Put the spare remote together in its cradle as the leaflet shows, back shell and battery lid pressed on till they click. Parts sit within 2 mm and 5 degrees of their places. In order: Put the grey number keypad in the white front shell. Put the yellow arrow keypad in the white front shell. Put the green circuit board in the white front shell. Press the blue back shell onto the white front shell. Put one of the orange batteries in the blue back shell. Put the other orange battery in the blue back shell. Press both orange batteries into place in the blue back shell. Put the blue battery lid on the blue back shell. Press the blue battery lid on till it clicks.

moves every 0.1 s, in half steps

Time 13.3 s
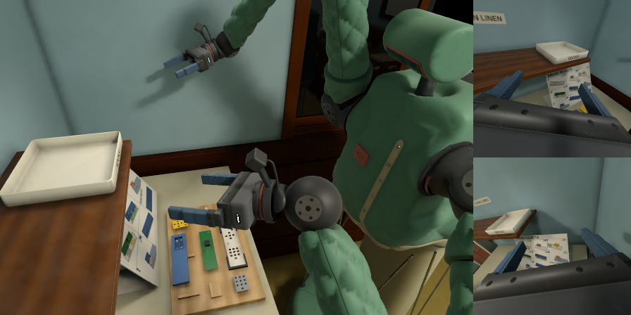C535 R445583488415526453453505588110e550484441 L475592350408520533536516592110e577666256

R503498503 L501498504
B497502499
L503496503 B490506498
B480512495
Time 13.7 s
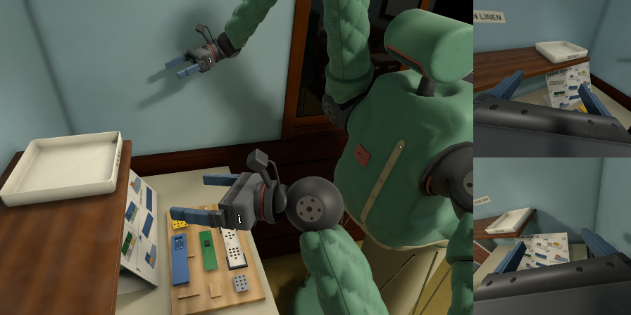C535 R447584488415526454453505588110e552484441 L477593350408520533536516592110e579666256

B470518493
R511492502 B461524490
B453529489
B447533487
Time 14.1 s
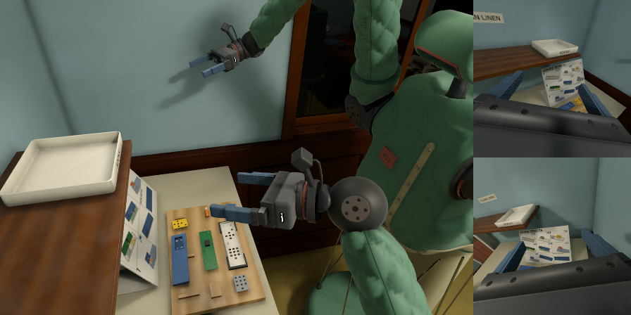C535 R469583489414526456456505590110e570484439 L495592351409520536539516591110e591666253

B444535486
B442536486
B441536486
B441536486
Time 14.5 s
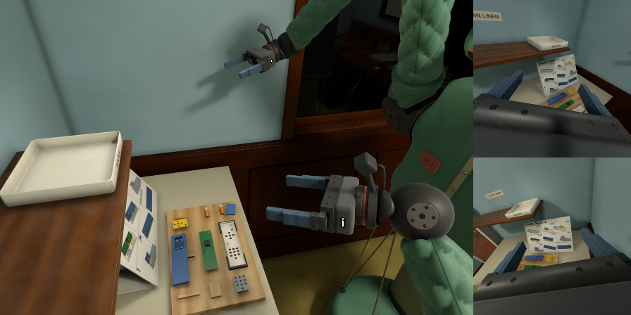C535 R499583489412526460459505591110e597484435 L519592349410520539542516589110e612666249

B447533487
B451530488
B459525490
B467521492
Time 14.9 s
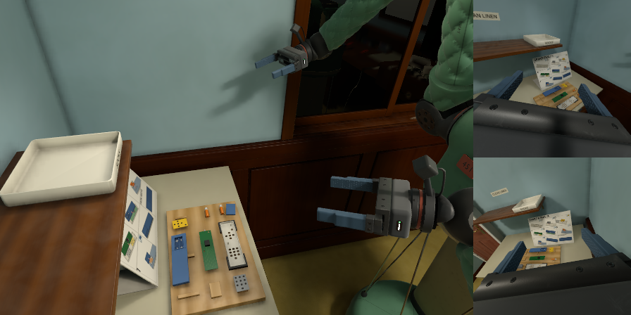C535 R523583488411526463462505593110e620485432 L539592348411519542545516588110e628666245

B478514495
B488507497
hold
hold
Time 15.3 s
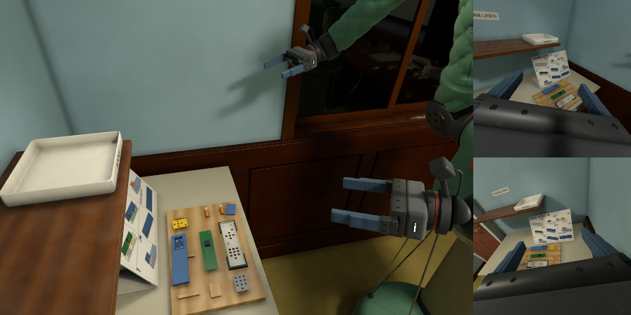C535 R527583488411526463463505593110e626485431 L542592348412520543546516587110e633666244

hold
hold
hold
hold
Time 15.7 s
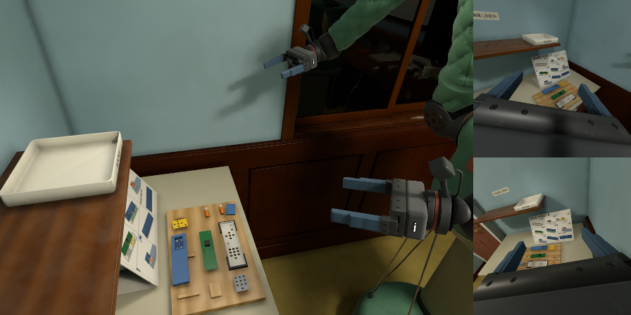C535 R528583488411526463463505593110e628484430 L543592348412519543546516587110e633666243

hold
hold
L501500504
R503506503e491512496 L503506503e502512500
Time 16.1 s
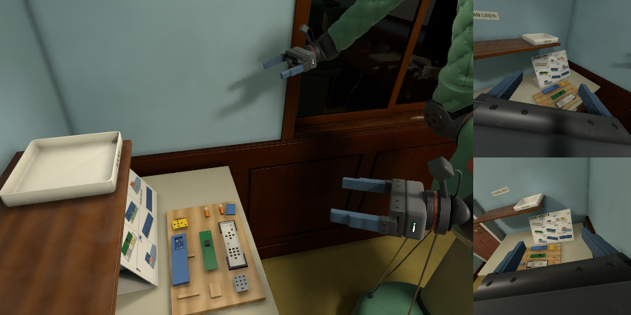C535 R527583488411526463463505593110e627484430 L542593348412520543546516587110e633666243

R504518501e491526496 L504516501e502524501
R504532501e489542496 L502532501e500540502
R502544501e485550497 L500544502e502550501
R501554504e478552501 L501554504e507556502
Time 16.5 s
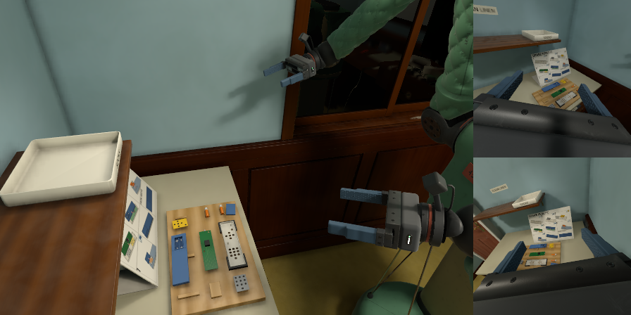C535 R528590488411526463463505593110e627491430 L543599348412520543546516587110e634673243

R501552504e480550501 L501550504e507552502
R501542504e489548498 L503540503e502546501
R503540503e491548496 L503538503e500546502
R505540503e489550496 L503540503e500548502
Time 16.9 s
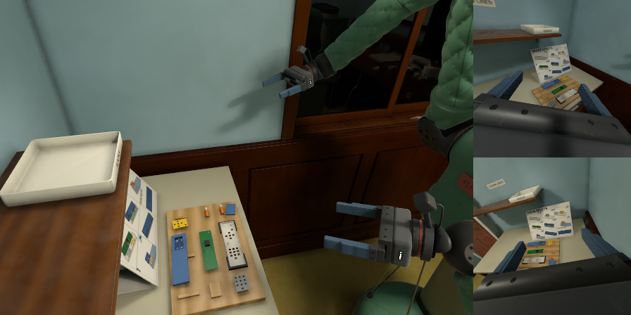C535 R528601488411526463463505593110e626500431 L543610348412520543546516587110e634682243

R503542503e487550497 L500542502e500548502
R501538504e491548498 L500538502e500544502
R501542504e489548498 L503540503e500546502
R503542503e491550496 L503540503e500548502
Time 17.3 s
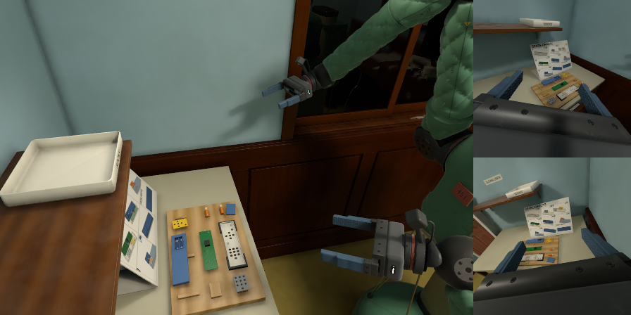C535 R528610488411526463463505593110e626509431 L543619348412520543546516587110e634691243

R502540501e491548496 L502538501e500546502
R502538501e493548496 L502538501e500546500
R501530504e499546494 L501528504e494538501
R501516504e499534494 L501516504e492526502
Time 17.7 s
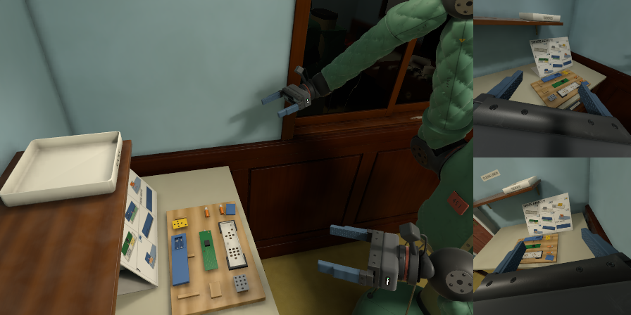C535 R528617488411526463463505593110e627517430 L543626348412520543546516587110e634699243

hold
hold
hold
hold
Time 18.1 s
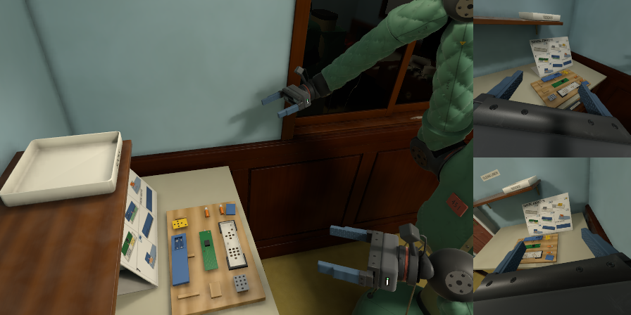C535 R528617488411526463463505593110e628519430 L543627348412520543546516587110e633700243

hold
L492508508499494496460
L481522515498488492460
L467538524497482486460
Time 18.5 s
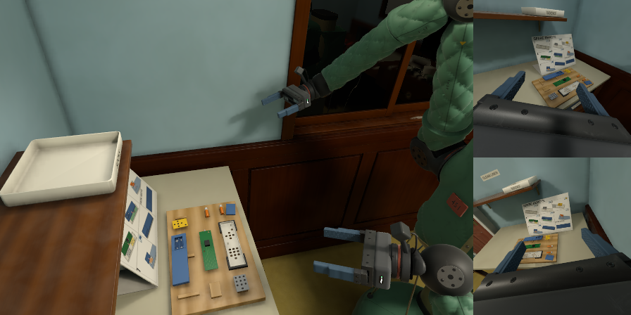C535 R528617488411526463463505593110e627519430 L541629349411522539543515589102e630701245

L456552529497476480460
L443566536498468474480
L434578542499462471500
L431584545499460469500
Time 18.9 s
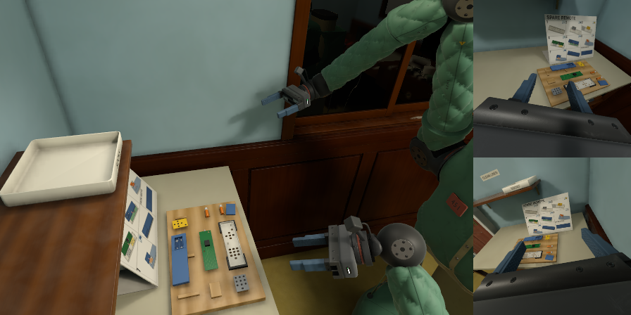C535 R528618488411526463463505593110e628519430 L527645357410540517523510597060e616703258

L431584545501460469500e426506586
L431584545505460468500e430472562
L432584543507460470500e436440534
L439580537508464473500e444422515
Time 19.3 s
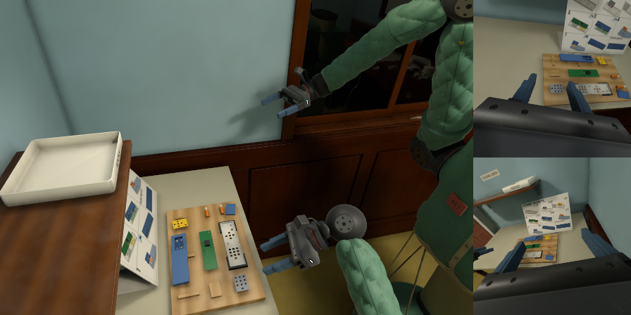C535 R528618488411526463463505593110e628519430 L513662365419558495496504600060e602698271

L446576533509468475500e452426514
L459564524508474482500e462436513
L470550520507480486500e474456510
L482534512504488491500e485474506
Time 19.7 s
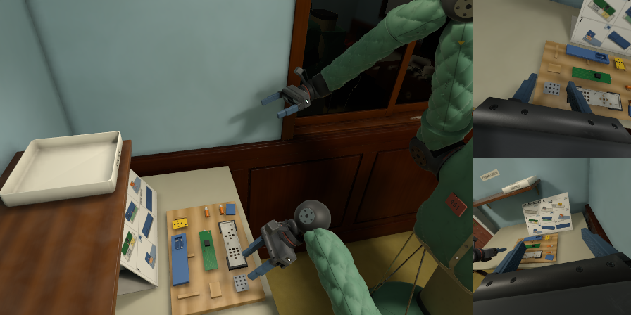C535 R528618489411526463463505593110e628519430 L504675370428568484479501598060e594685273

L491522506503494495500e493486504
L499510502e500496498
hold
hold
hold
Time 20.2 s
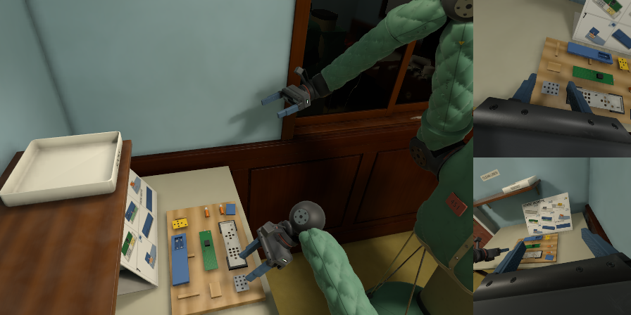C535 R528618489411526463463505593110e628519430 L503678371430569484478500598060e593682273

hold
hold
L504494499
hold
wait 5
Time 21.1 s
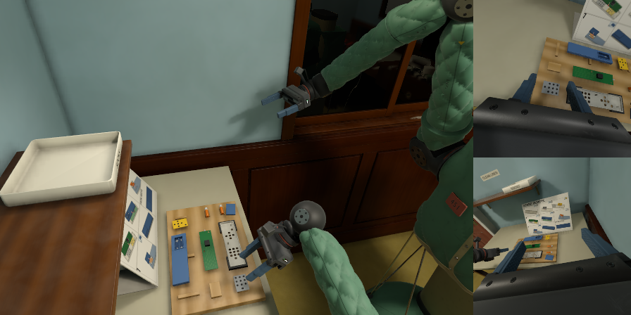C535 R528618489411526463463505593110e628519430 L504677370430569484478500598060e593682273

L495516503e499490496
L489536507e500480490
L485550506e502496493
L487556507e506520501
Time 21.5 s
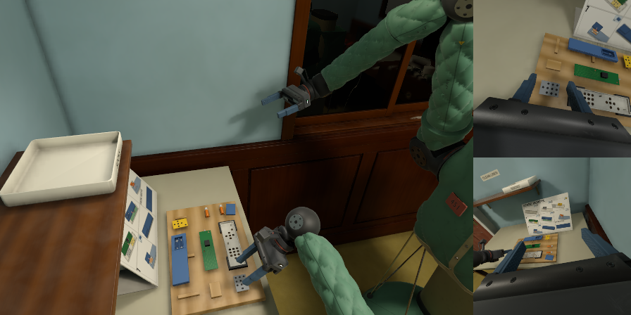C535 R528618489411526463463505593110e628519430 L501685372430569484478500598060e593679272

L491556506501502498500
L497548503
L500534500500500500500
L502522500
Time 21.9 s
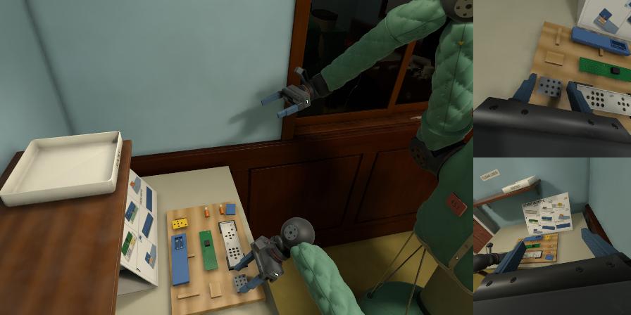C535 R528618489411526463463505593110e628519430 L500695372430570484478500598060e594684272

L502514500
L502508500
hold
hold
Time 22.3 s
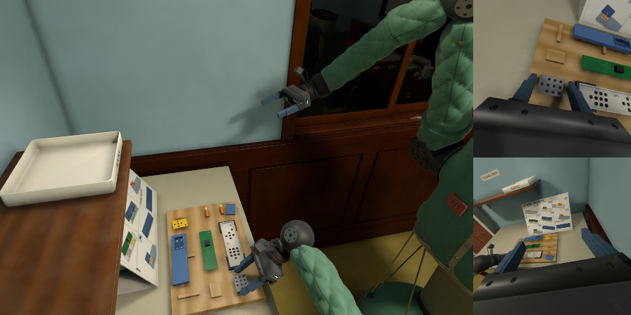C535 R528618489411526463463505593110e628519430 L500697372430570484478500598060e595686272

L502498501500500500486
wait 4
L502496500500500500496
hold
hold
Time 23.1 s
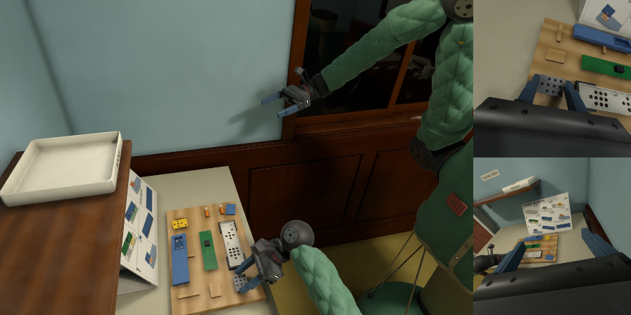C535 R528618489411526463463505593110e628519430 L500697372430570484478500598049e595686272

L500488508
L498480519
L495476540
L493478557e463470542
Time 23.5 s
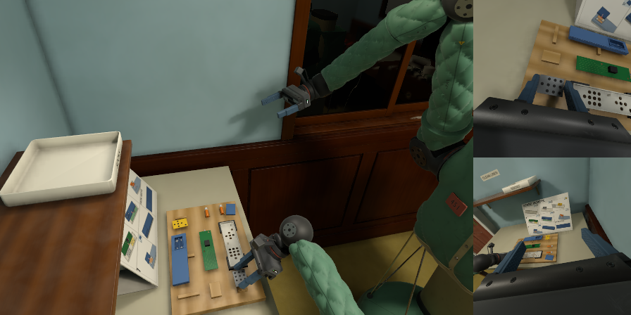C535 R528618489411526463463505593110e628519430 L499694376430570484478500598049e592685275

R502498501 L491480574e452450550
L488484581e452456559
L490498578e456458558
L492508570e465464550
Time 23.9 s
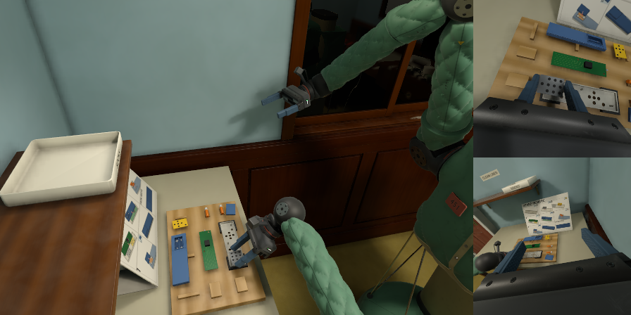C535 R528618489411526463463505593110e628519430 L497692392430570484478500598049e583675286

L495510547
L499510529
L500506510
hold
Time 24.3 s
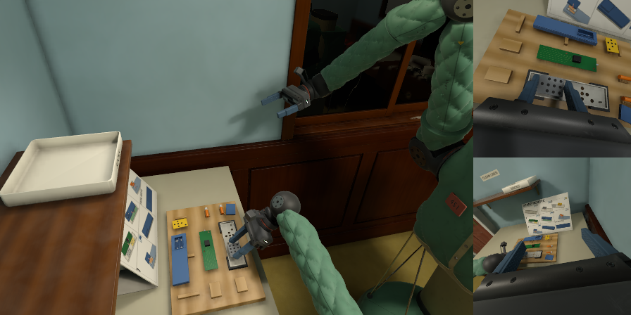C535 R528618489411526463463505593110e628519430 L495695399430570484478500598049e579673292

hold
L502496500
hold
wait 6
L503496497
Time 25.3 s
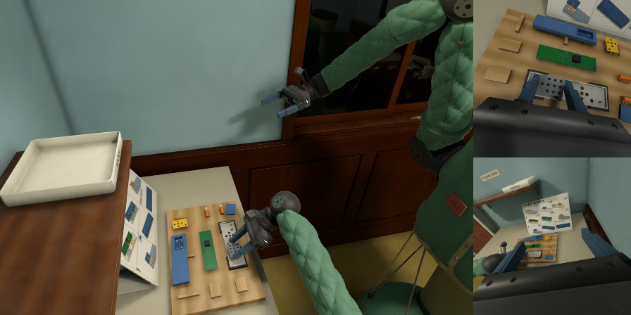C535 R528618489411526463463505593110e628519430 L495695399430570484478500598049e579673292

hold
hold
hold
L501500498500500498500
L501504498
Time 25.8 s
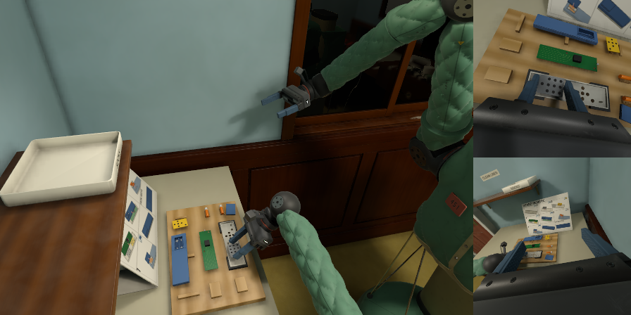C535 R528618489411526463463505593110e628519430 L495695398431570484478501598049e579673292

L501508498
L502510500
L502508500
L502504500
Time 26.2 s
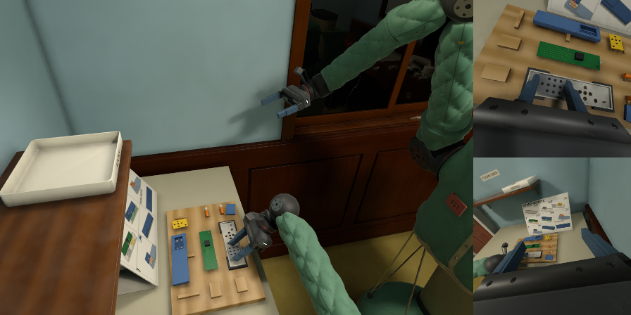C535 R528618489411526463463505593110e628519430 L495697399431570484478501598049e580674292

L504502499
hold
hold
L501496498
L501496498500500500510
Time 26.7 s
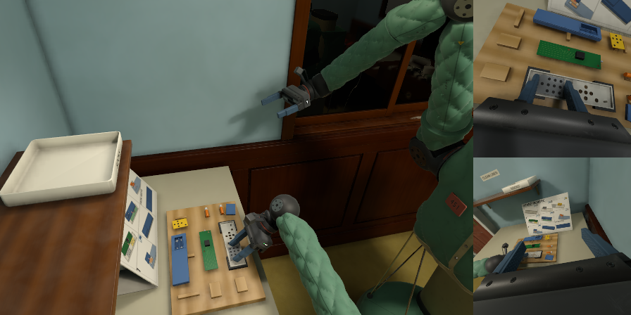C535 R528618489411526463463505593110e628519430 L496698398431570484478501598049e580675292

L501496498500500500505
L502496500
hold
hold
hold
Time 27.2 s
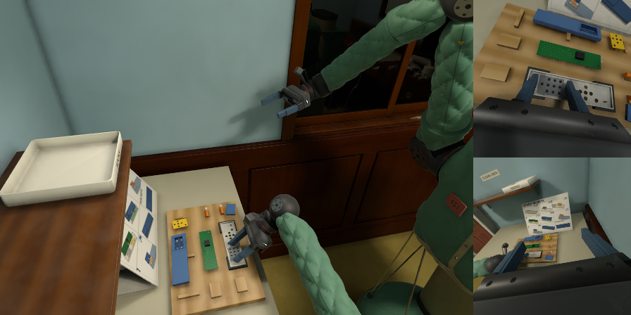C535 R528618489411526463463505593110e628519430 L495698398431570484478501598054e580674292

L500490500
L499484502500502502500
L490476509500512502500
L479472515499524504500
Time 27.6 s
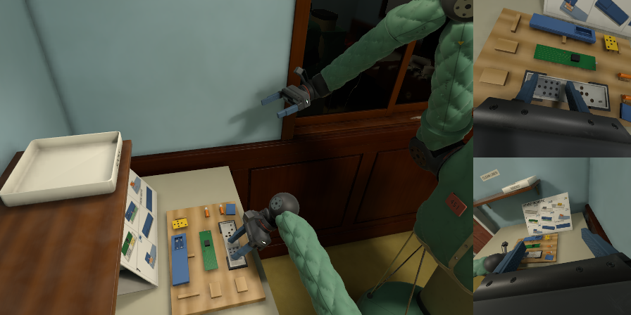C535 R528618489411526463463505593110e628519430 L494696399430570486481501598054e580673292

L465468525499536506500
L455472533501548506506
L438476543502562508500
L428482552502572510500e502490491
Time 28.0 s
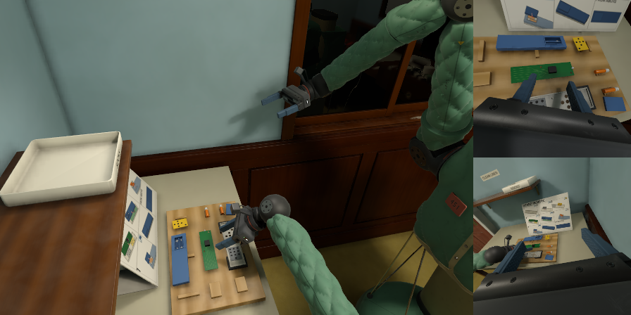C535 R528618489411526463463505593110e628519430 L485690406427567510514501599060e580670289

L423490557504578509500e496484501
L423494557506576509500
L430496552508568508500
L440494543508558508500
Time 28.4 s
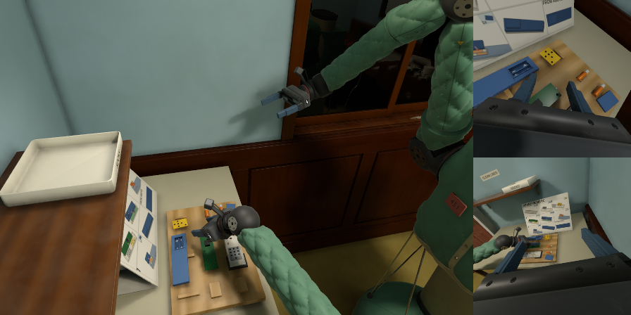C535 R528618489411526463463505593110e628519430 L467690419440562551565500576060e578666291

L447492537508554506500
L448496539508550506500
L446500540507550504500
L450504539505546505500
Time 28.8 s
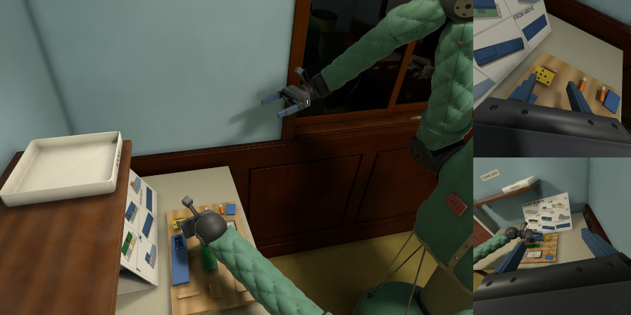C535 R528618489411526463463505593110e628519430 L457690426457558570585499553060e574668303

L455504535505542503500
L468506528505532503500
L479504517505520503500
L489502507502510501500
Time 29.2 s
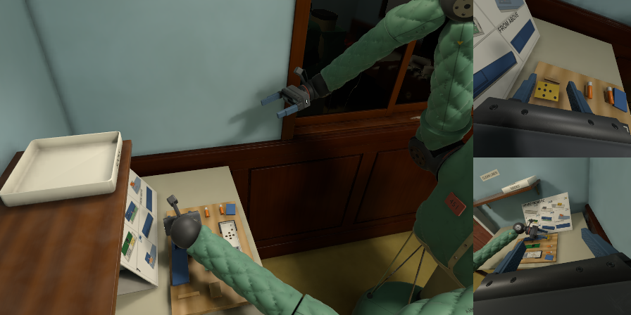C535 R527618489411526463463505593110e628519430 L450692432474555580595499531060e570673320

hold
hold
hold
L502496500
hold
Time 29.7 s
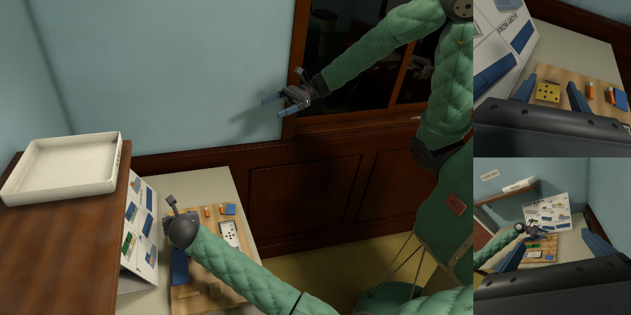C535 R528618489411526463463505593110e628519430 L449692432476555580596499529060e570673322

hold
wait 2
L504508499500500502500
L502520500
L501522498
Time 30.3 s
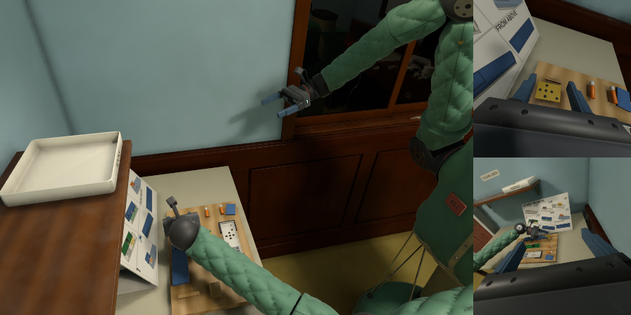C535 R528618489411526463463505593110e628519430 L449694432475554580596500529060e570674322

L501512498
L503506497
L504502499
hold
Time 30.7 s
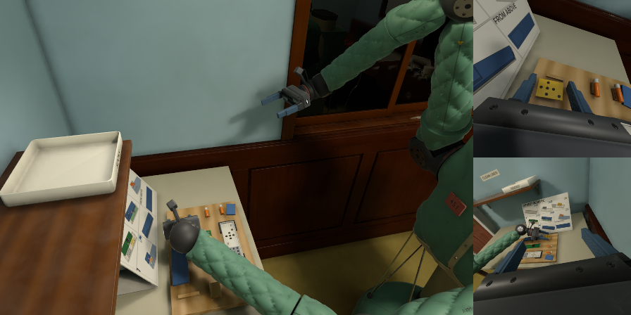C535 R528618489411526463463505593110e628519430 L449697432475554580596500529060e570675323

L502496500500500500486
hold
hold
hold
hold
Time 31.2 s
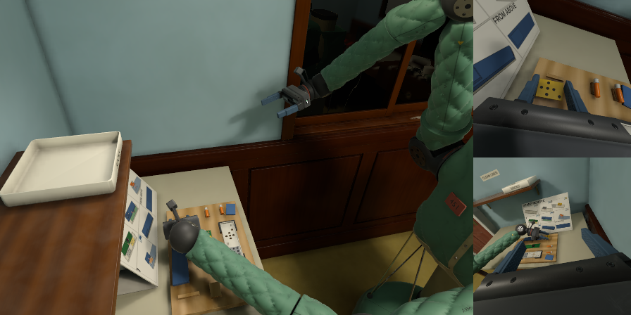C535 R528618489411526463463505593110e628519430 L449697432475554580596500529049e570675323

L503496497500498502496
hold
L503496497500500500500
hold
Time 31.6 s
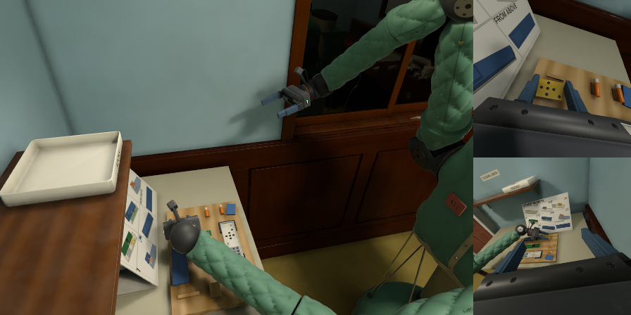C535 R528618489411526463463505593110e628519430 L449697432475554580595500530049e571676322

hold
L506490499500496500500
L509482496500490500500
L519474491498480500500
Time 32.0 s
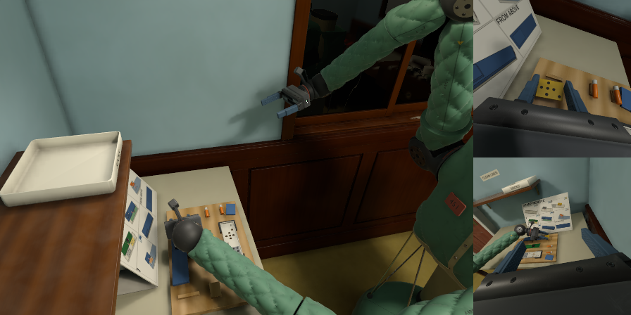C535 R528618489411526463463505593110e628519430 L449695432471554579594500534049e571675320

L526470490500472500500
L536472487500464502500
L542476486500458500500e513470433
L546482485500456500500e516490445
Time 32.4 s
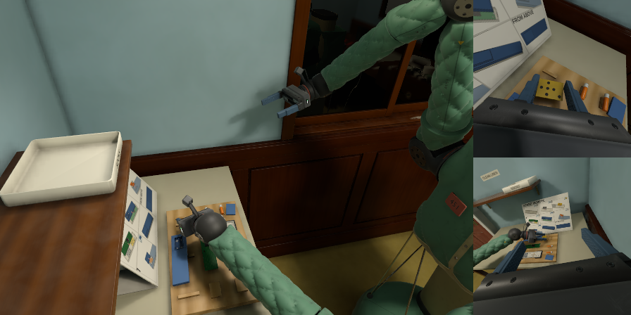C535 R528618489411526463463505593110e628519430 L457691429451555568582501558049e573669305

L548486484500456500500e514506462
L548494484500454500500e512518474
L549494482502450500500
L557496480502442500500
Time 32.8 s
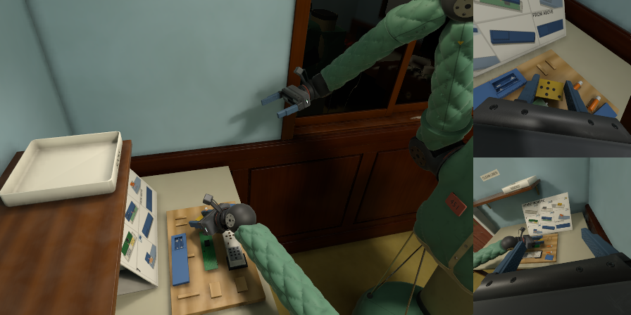C535 R528618489411526463463505593110e628519430 L466690426432554549558500581049e576671298

L564496474500432500500e504528507
L568496474500428500500e497518521
L568496474500428500500
L564506476500434500500e488510544
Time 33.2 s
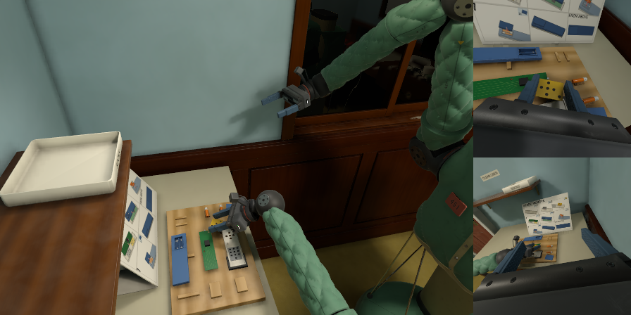C535 R528618489411526463463505593110e628519430 L478690422417554516519500598049e577676300

L559510480500442500500e481478540
L549512480498452500500e478454530
L538512485498464499500e480454527
L524514490500476498500e487468522
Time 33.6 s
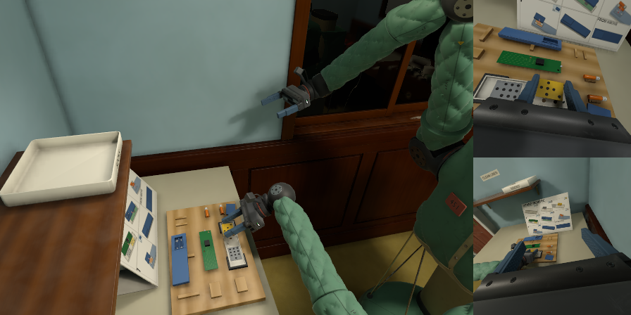C535 R528618489411526463463505593110e628519430 L488692418416553487485500599049e573669306

L513510493500486498500e493480512
L505504495
hold
hold
hold
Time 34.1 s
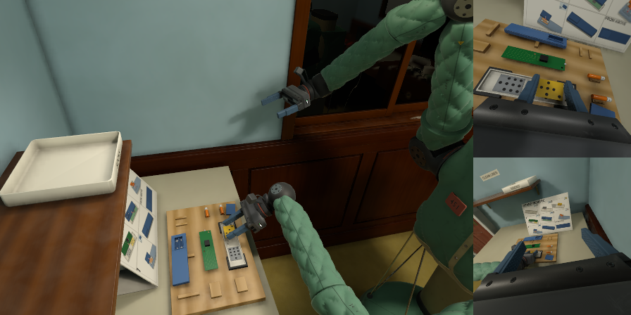C535 R528618489411526463463505593110e628519430 L490694417418554482479500598049e572666307

hold
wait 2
L502500501e499496502
L502504501e497486503
L502508501e496480501
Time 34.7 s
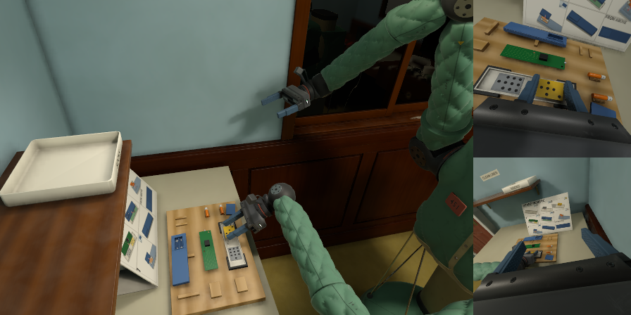C535 R528618489411526463463505593110e628519430 L490695418418554482479500598049e572664308

L502508500e496478501
L504508499e497482503
L503506497e497482503
hold
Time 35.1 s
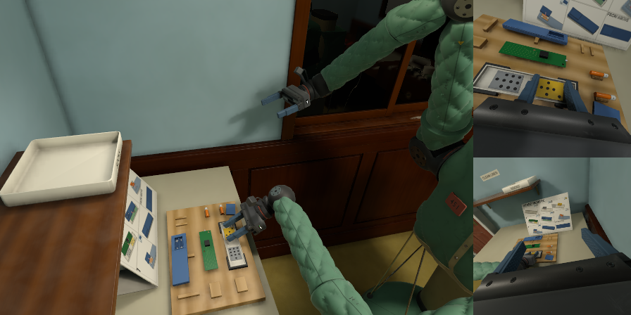C535 R528618489411526463463505593110e628519430 L490698418418554482479500598049e571659308

hold
L502496500
hold
L502496500500500500510
L502498500500500500505
hold
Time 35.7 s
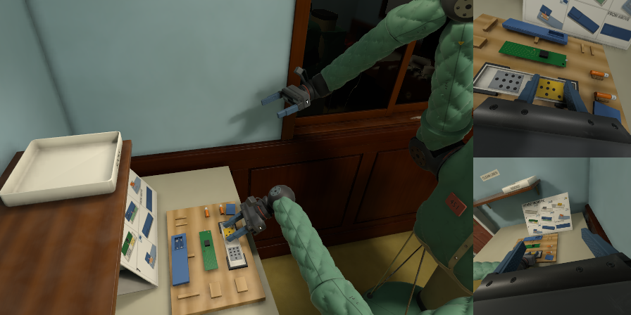C535 R528618489411526463463505593110e628519430 L490698418418554482479500598053e571658308

hold
hold
hold
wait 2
L502492500e499492502
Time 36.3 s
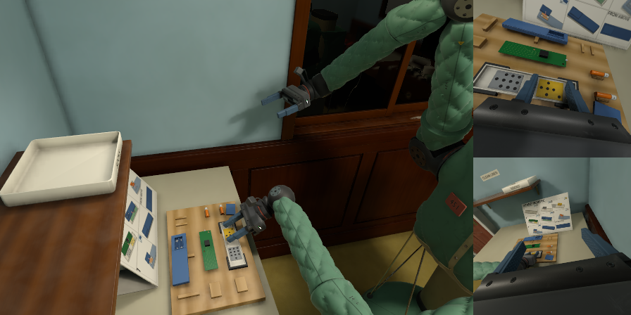C535 R528618489411526463463505593110e628519430 L490698418418554482479500598054e571659308

L501486498e498472499
L497476495501500498500e496452499
L489468490e497456497
L475462481501500494500
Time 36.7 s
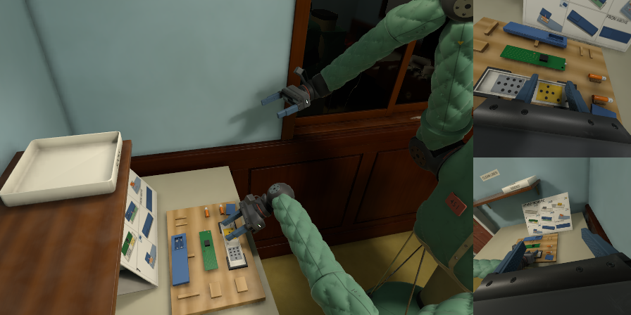C535 R528618489411526463463505593110e628519430 L489695417418555482479500598054e570650307

L461466472502500489476
L450474465504500489500
L450486465504500489500
L453498468502500491500
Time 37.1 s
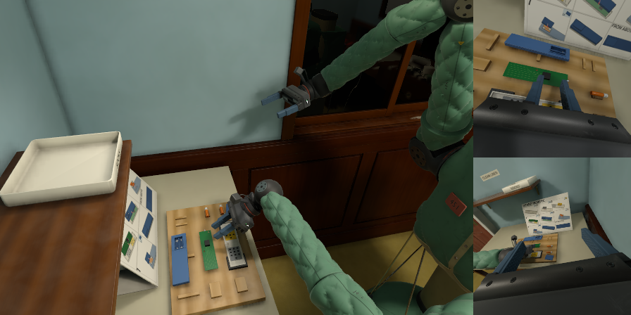C535 R528618489411526463463505593110e628519430 L480690412422561483479500598033e571647305

L461506474502500493500
L477510481501500496500
L491508490
L501502498
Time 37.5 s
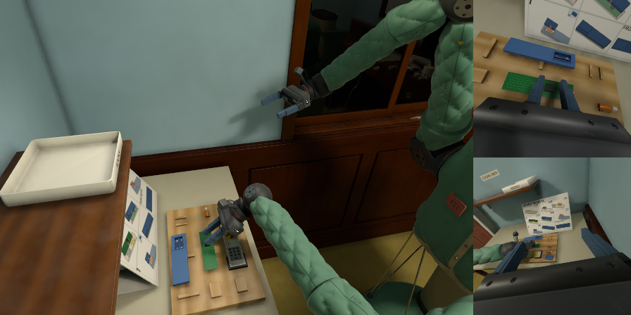C535 R528618489411526463463505593110e628519430 L473692407425565484479500598030e571649304

hold
hold
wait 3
L502504500
L500512500
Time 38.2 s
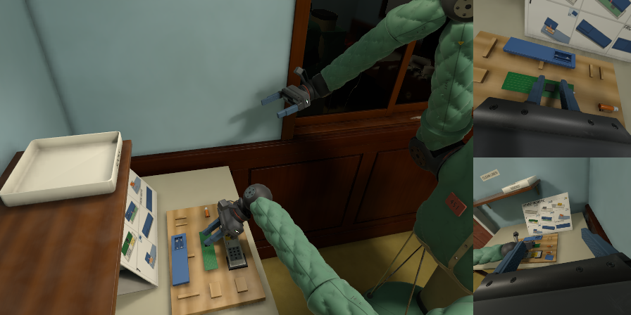C535 R528618489411526463463505593110e628519430 L473692407425564484479500598030e571649304

L500516500
L501514498
L503510497
L501506498
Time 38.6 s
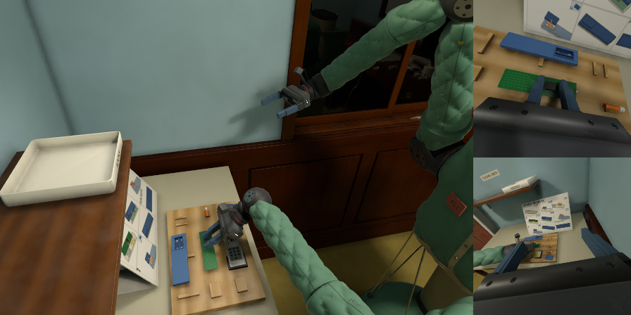C535 R528618489411526463463505593110e628519430 L473696407425564484479500598030e571651304

L502500500
hold
L502496500500500500485
hold
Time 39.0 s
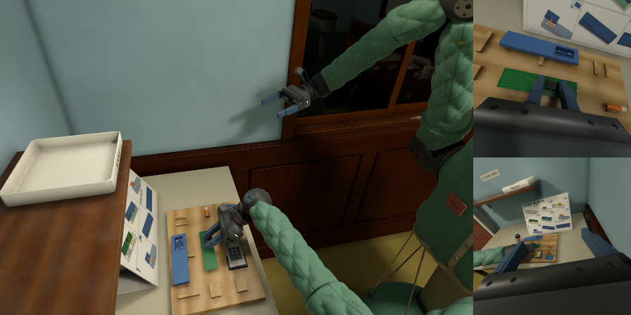C535 R528618489411526463463505593110e628519430 L473697407425564484479500598030e571651304

hold
hold
hold
L504496499500500502496
hold
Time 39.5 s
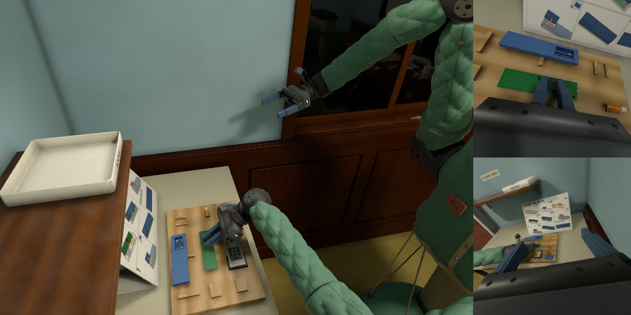C535 R528618489411526463463505593110e628519430 L473697407425564484479500598019e571651304

hold
hold
L506490501
L511482504
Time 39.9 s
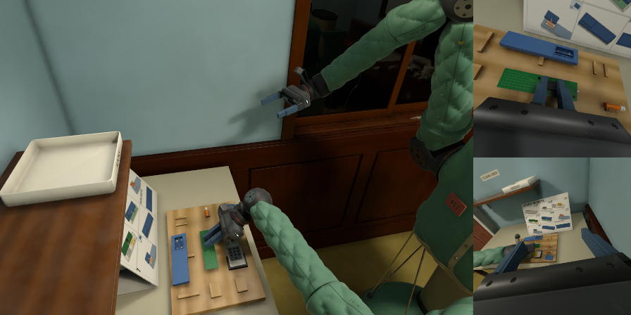C535 R528618489411526463463505593110e628519430 L474696408425564484479500598019e571651304

L527476508e499490502
L543476515
L556478520
L560484521
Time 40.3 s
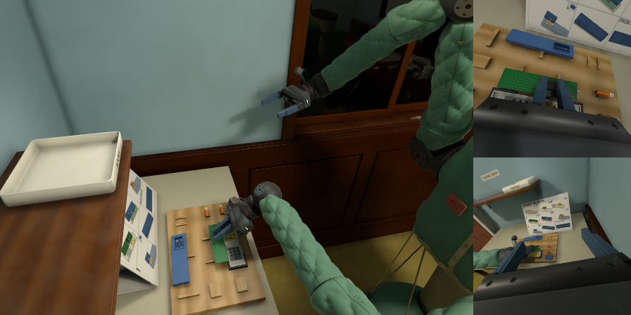C535 R528618489411526463463505593110e628519430 L482692411425564484479500598019e571649304

L558492521
L554502520
L538506514
L525506509
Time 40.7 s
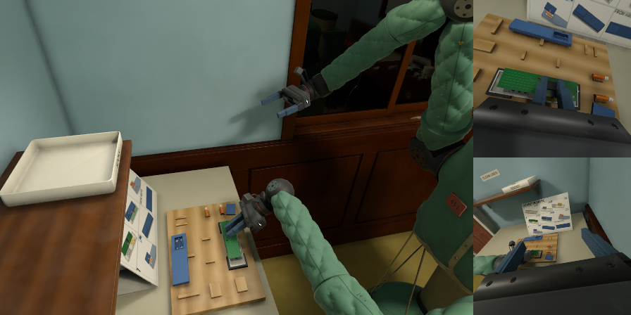C535 R528618489411526463463505593110e628519430 L491692414425564484479500598019e571650304

L511504502
L506500501
hold
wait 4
L501500498
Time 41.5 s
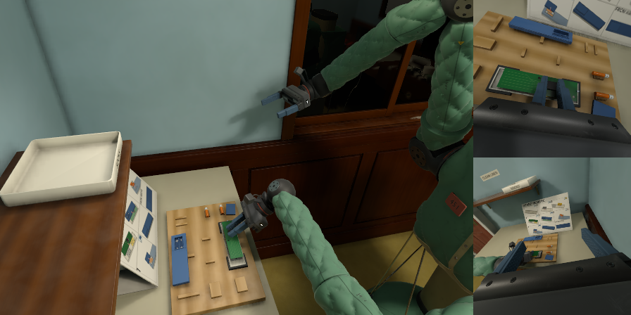C535 R528618489411526463463505593110e628519430 L492693415425564484479500598019e571650304

L501504498501500498500
L501510498e499506504
L501512498500500500500
L502510500
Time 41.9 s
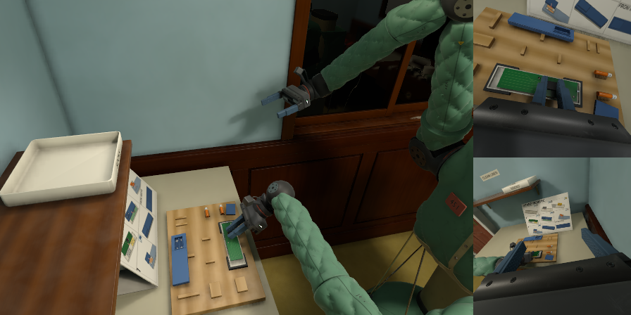C535 R528618489411526463463505593110e628519430 L492695415425565484479500598019e571650304

L502506500
L502502500
hold
hold
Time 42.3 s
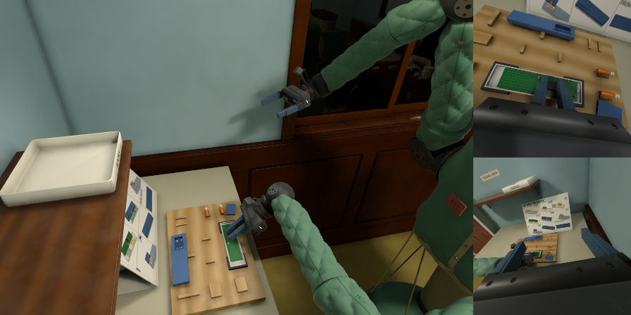C535 R528618489411526463463505593110e628519430 L492697415425564484479500598019e571651304

hold
L501496498500500500510
L501496498500500500505
hold
hold
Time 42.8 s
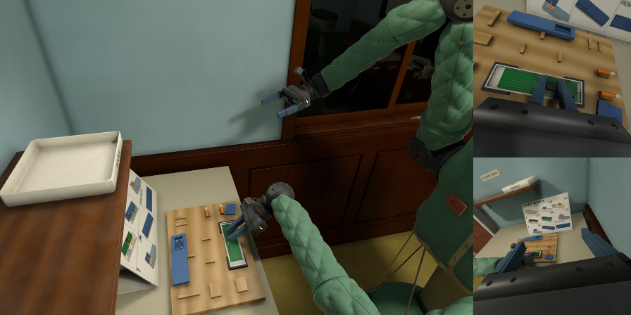C535 R528618489411526463463505593110e628519430 L492697415425565484479500598024e571651304

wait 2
L504494499
L502488500
L500480498502504500500
L497474497502508500500
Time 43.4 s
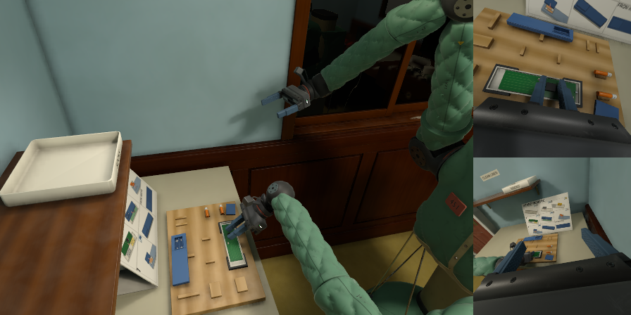C535 R528618489411526463463505593110e628519430 L491694414425565485480500598024e571650304

L489468490501518498500
L481464488503528495534
L469466483504542493500
L464472480504552493500
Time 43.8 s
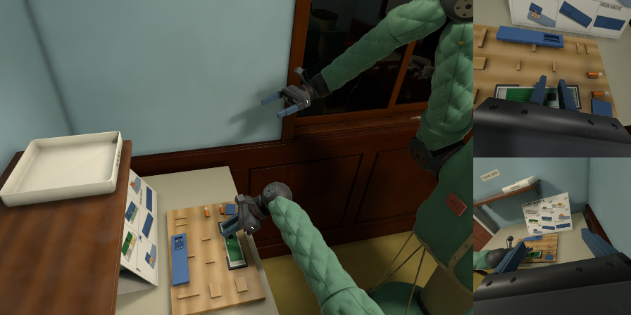C535 R528618489411526463463505593110e628519430 L487689412427568503503498600034e574647296

L455478474504562491500e530490429
L450486473504568489500e525482443
Re484504500 L450490473502566489500e519476460
L455492474502562491500e509490479
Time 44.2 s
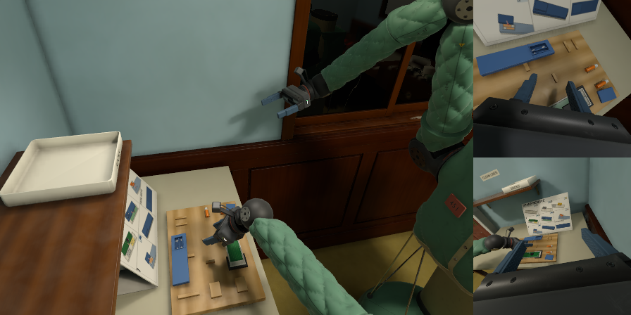C535 R528618489411526463463505593110e629520430 L478687408439572532542496591058e579643284

L458490477502558491500
L458500477500556490500
L456496478498556492500
L458498477496556493500
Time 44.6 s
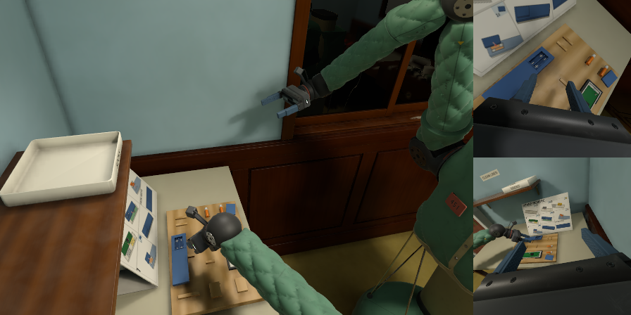C535 R528618489411526463463505593110e628519430 L467686402463576553576491564058e579645284

L453504476496562491500
L453506476494562491500
L460510481495554495500
L467510483495544497500
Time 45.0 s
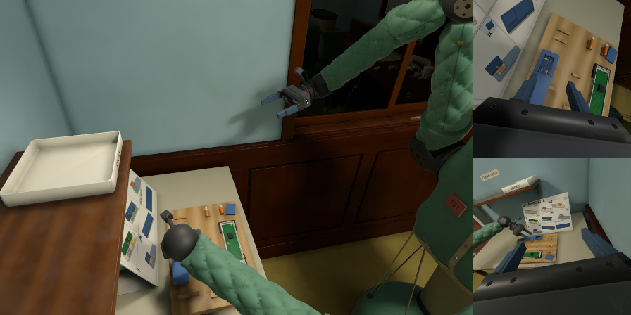C535 R527618489411526463463505593110e628519430 L458688397491579560595488529058e573651299

L476514485497534497500
L485512489498520499500
L492510494498508500500
L499504496
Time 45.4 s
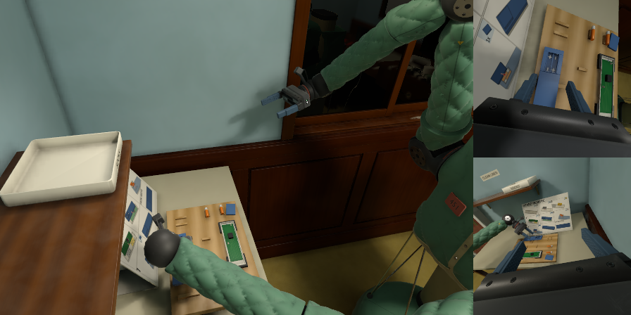C535 R528618489411526463463505593110e628519430 L454691396500580560598487517058e570652310

L501500498
hold
hold
hold
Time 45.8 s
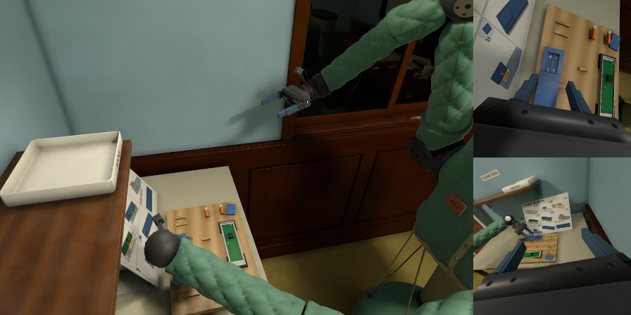C535 R528618489411526463463505593110e628519430 L454692396500580560598487518058e570652310

hold
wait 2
L503502497498500500500
L503510497496500501500
L501514498496500501500
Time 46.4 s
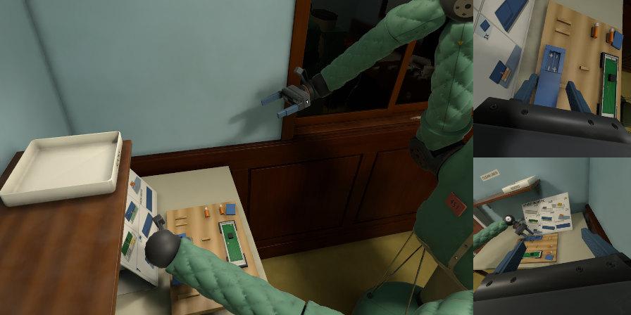C535 R528618489411526463463505593110e628519430 L454693396500581558598488518058e570652310

L501512498
L502514500
L504516499
L504512499
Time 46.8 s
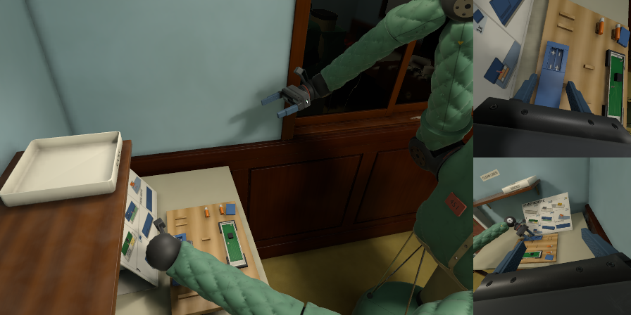C535 R528618489411526463463505593110e628519430 L454697396500582558598488518058e570654310

L503504497
L502500500
L502498500500500500483
hold
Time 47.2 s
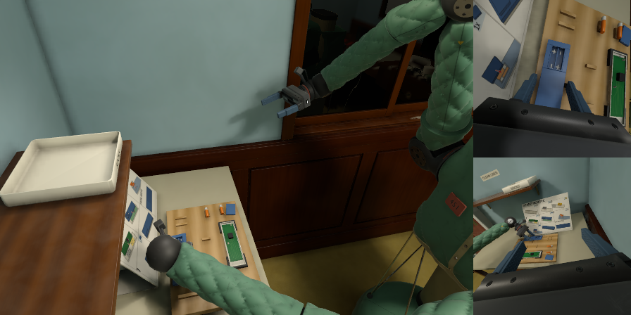C535 R528618489411526463463505593110e628519430 L454698396500582558598488518058e570655311

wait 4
L504496499500500500492
hold
hold
hold
L504490499500496500500
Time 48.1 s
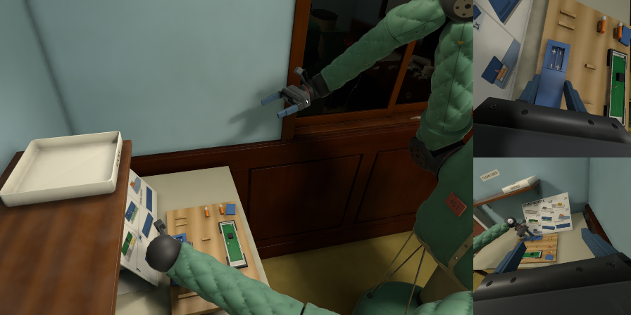C535 R528618489411526463463505593110e628519430 L454698396500582558598488518047e570655311

L506484499500490502500
L506478499499478502500
L510476498500468502500
L513472501500456502500
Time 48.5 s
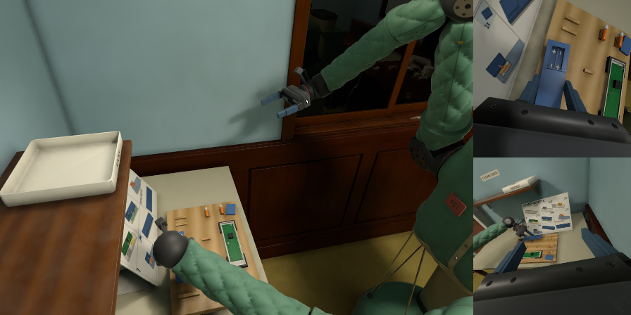C535 R528618489411526463463505593110e628519430 L455695396491582557594489531047e571653304

L515472501500446502500
L520474506499436502500
L522480505499432502500
L524486505499430502500
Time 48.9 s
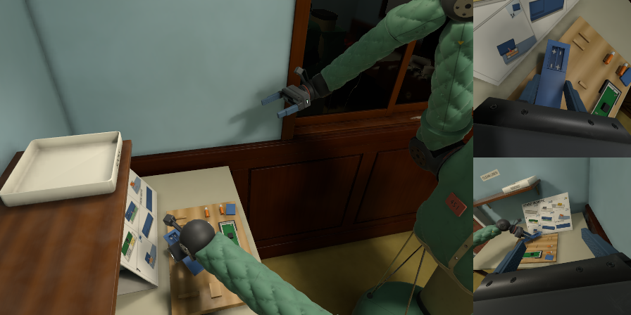C535 R528618489411526463463505593110e628519430 L458691397467582547573491568047e575645292

L524488505500430502500
L526492506498428500500e499460506
L526494504498428500500e490472525
L526496506498426500500
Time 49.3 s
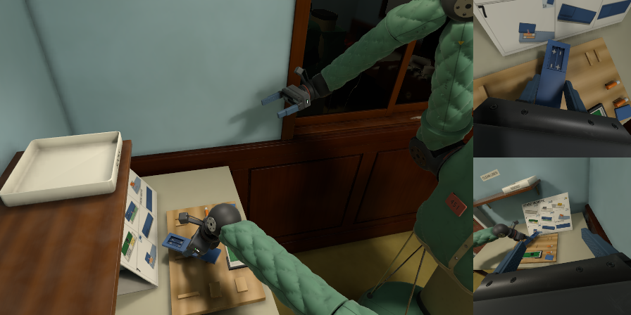C535 R528618489411526463463505593110e628519430 L463690398448582524531492595047e576634291

L526494506498426500500
L529496508498424499500
L530496507498422499500
L529498508496424499500
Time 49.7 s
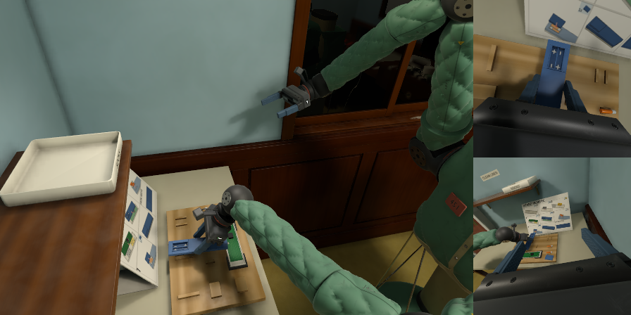C535 R528618489411526463463505593110e628519430 L468689399443582493479494598047e573628301

L529498508496424499500e475494586
L530498507498422499500e476498590
L530498505498424499500
L530498505497424497500
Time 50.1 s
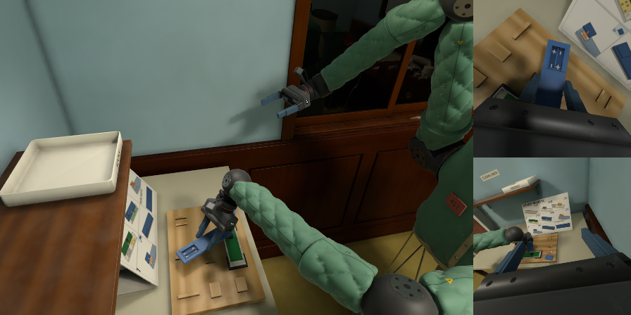C535 R528618489411526463463505593110e628519430 L473690401455582464432495573047e568626317

L528498506497424497500
L530498507499422496500e485520592
L530500505499424496500e491496591
L530500505500428498500e495474590
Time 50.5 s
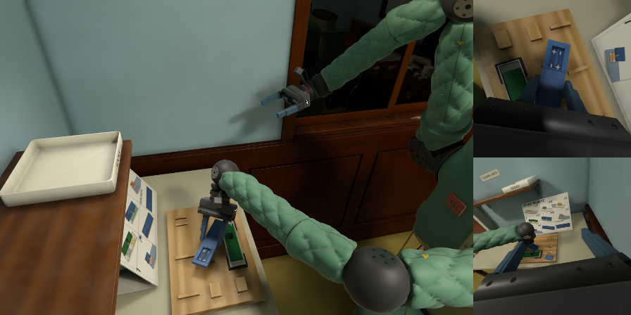C535 R527618489411526463463505593110e628519429 L479690402483582445404499528047e566627333

L528500506500436498500e500462584
L526504506500444498500e503472573
L522504505500456498500e502490559
L519506504502468500500e499506537
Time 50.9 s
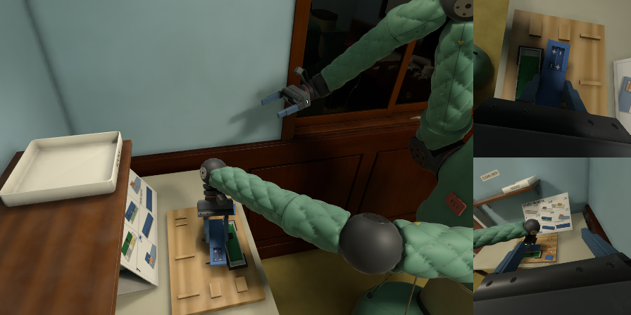C535 R528618489411526463463505593110e628519429 L483691404507581442401500488047e566619346

L515506503502480500500e498514525
L510504498e497518513
L506500499500498500500
hold
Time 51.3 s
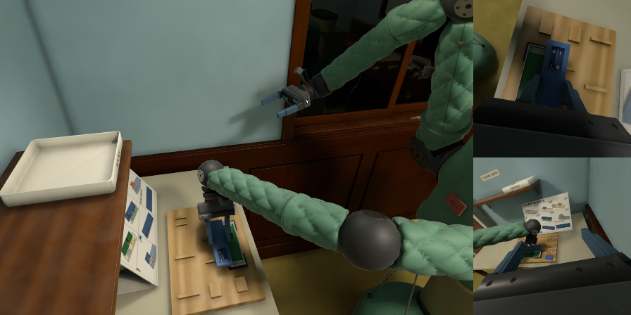C535 R528618489411526463463505593110e628519429 L485693404512582444402500479047e566619347

hold
L504498499500500500500
hold
hold
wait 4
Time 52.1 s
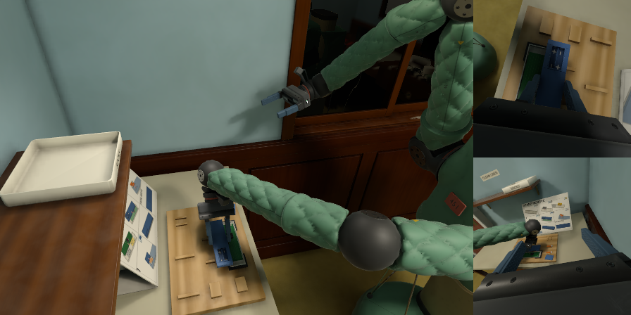C535 R528618489411526463463505593110e628519429 L485693404512582444402500479047e566619347

L515498505
L529498510
L538498512e501494504
L540500511e504480509
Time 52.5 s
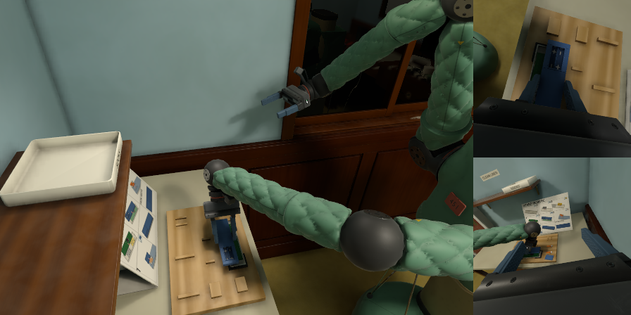C535 R528618489411526463463505593110e628519429 L490693406512582444402500479047e567618346

L533500511e503484514
L527500508
L515500505
L508500500
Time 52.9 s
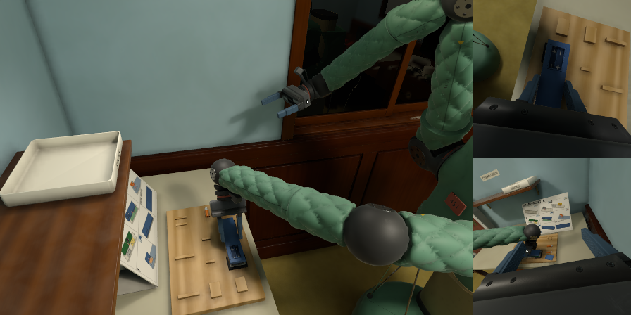C535 R528618489411526463463505593110e628519429 L495694408512582444402500479047e567613346

L506504499
L504508499
L504508499
L502504500
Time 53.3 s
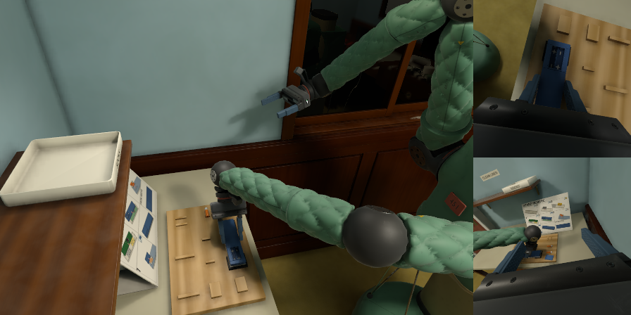C535 R528618489411526463463505593110e628519429 L495696408512582444402500479047e567615346

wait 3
L503502497
L503506497
L501510498
L502514500
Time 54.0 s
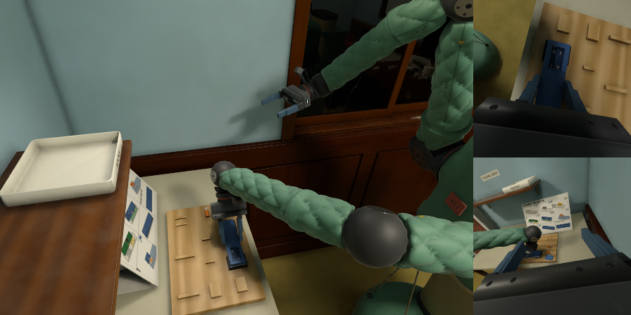C535 R528618489411526463463505593110e628519429 L495696408512582444402500479047e567615346

L502518500
L503520497
L501520498
hold
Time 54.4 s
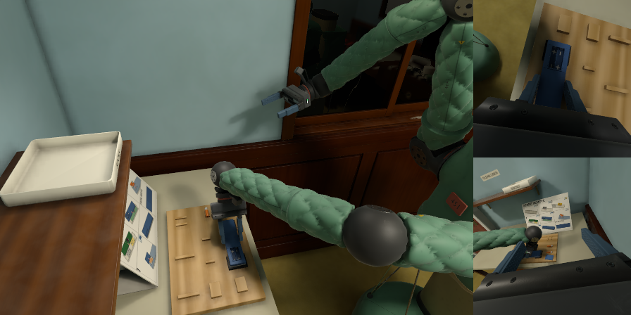C535 R528618489411526463463505593110e627519430 L495697408512581443402500479047e567616347

hold
L501510498
L503502497
L503500497
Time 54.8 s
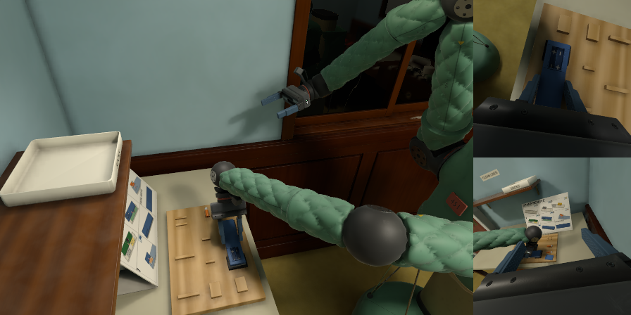C535 R527618489411526463463505593110e627519430 L495697408512581443402500479047e567616347

L503500497502500500510
L503500497502500500509
hold
hold
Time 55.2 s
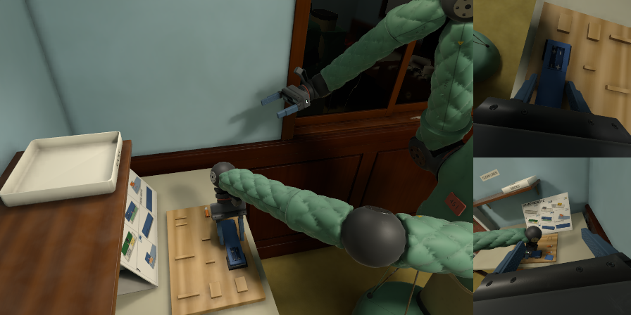C535 R527618489411526463463505593110e628519429 L495697408513581443402500479056e567615346

hold
hold
L502496500
hold
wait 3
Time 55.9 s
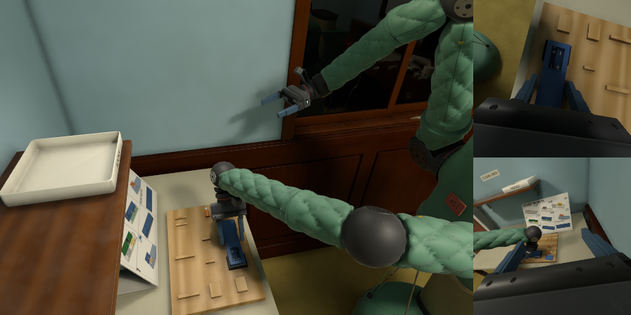C535 R528618489411526463463505593110e628519429 L495697408513582444402500479056e567615346

L502490501498504500500
L499484506498510500500
L498478517496522501500
L495476524492532500497
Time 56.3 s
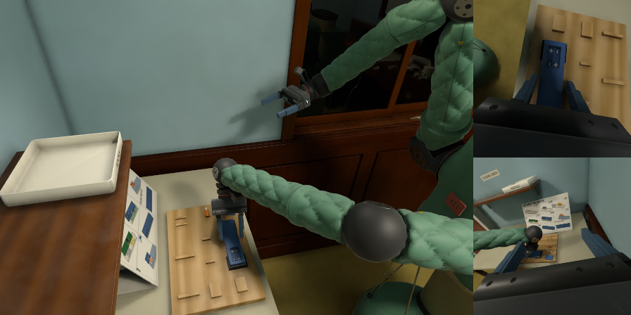C535 R528618489411526463463505593110e628519429 L494694410506580441401500489056e567613348

L494476534488544501500
L490478544486556501500
L488482552484566504500
L486488555484572504500
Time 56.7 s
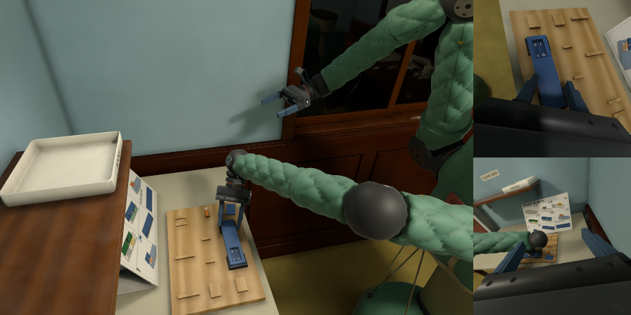C535 R528618489411526463463505593110e628519429 L492691420480574435404500529053e569607355

L485494559483576508500
L485494557484576510500
L487496559486576511500e499500494
L485496557489574513500e495508481
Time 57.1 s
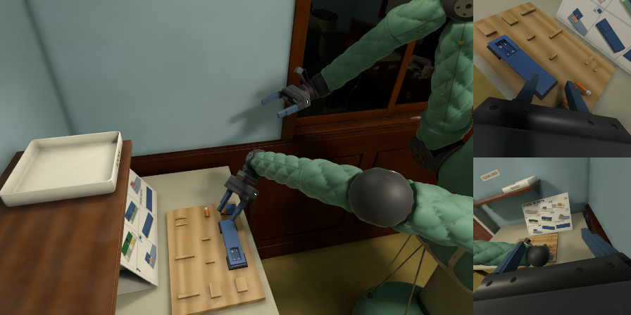C535 R528618489411526463463505593110e628519429 L488690432443564449434501575053e571601358

L484500555491570514500
L486498553493562514500
L491500547496550511500
L491500541498540509500e491522481
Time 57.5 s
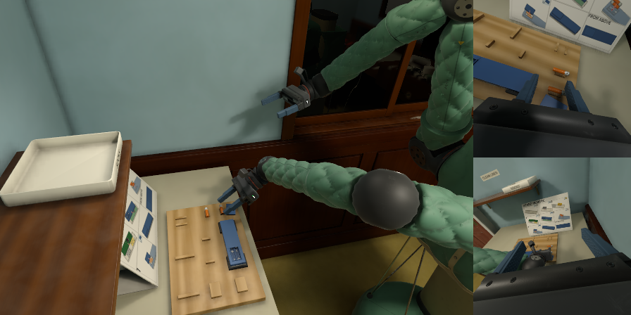C535 R528618489411526463463505593110e628519429 L485691443422556474469500595053e572599355

L494500528499526506500e487538479
L496500517499516504500e488540482
L498500509500508502500e491530490
hold
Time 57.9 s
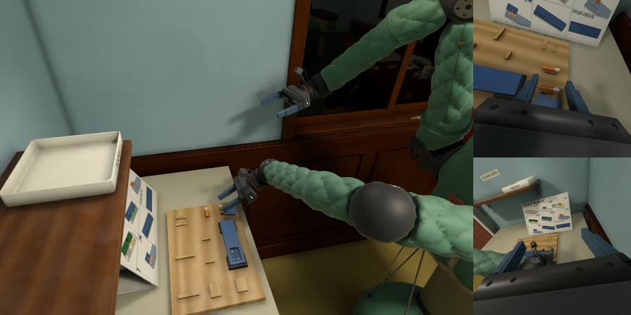C535 R527618489411526463463505593110e628519429 L484692446418555482479501598053e570604351

hold
hold
L503498497
hold
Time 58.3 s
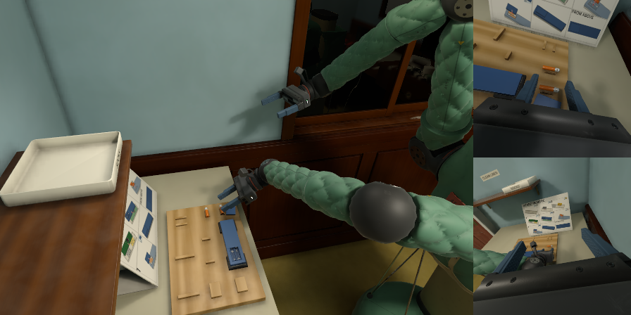C535 R528618489411526463463505593110e628519429 L484691446418554482479500598053e570604351

hold
hold
L502506500
L502516500
L501518498
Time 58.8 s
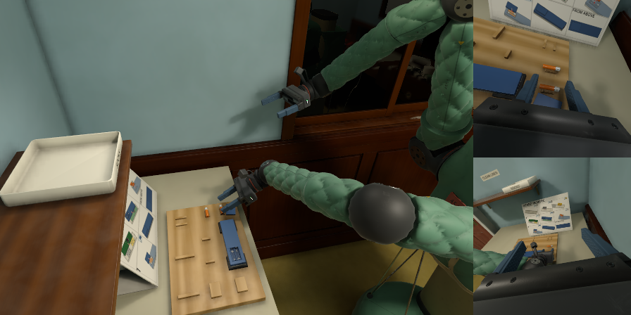C535 R528618489411526463463505593110e628519429 L484693446418554482479500598053e570605351

L501512498500498500500
L501504498
L504502499
hold
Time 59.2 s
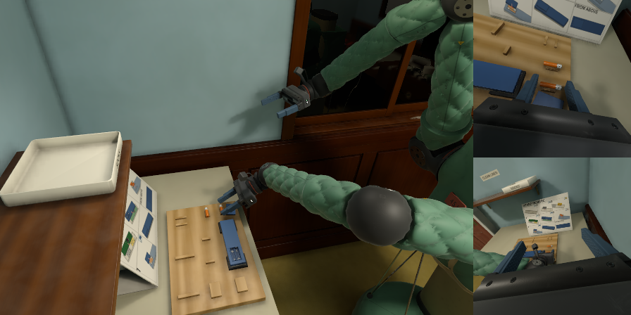C535 R528618489411526463463505593110e628519429 L484696446418555482478500598053e569607352

L501498498
L501498498500500500486
hold
L502496500
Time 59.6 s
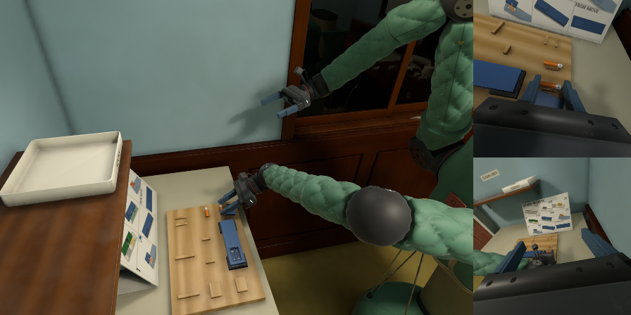C535 R528618489411526463463505593110e628519429 L484696446418555481478500598044e569607351

hold
hold
hold
L504488493
L506478484502500501500
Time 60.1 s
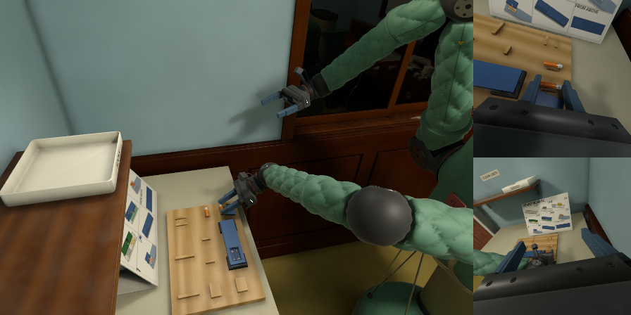C535 R528618489411526463463505593110e628519429 L484695445418555481478500598042e569607351

L509472467
L512472448504500501500e505482452
L517472426506500501500e508476430
L521472409506500501500e512476411
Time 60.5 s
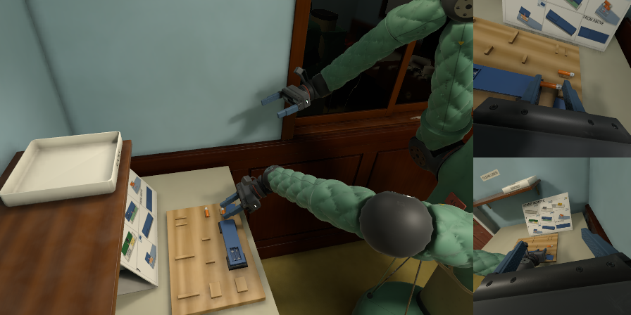C535 R528618489411526463463505593110e628519429 L487690434418554484478497598042e571601340

L523480390506500501500e516480393
L527490379509500502500e519490382
L527496382509500502500e522496386
L525500389506500501500e522502396
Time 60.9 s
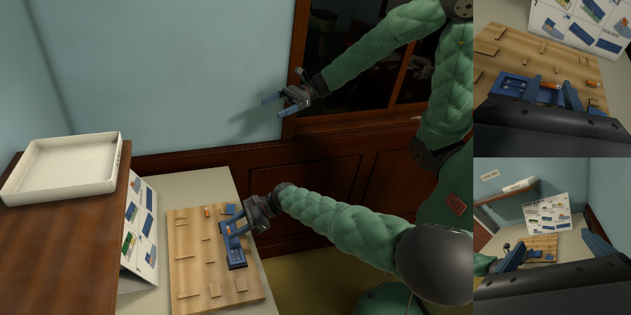C535 R528618489411526463463505593110e628519430 L492688410417554487479491597042e576596317

L519502409504500501500e521504417
L516502428504500501500e517508434
L513502452e512510456
L509500467e506510472
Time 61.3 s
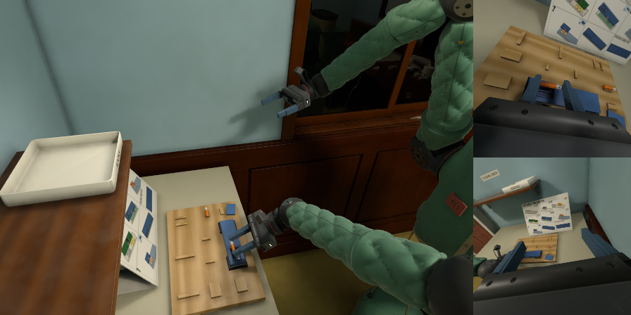C535 R528618489411526463463505593110e628519430 L495689397417554489479488597042e580595302

L506500482500498500500e501510487
Le497508497
hold
hold
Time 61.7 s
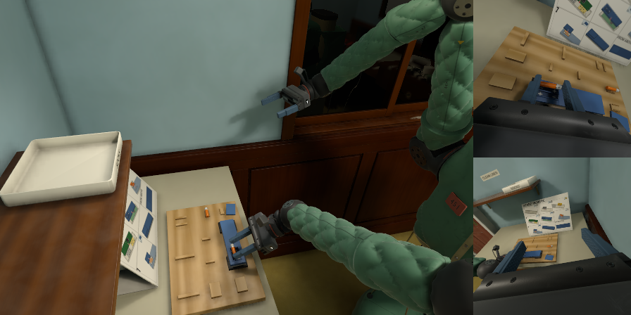C535 R528618489411526463463505593110e628519430 L495690395417554488478489597042e581595300

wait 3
L502500501500502500500
L500504502500504500500
L500508502
L502508500
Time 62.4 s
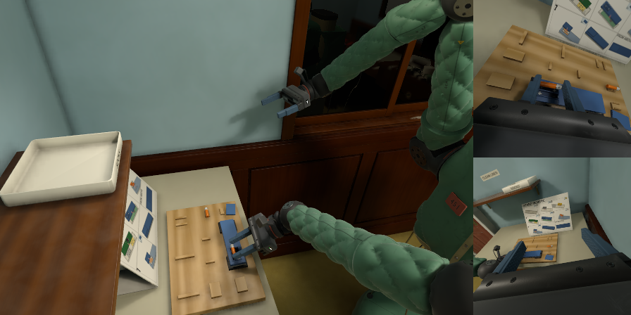C535 R528618489411526463463505593110e628519430 L495690396417554489480489597042e580597300

L503506497
L503502495
L503502497491500498500
L502504500483500498500e492490535
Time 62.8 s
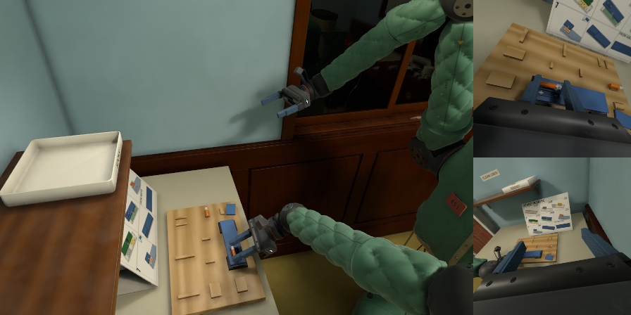C535 R528618489411526463463505593110e628519430 L495692395417555488480490597042e580597301

L502506501481500496500
L500508500487498497500
L502506500
hold
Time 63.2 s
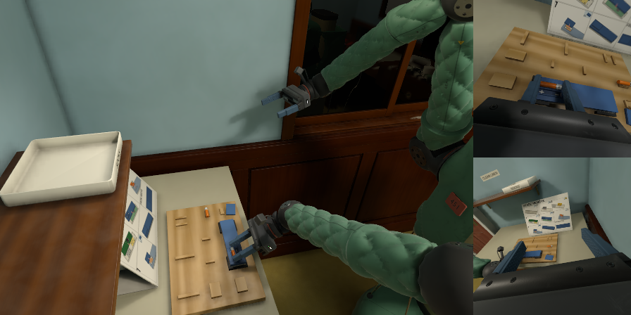C535 R528618489411526463463505593110e628519430 L495694396418554482479500598042e579595307

hold
hold
L501500498
L501496498
hold
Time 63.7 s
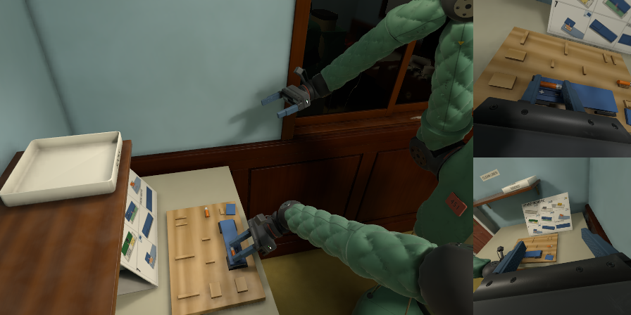C535 R528618489411526463463505593110e628519430 L495694396418555483479500598042e579595307

L501496498500500500510
L504496499498500500507
hold
hold
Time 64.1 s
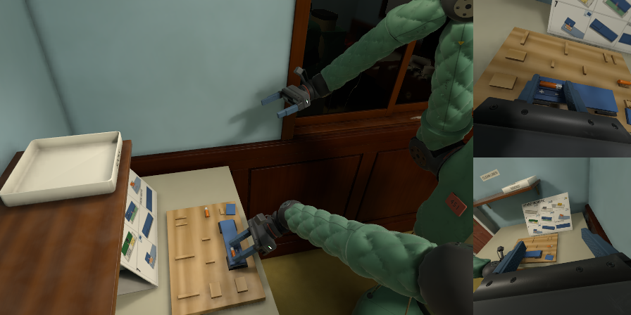C535 R528618489411526463463505593110e628519430 L495694396418555482479501598049e579594307

hold
hold
L501492498502500500505
L501488498
L501482498
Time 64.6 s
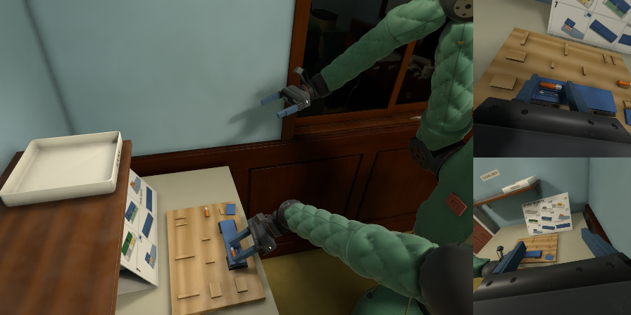C535 R528618489411526463463505593110e628519430 L495693395418555483479500598054e579594306

L502480500
L502476500
L502472501e503490503
L496466509e502486510
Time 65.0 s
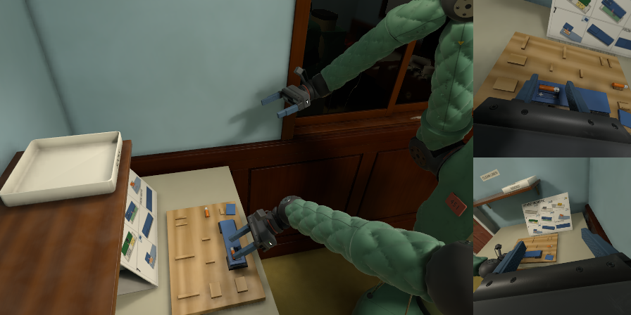C535 R528618489411526463463505593110e628519430 L495688396418555483479500598054e581592306

L491462523e498488519
L481462542500500498500e491496533
L471464558501500496500e485502549
L461472579502500493500e477512569
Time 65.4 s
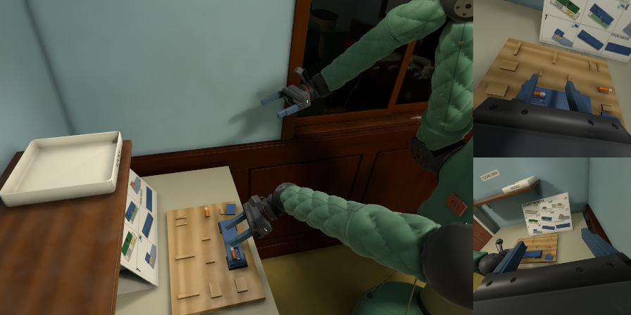C535 R528618489411526463463505593110e628519430 L492682402419556483479501598054e580589312

L454476593502500493500e472520583
L448486609502500493500e468534598
L444494610501500494500e467546602
L449508605502502493500e468554600
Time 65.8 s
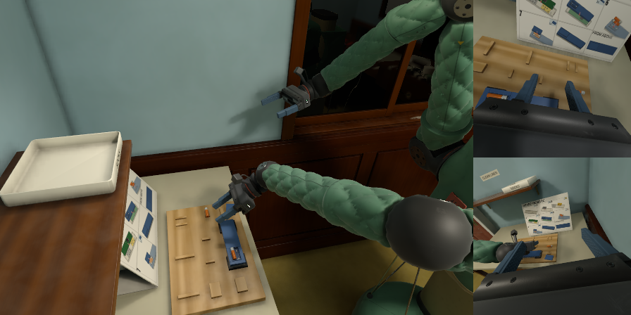C535 R528618489411526463463505593110e628519430 L480679424423561483479501598054e574593331

L456516591503502495500e474554590
L465524570501500498500
L474528554501500498500
L485530530
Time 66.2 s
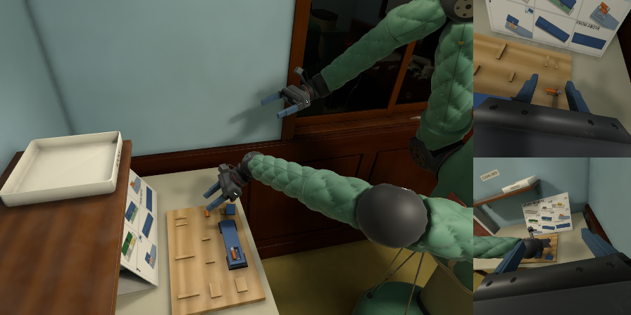C535 R528618489411526463463505593110e628519429 L472683439425564484479500598054e571601346

L494532516
L499526506
L500518502500500500500
L502512500
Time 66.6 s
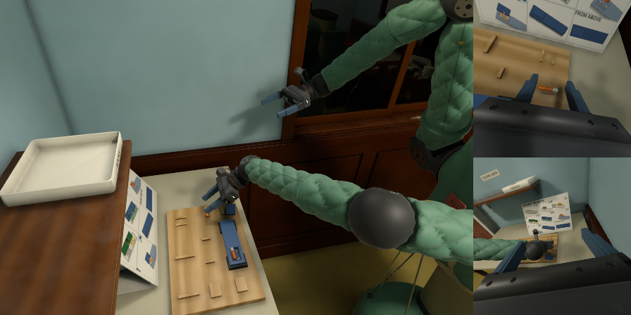C535 R528618489411526463463505593110e628519429 L470690443425564484479500598054e569606349

L501508498
hold
L504498499
L504496499
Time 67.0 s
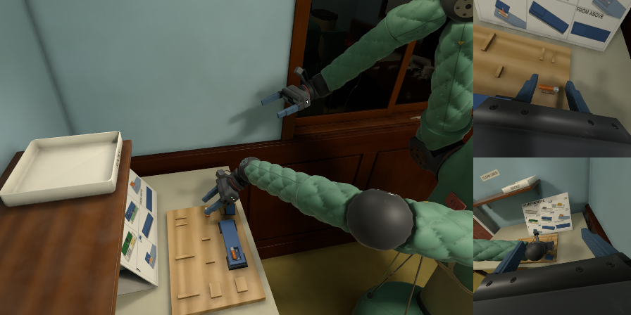C535 R528618489411526463463505593110e628519429 L470692443425564484479500598054e569607349

hold
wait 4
L503506497
L503516497
L503518497
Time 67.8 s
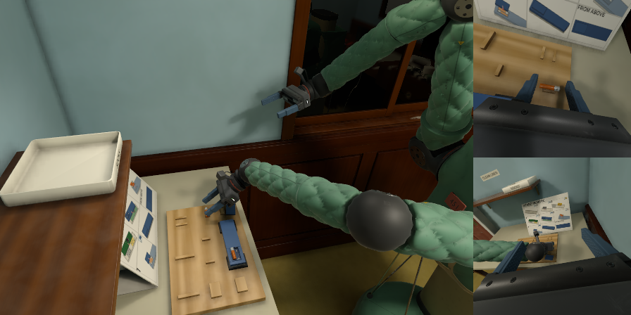C535 R528618489411526463463505593110e628519429 L471693442425564484479500598054e569608349

L502512500
L502506500
L504502499
hold
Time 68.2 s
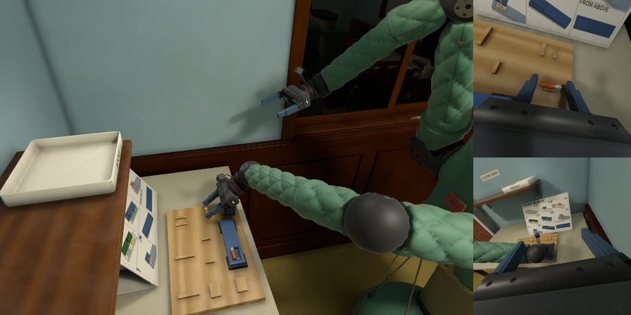C535 R528618489411526463463505593110e628519429 L471696443425564484479500598054e568610350

hold
L502498500500498500485
hold
hold
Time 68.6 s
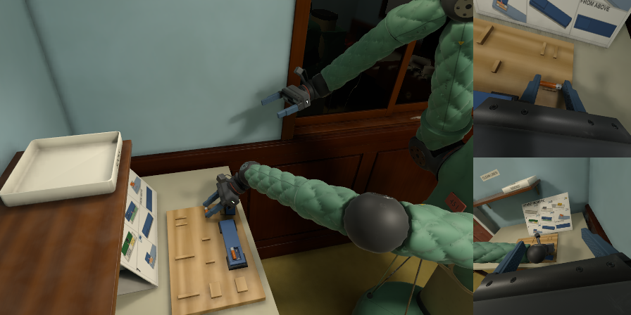C535 R528618489411526463463505593110e628519429 L471696443425564483478500598042e568610350

hold
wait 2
L501490498500500500496e499504506
L503484495500502500500
L507478494501510498500
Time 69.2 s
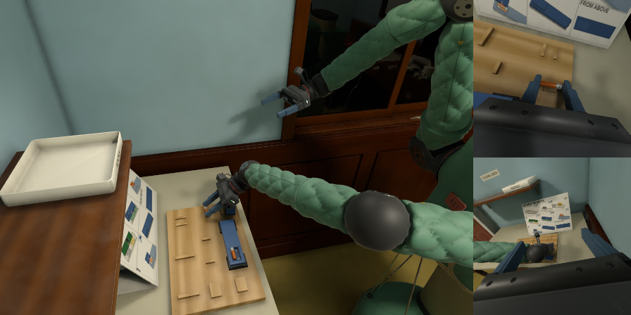C535 R528618489411526463463505593110e628519429 L471695442425564484479500598042e569608350

L510476489503520495500
L512472483502532491500
L515470476502544489500
L518474471503556485500e509492401
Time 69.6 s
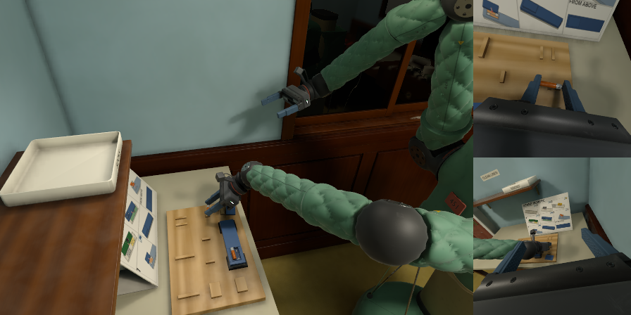C535 R528618489411526463463505593110e628519429 L472691440426568497495500600042e570604337

L521480468502566481500e511500399
L521488468497566480500e513500415
L522494470496562482500e510508432
L521496475496558484500e504530439
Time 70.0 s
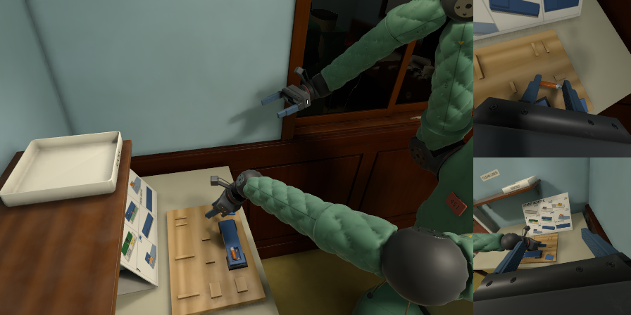C535 R528618489411526463463505593110e628519430 L477688434443577528543499590042e573602319

L520496473495556487500
L520496473495556487500e493590436
L524498470490560486500e488630439
L525500465488566484500e487634456
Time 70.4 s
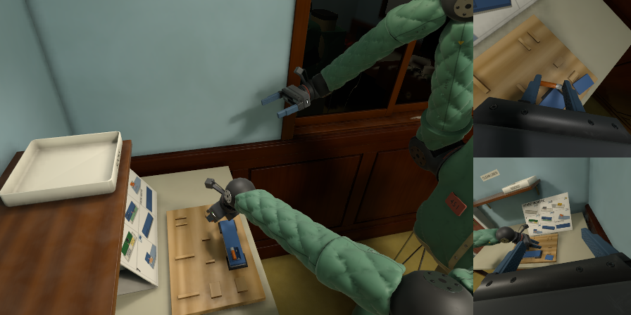C535 R528618489411526463463505593110e628519430 L480688429462583542571497571042e573615305

L524500463487572487500e490604482
L525496465485572489500
L527496465482574492500
L527494467480574494500
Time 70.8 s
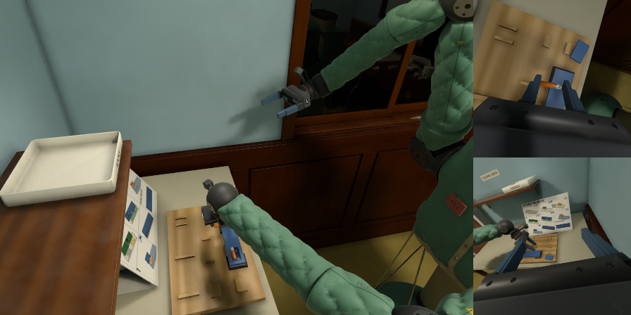C535 R528618489411526463463505593110e628519430 L485688421496590543597494522042e572629303

L527498465479574497500
L527498465479574499500
L526498463480572501500
L526496463480574503500
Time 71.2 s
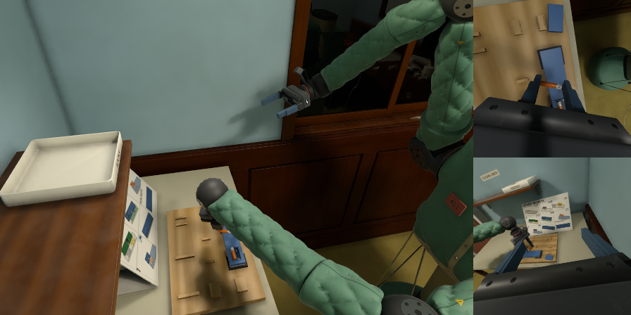C535 R528618489411526463463505593110e628519430 L490688415514595530597493478042e570630308

L526496463481572507500
L526498463480572509500e497480521
L526498463482572510500
L526496463482574512500
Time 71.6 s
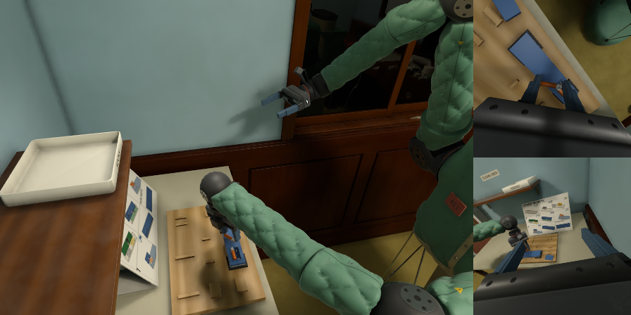C535 R528618489411526463463505593110e628519430 L495688407518598505570490429042e570625310

L527502465487568513500
L523504466489560515500
L519506469493552512500
L519506475494542510500
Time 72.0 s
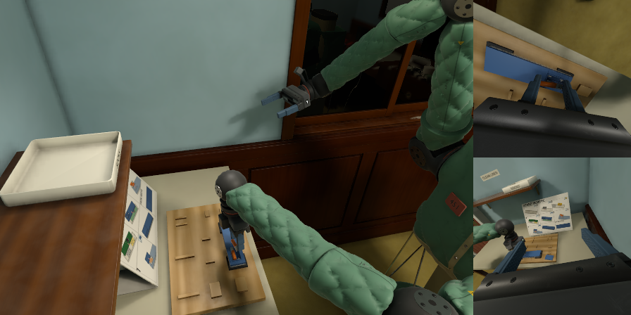C535 R528618489411526463463505593110e628519430 L500690400507599490534488407042e572621305

L514506482498528507500
L511506487499516504500
L508504492
L505500497500502500500
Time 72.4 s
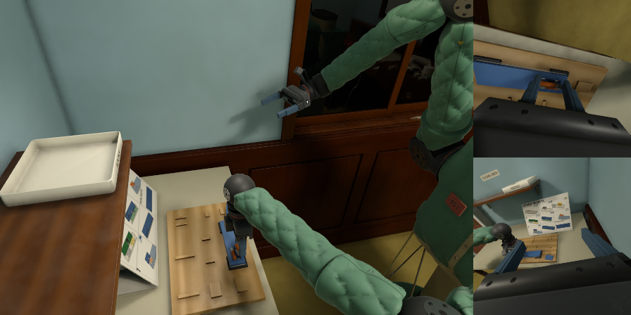C535 R528618489411526463463505593110e628519430 L502692397503599488521488403042e573621302

hold
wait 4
L501498498
L499500496
L499502496
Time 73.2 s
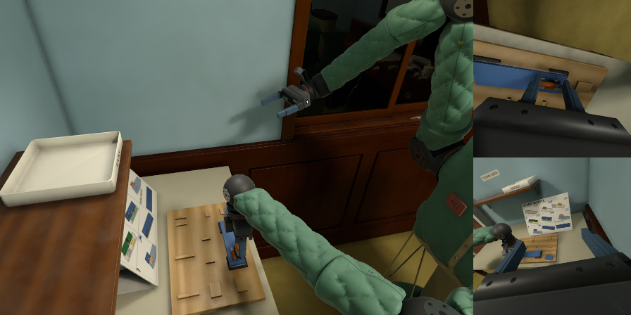C535 R528618489411526463463505593110e628519430 L501692397503599488521488403042e573621302

L501502498
L504504499499502502500
L502506500
L502504501500500500500
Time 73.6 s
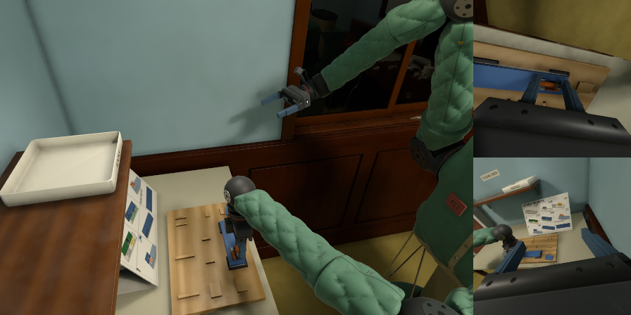C535 R528618489411526463463505593110e628519430 L501694397502599487520487403042e573622302

L500502502502500500500
L502504501511500502500
L502506500517500504500
L503508495517500504500
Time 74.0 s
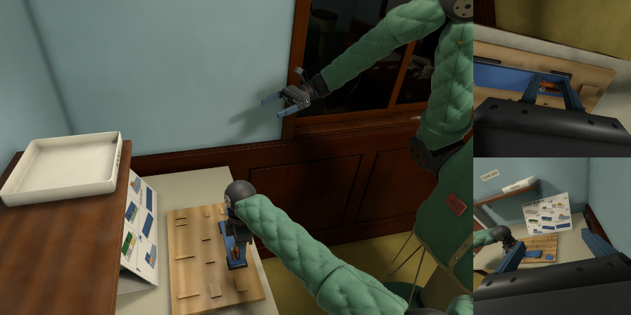C535 R528618489411526463463505593110e628519430 L501695397501600495520495402042e574625298

R503496497 L503508497513500503500
hold
L502506500
hold
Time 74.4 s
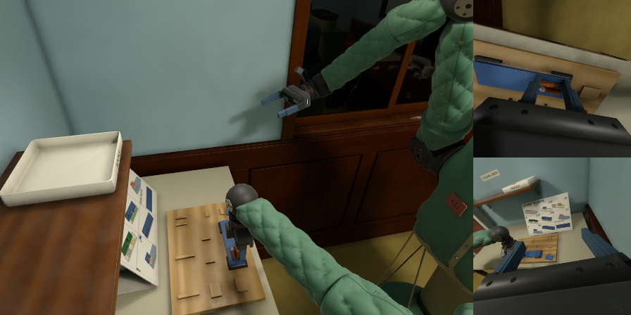C535 R528618489411526463463505593110e628519430 L501695397500600500520500402042e575627295

hold
L502502500
L502498500e498500507
Le498500507
L502498500500500500510
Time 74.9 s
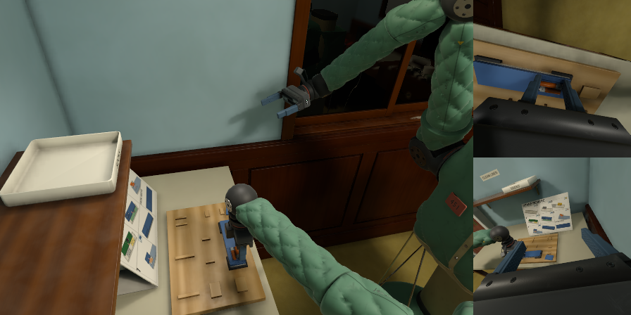C535 R528618489411526463463505593110e628519430 L501695397500600499520499402042e575625296

L502498500500500500507
hold
hold
hold
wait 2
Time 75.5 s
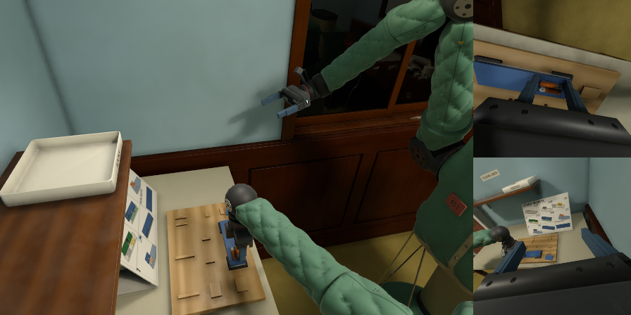C535 R528618489411526463463505593110e628519430 L501696397500600499520499402049e575625296

hold
L502488500
L500480498
L488480495
L477490489
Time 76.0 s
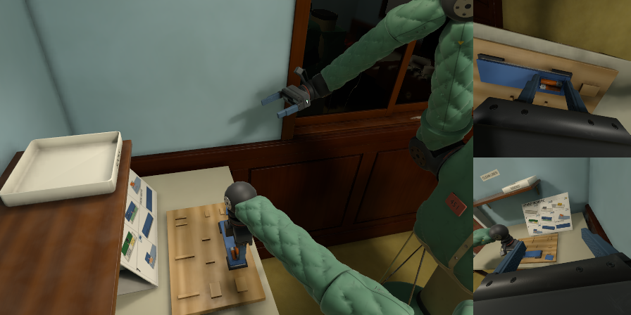C535 R528618489411526463463505593110e628519430 L500693397500600499521499402049e575624296

L480496493
hold
hold
L503496497500500500479
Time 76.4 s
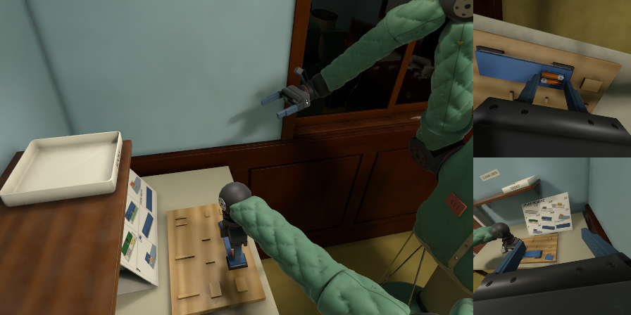C535 R528618489411526463463505593110e628519430 L497693396500600499520499402049e574625297

hold
hold
hold
hold
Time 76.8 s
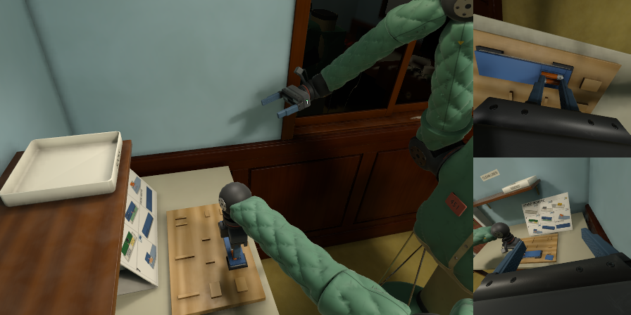C535 R528618489411526463463505593110e628519430 L497693396500600499521499402028e574625297

L502502500
L502508500
L504510499
L503510497
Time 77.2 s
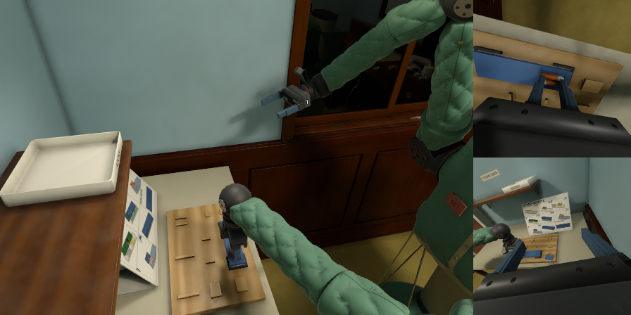C535 R528618489411526463463505593110e628519430 L497694396500600499521499402028e574626297

L503512497
L501516498
L502522500
L502526500
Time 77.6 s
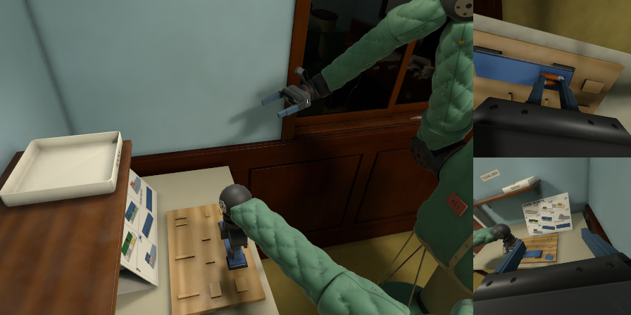C535 R528618489411526463463505593110e628519430 L497695396500600500521500402028e574626297

hold
L503520497500500500500
hold
hold
L504504499
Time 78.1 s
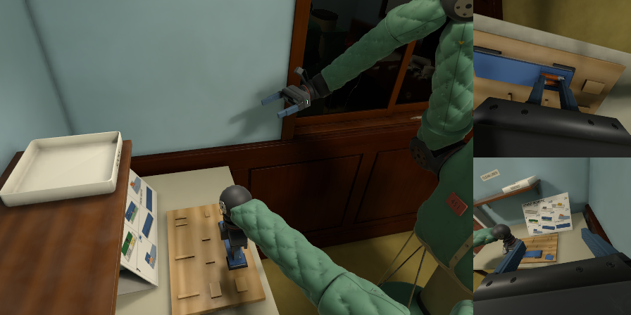C535 R528618489411526463463505593110e627519430 L497696396500600500520500402028e574627297

L504492499
L504490499
hold
hold
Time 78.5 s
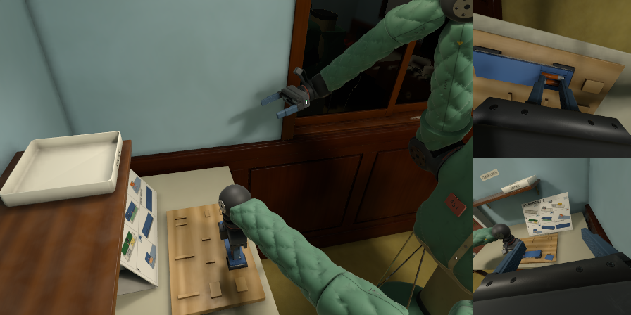C535 R527618489411526463463505593110e628519430 L497695396500600500520499402028e574626297

hold
L501492504500496500500
L500492510500492498536
L500490516501482494500
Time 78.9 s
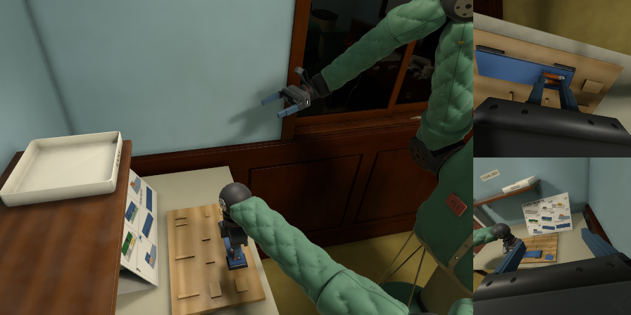C535 R528618489411526463463505593110e628519430 L497694397501600499523499403032e574626298

L499488523504472491500
L499488529505458488500
L500488535507448486500
L499492537511438485500
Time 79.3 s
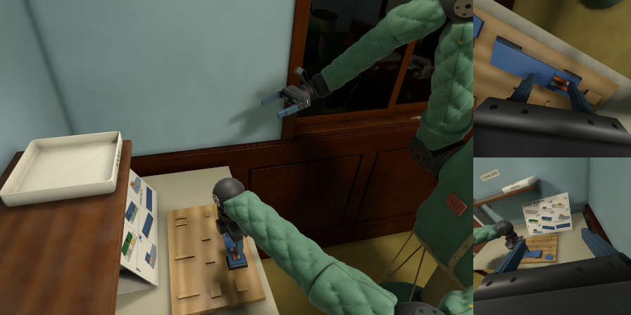C535 R528618489411526463463505593110e628519430 L497692403509600504549499413064e572627303

L497494538515434484500e491526521
L499494537517432486500e494526510
L499494537520430487500e496528501
L499496537520428489500e500528492
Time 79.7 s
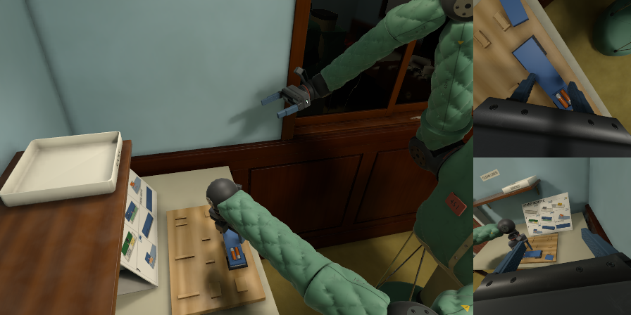C535 R528618489411526463463505593110e628518430 L496692410513597518580500440064e571630304

L499496537520428491500e501528487
L497494540521430495500e504520483
L497494540524432498500e509512475
L499496537523430501500e509512475
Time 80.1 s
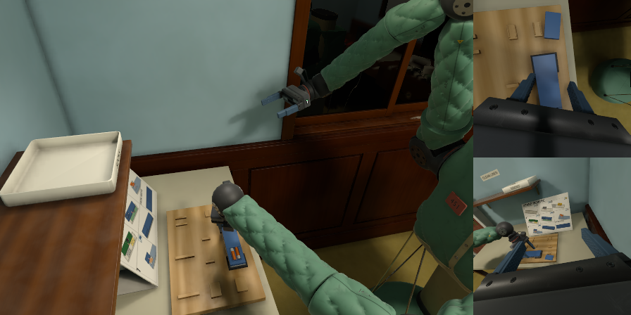C535 R528618489411526463463505593110e628518430 L495691419502592539600501492064e573632299

L499494537523430503500e509502477
L499494539524428505500
L498496535521430509500
L499494537519434510500
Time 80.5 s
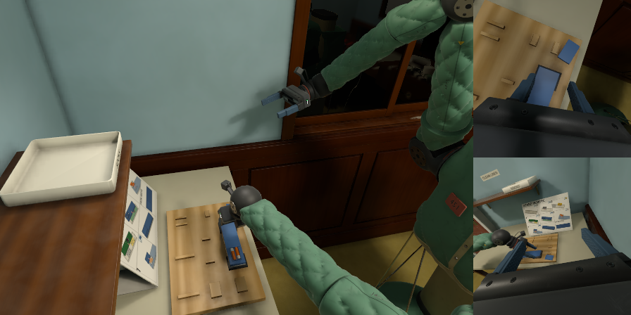C535 R528618489411526463463505593110e628519430 L494691427477585548591502541064e575627296

L500494533517442510500e495484515
L499496531515442511500e491494525
L499498529513442513500
L499496529511442514500
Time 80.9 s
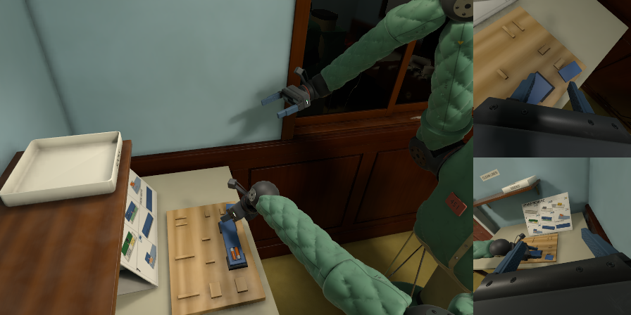C535 R528618489411526463463505593110e628519430 L493691434452577542567502574064e574622300

L500496535510436518500
L497496538509432520500
L497498540507434521500
L496498536507442519500e475526594
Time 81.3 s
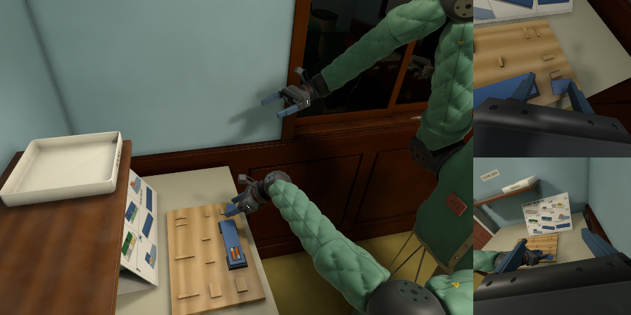C535 R528618489411526463463505593110e628519430 L492691441428567519528503596064e569626314

L499498531504452516500e481516591
L500500525501464512500
L501500520500476508500
L501502514499486504500
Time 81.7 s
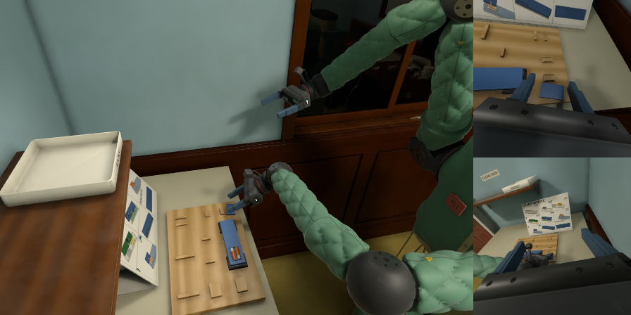C535 R528618489411526463463505593110e628519429 L492692447420560499501502600064e566628329

L501498506500494502500
hold
hold
hold
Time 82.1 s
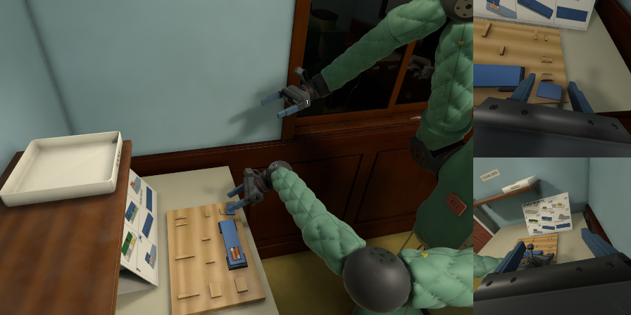C535 R528618489411526463463505593110e628519429 L492692448420560497498502600064e566628331

hold
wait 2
L502506500501500506500
L504516499502502510500
L504524501502502510500
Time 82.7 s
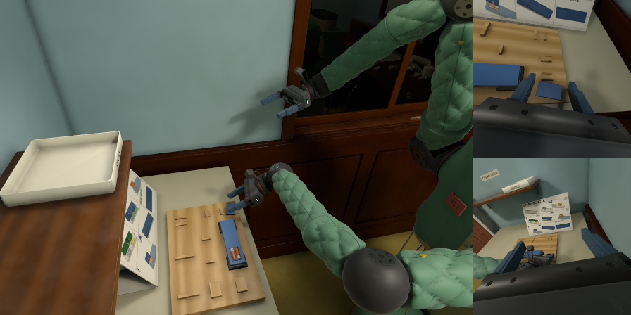C535 R528618489411526463463505593110e628519429 L492694448418557498499501600064e566630331

L504520499502502508500
L504518499
L503512497
L502506500
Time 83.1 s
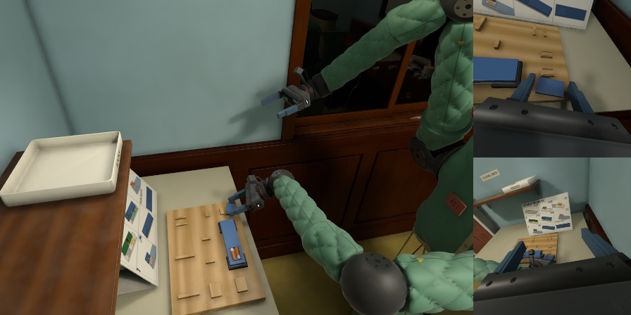C535 R528618489411526463463505593110e628519429 L492698448416554499500501600064e565633331

L502502500
L502500500
L501498498500500500484
hold
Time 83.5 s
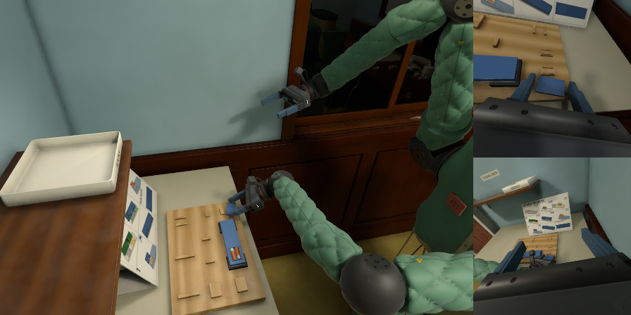C535 R528618489411526463463505593110e628519429 L492699449416554499500501600063e565633331

hold
hold
hold
L502496500500500500492
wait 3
L504492499
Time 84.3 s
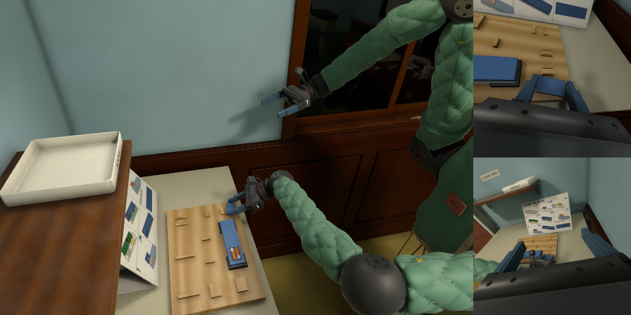C535 R528618489411526463463505593110e628519429 L492699449416555499500501600054e565633331

L503486497
L503474487502498500500e501488496
L504466474502494500500e503486485
L505458453500492500500e505482470
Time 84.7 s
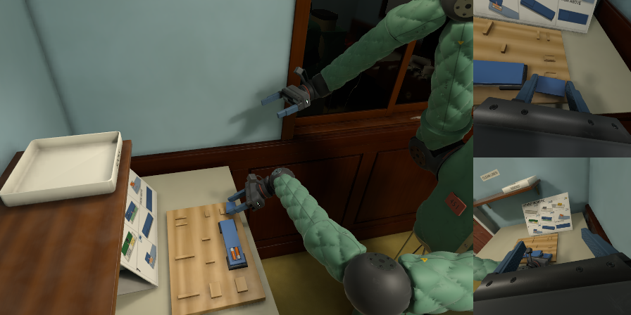C535 R528618489411526463463505593110e628519429 L492694445416555498497500600054e566630329

L509462436500490500500e509484451
L510464411500488502500e513484433
L510470395500486500500e517484424
L510482380500486500500e521490415
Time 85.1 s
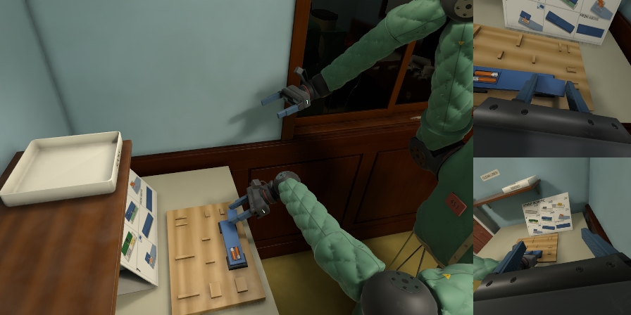C535 R528618489411526463463505593110e628519429 L494688427417555491489500599054e569625316

L512494378500486500500e523500414
L512504386498486500500e522508421
L512508405498488500500e520506438
L509510428500492500500
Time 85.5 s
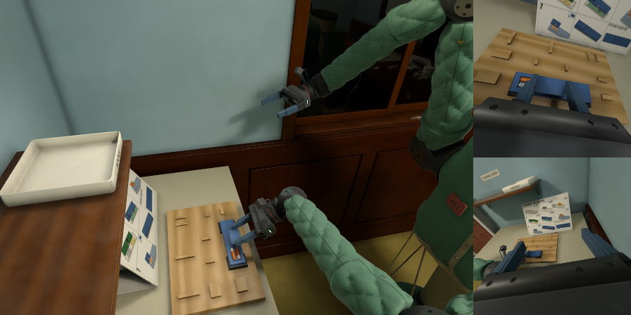C535 R528618489411526463463505593110e628519430 L496689405418554483481500598054e574624299

L506508449500494500500
L505506468
L503504487
L503502495
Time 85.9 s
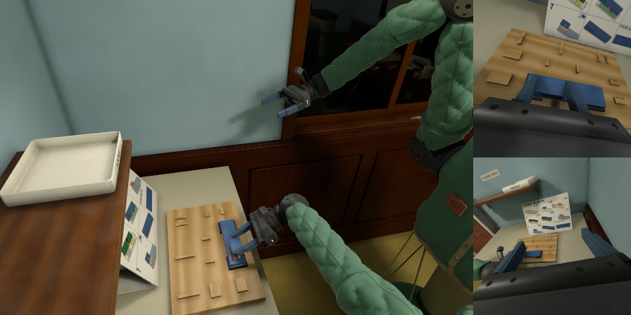C535 R528618489411526463463505593110e628519430 L497691400418554482479500598054e576625294

hold
hold
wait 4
L500498492
L499498486
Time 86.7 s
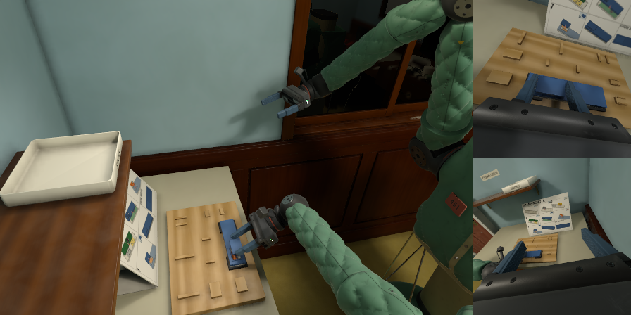C535 R528618489411526463463505593110e628519430 L496691399418554482479501598054e576626294

L500500482
L500500482
L501502485
hold
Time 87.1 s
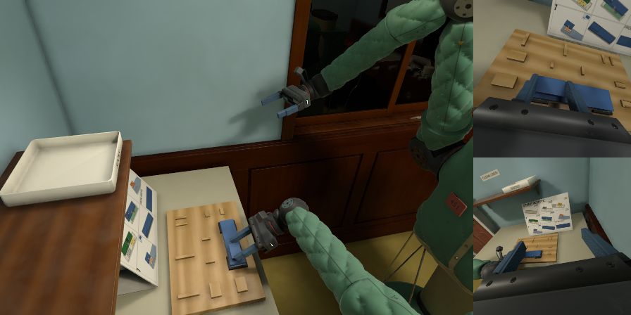C535 R528618489411526463463505593110e628519430 L496692396418554482479500598054e577626291

L501502498
L501504498
L501504498
L502502500e499502502
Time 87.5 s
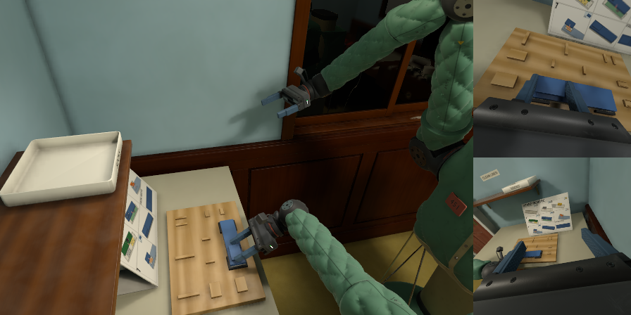C535 R528618489411526463463505593110e628519430 L496693396418554482479501598054e577627291

hold
hold
hold
L502500500
L502504500
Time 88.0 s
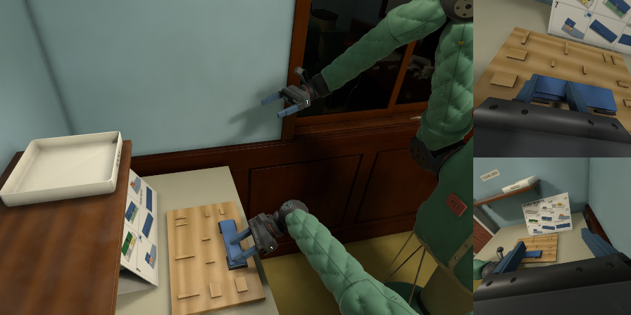C535 R528618489411526463463505593110e628519430 L496693396418554482479500598054e577626291

L502508500
L502512500502500500500
L502514500
L502516500
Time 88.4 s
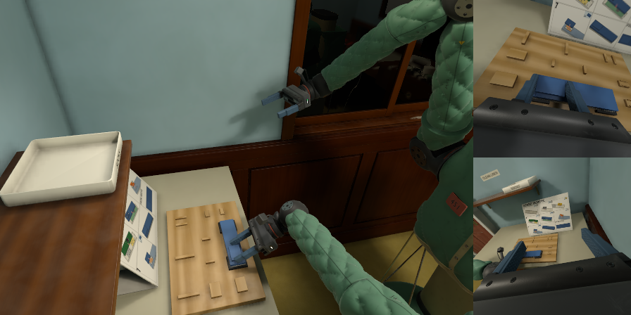C535 R528618489411526463463505593110e628519430 L496694396417553481478501598054e577627291

L502518500
hold
hold
L502506500
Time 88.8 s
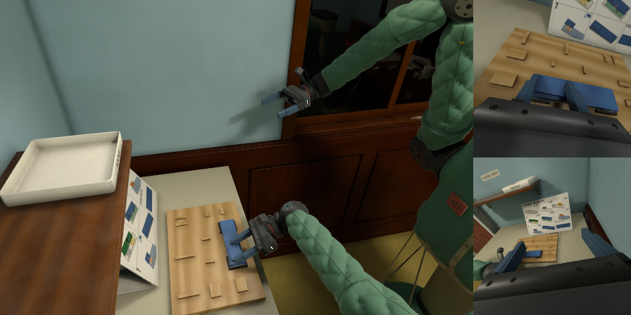C535 R528618489411526463463505593110e627519430 L496694396417553481478501598054e576627291

L502498500
hold
L502498500500500498510
L504498499500500500509
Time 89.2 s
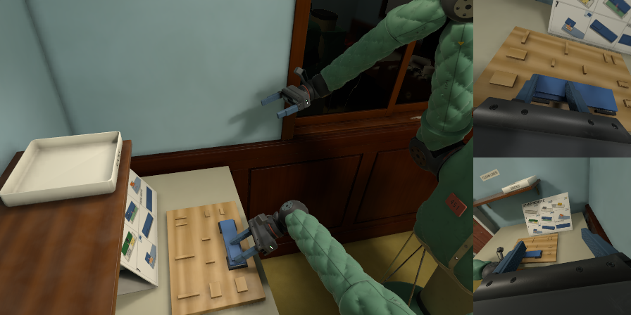C535 R528618489411526463463505593110e628519430 L496694396418554482478500598054e577627291

hold
hold
hold
L502496500
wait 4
L501482498
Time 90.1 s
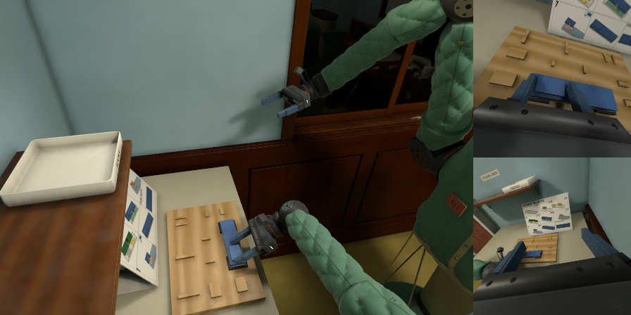C535 R528618489411526463463505593110e628519430 L496694396418554482478500598063e577627291

L502468500
L502472500
L504488499
hold
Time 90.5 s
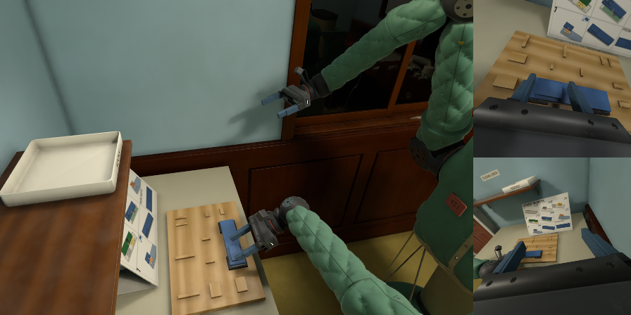C535 R528618489411526463463505593110e628519430 L496690396418554482478500598063e577625290

L504496499500500500460
L504498499500500500460e499500502
L502498500500500500460
L502496500500500500468
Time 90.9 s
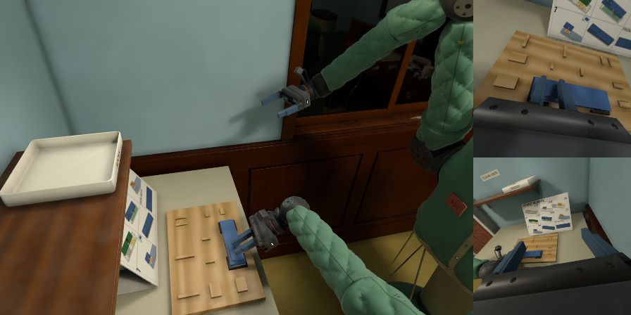C535 R528618489411526463463505593110e628519430 L496690396418554482478500598023e577624291

hold
hold
hold
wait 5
L501502498
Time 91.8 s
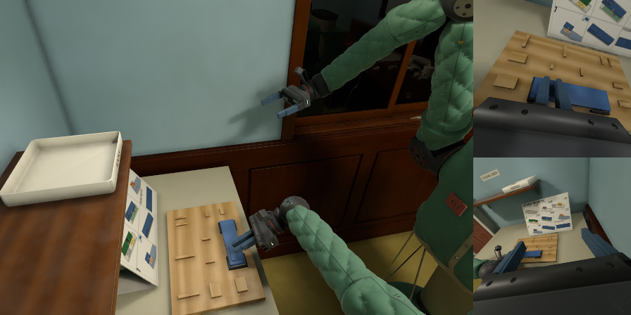C535 R528618489411526463463505593110e628519430 L496690396418554482478500598012e577624291

L502506500
L502508500
L502506500
L503506497
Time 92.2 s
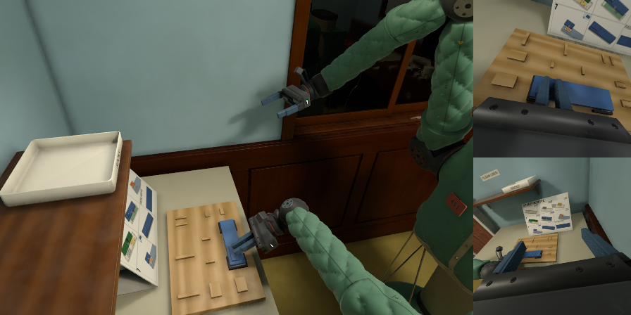C535 R528618489411526463463505593110e628519430 L496692396418554482478500598012e577626291

L504506499
L502506500
L502510500
L501514498
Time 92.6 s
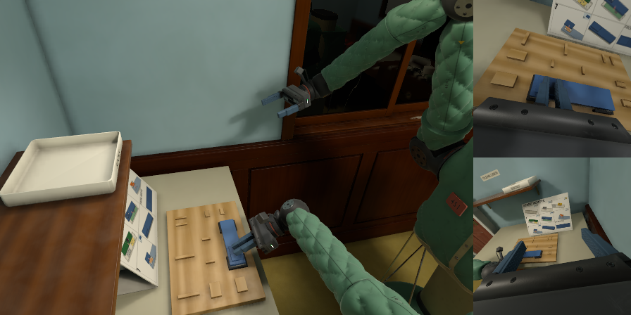C535 R528618489411526463463505593110e628519430 L496692396418554482478500598012e577626291

L501516498
L501516498
hold
hold
L502506500
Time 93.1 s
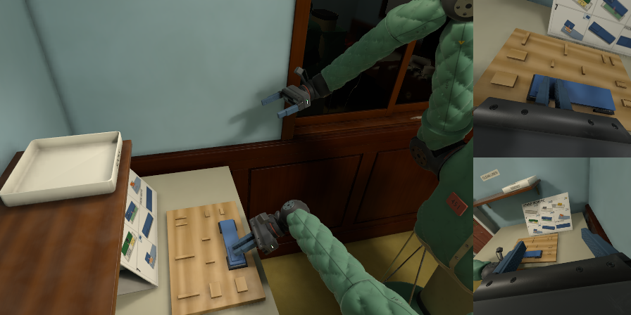C535 R528618489411526463463505593110e627519430 L496693396417553482478500598012e577627291

L502500500
L502494500
L501488498
hold
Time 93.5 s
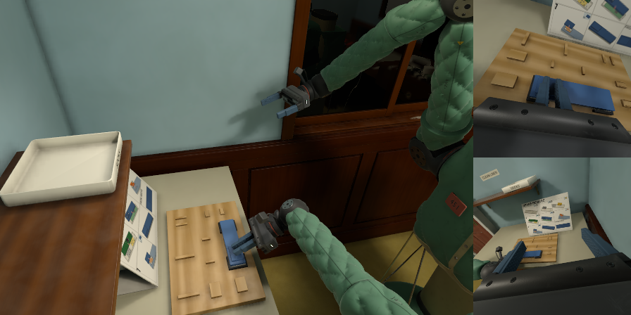C535 R527618489411526463463505593110e628519430 L496692396418554482478500598012e577626291

hold
L504496499
hold
L502496500e499502502
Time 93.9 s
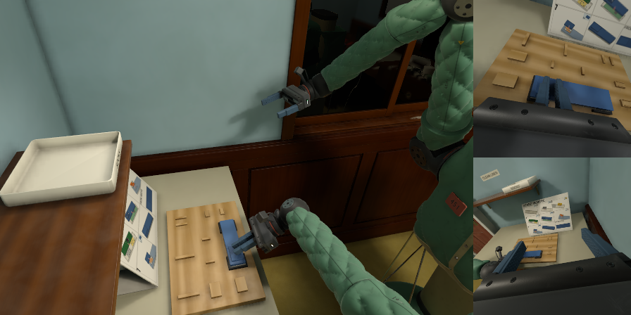C535 R528618489411526463463505593110e628519430 L496691396418554482478500598012e577626290

L504488501e499494504
L511476502
L525460502
L540446503500500500540
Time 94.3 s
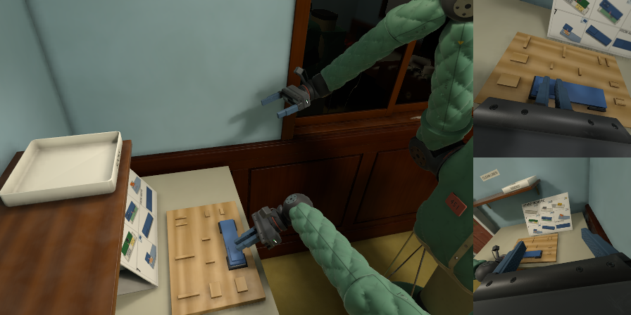C535 R528618489411526463463505593110e628519430 L499686396418554482479500598012e578623290

L559434506500500500540e510464491
L572426509500500500540e512458491
L577428511500500500540e511462493
L572438509500500500540e509470496
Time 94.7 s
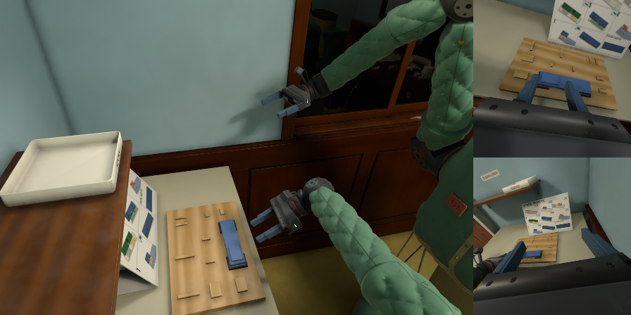C535 R528618489411526463463505593110e628519430 L513672399418554482479500598062e580614288

L557454507500500500540e506478501
L542468504500500500538
L523480503
hold
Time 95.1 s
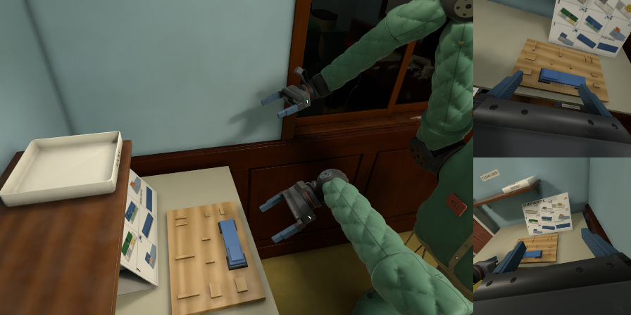C535 R528618489411526463463505593110e628519430 L520667400418554482479500598110e582610288

hold
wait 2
L504496499
hold
hold
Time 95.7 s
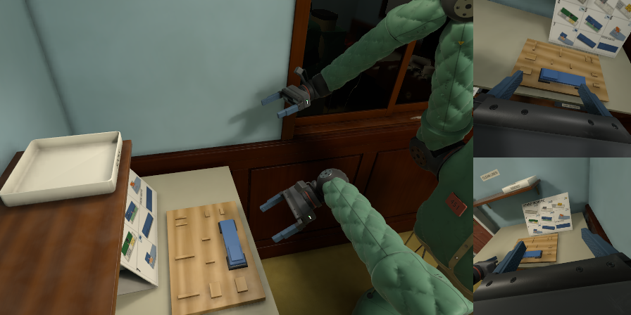C535 R528618489411526463463505593110e628519430 L521667400418554482479500598110e582609288

hold
hold
hold
hold
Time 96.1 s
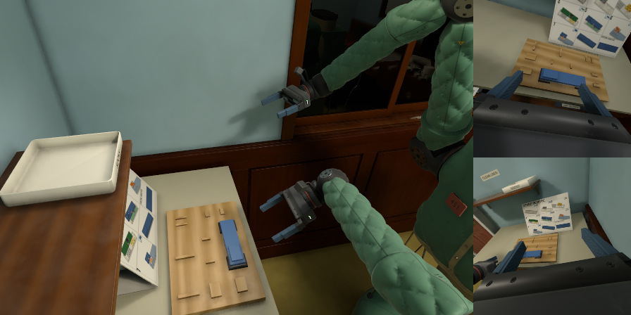C535 R528618489411526463463505593110e628519430 L521667400418554482479500598110e582609288

hold
hold
hold
hold
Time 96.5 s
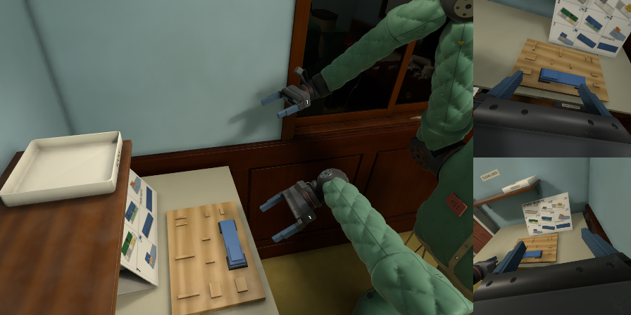C535 R528618489411526463463505593110e628519430 L521667400418554482479500598110e582609288

done
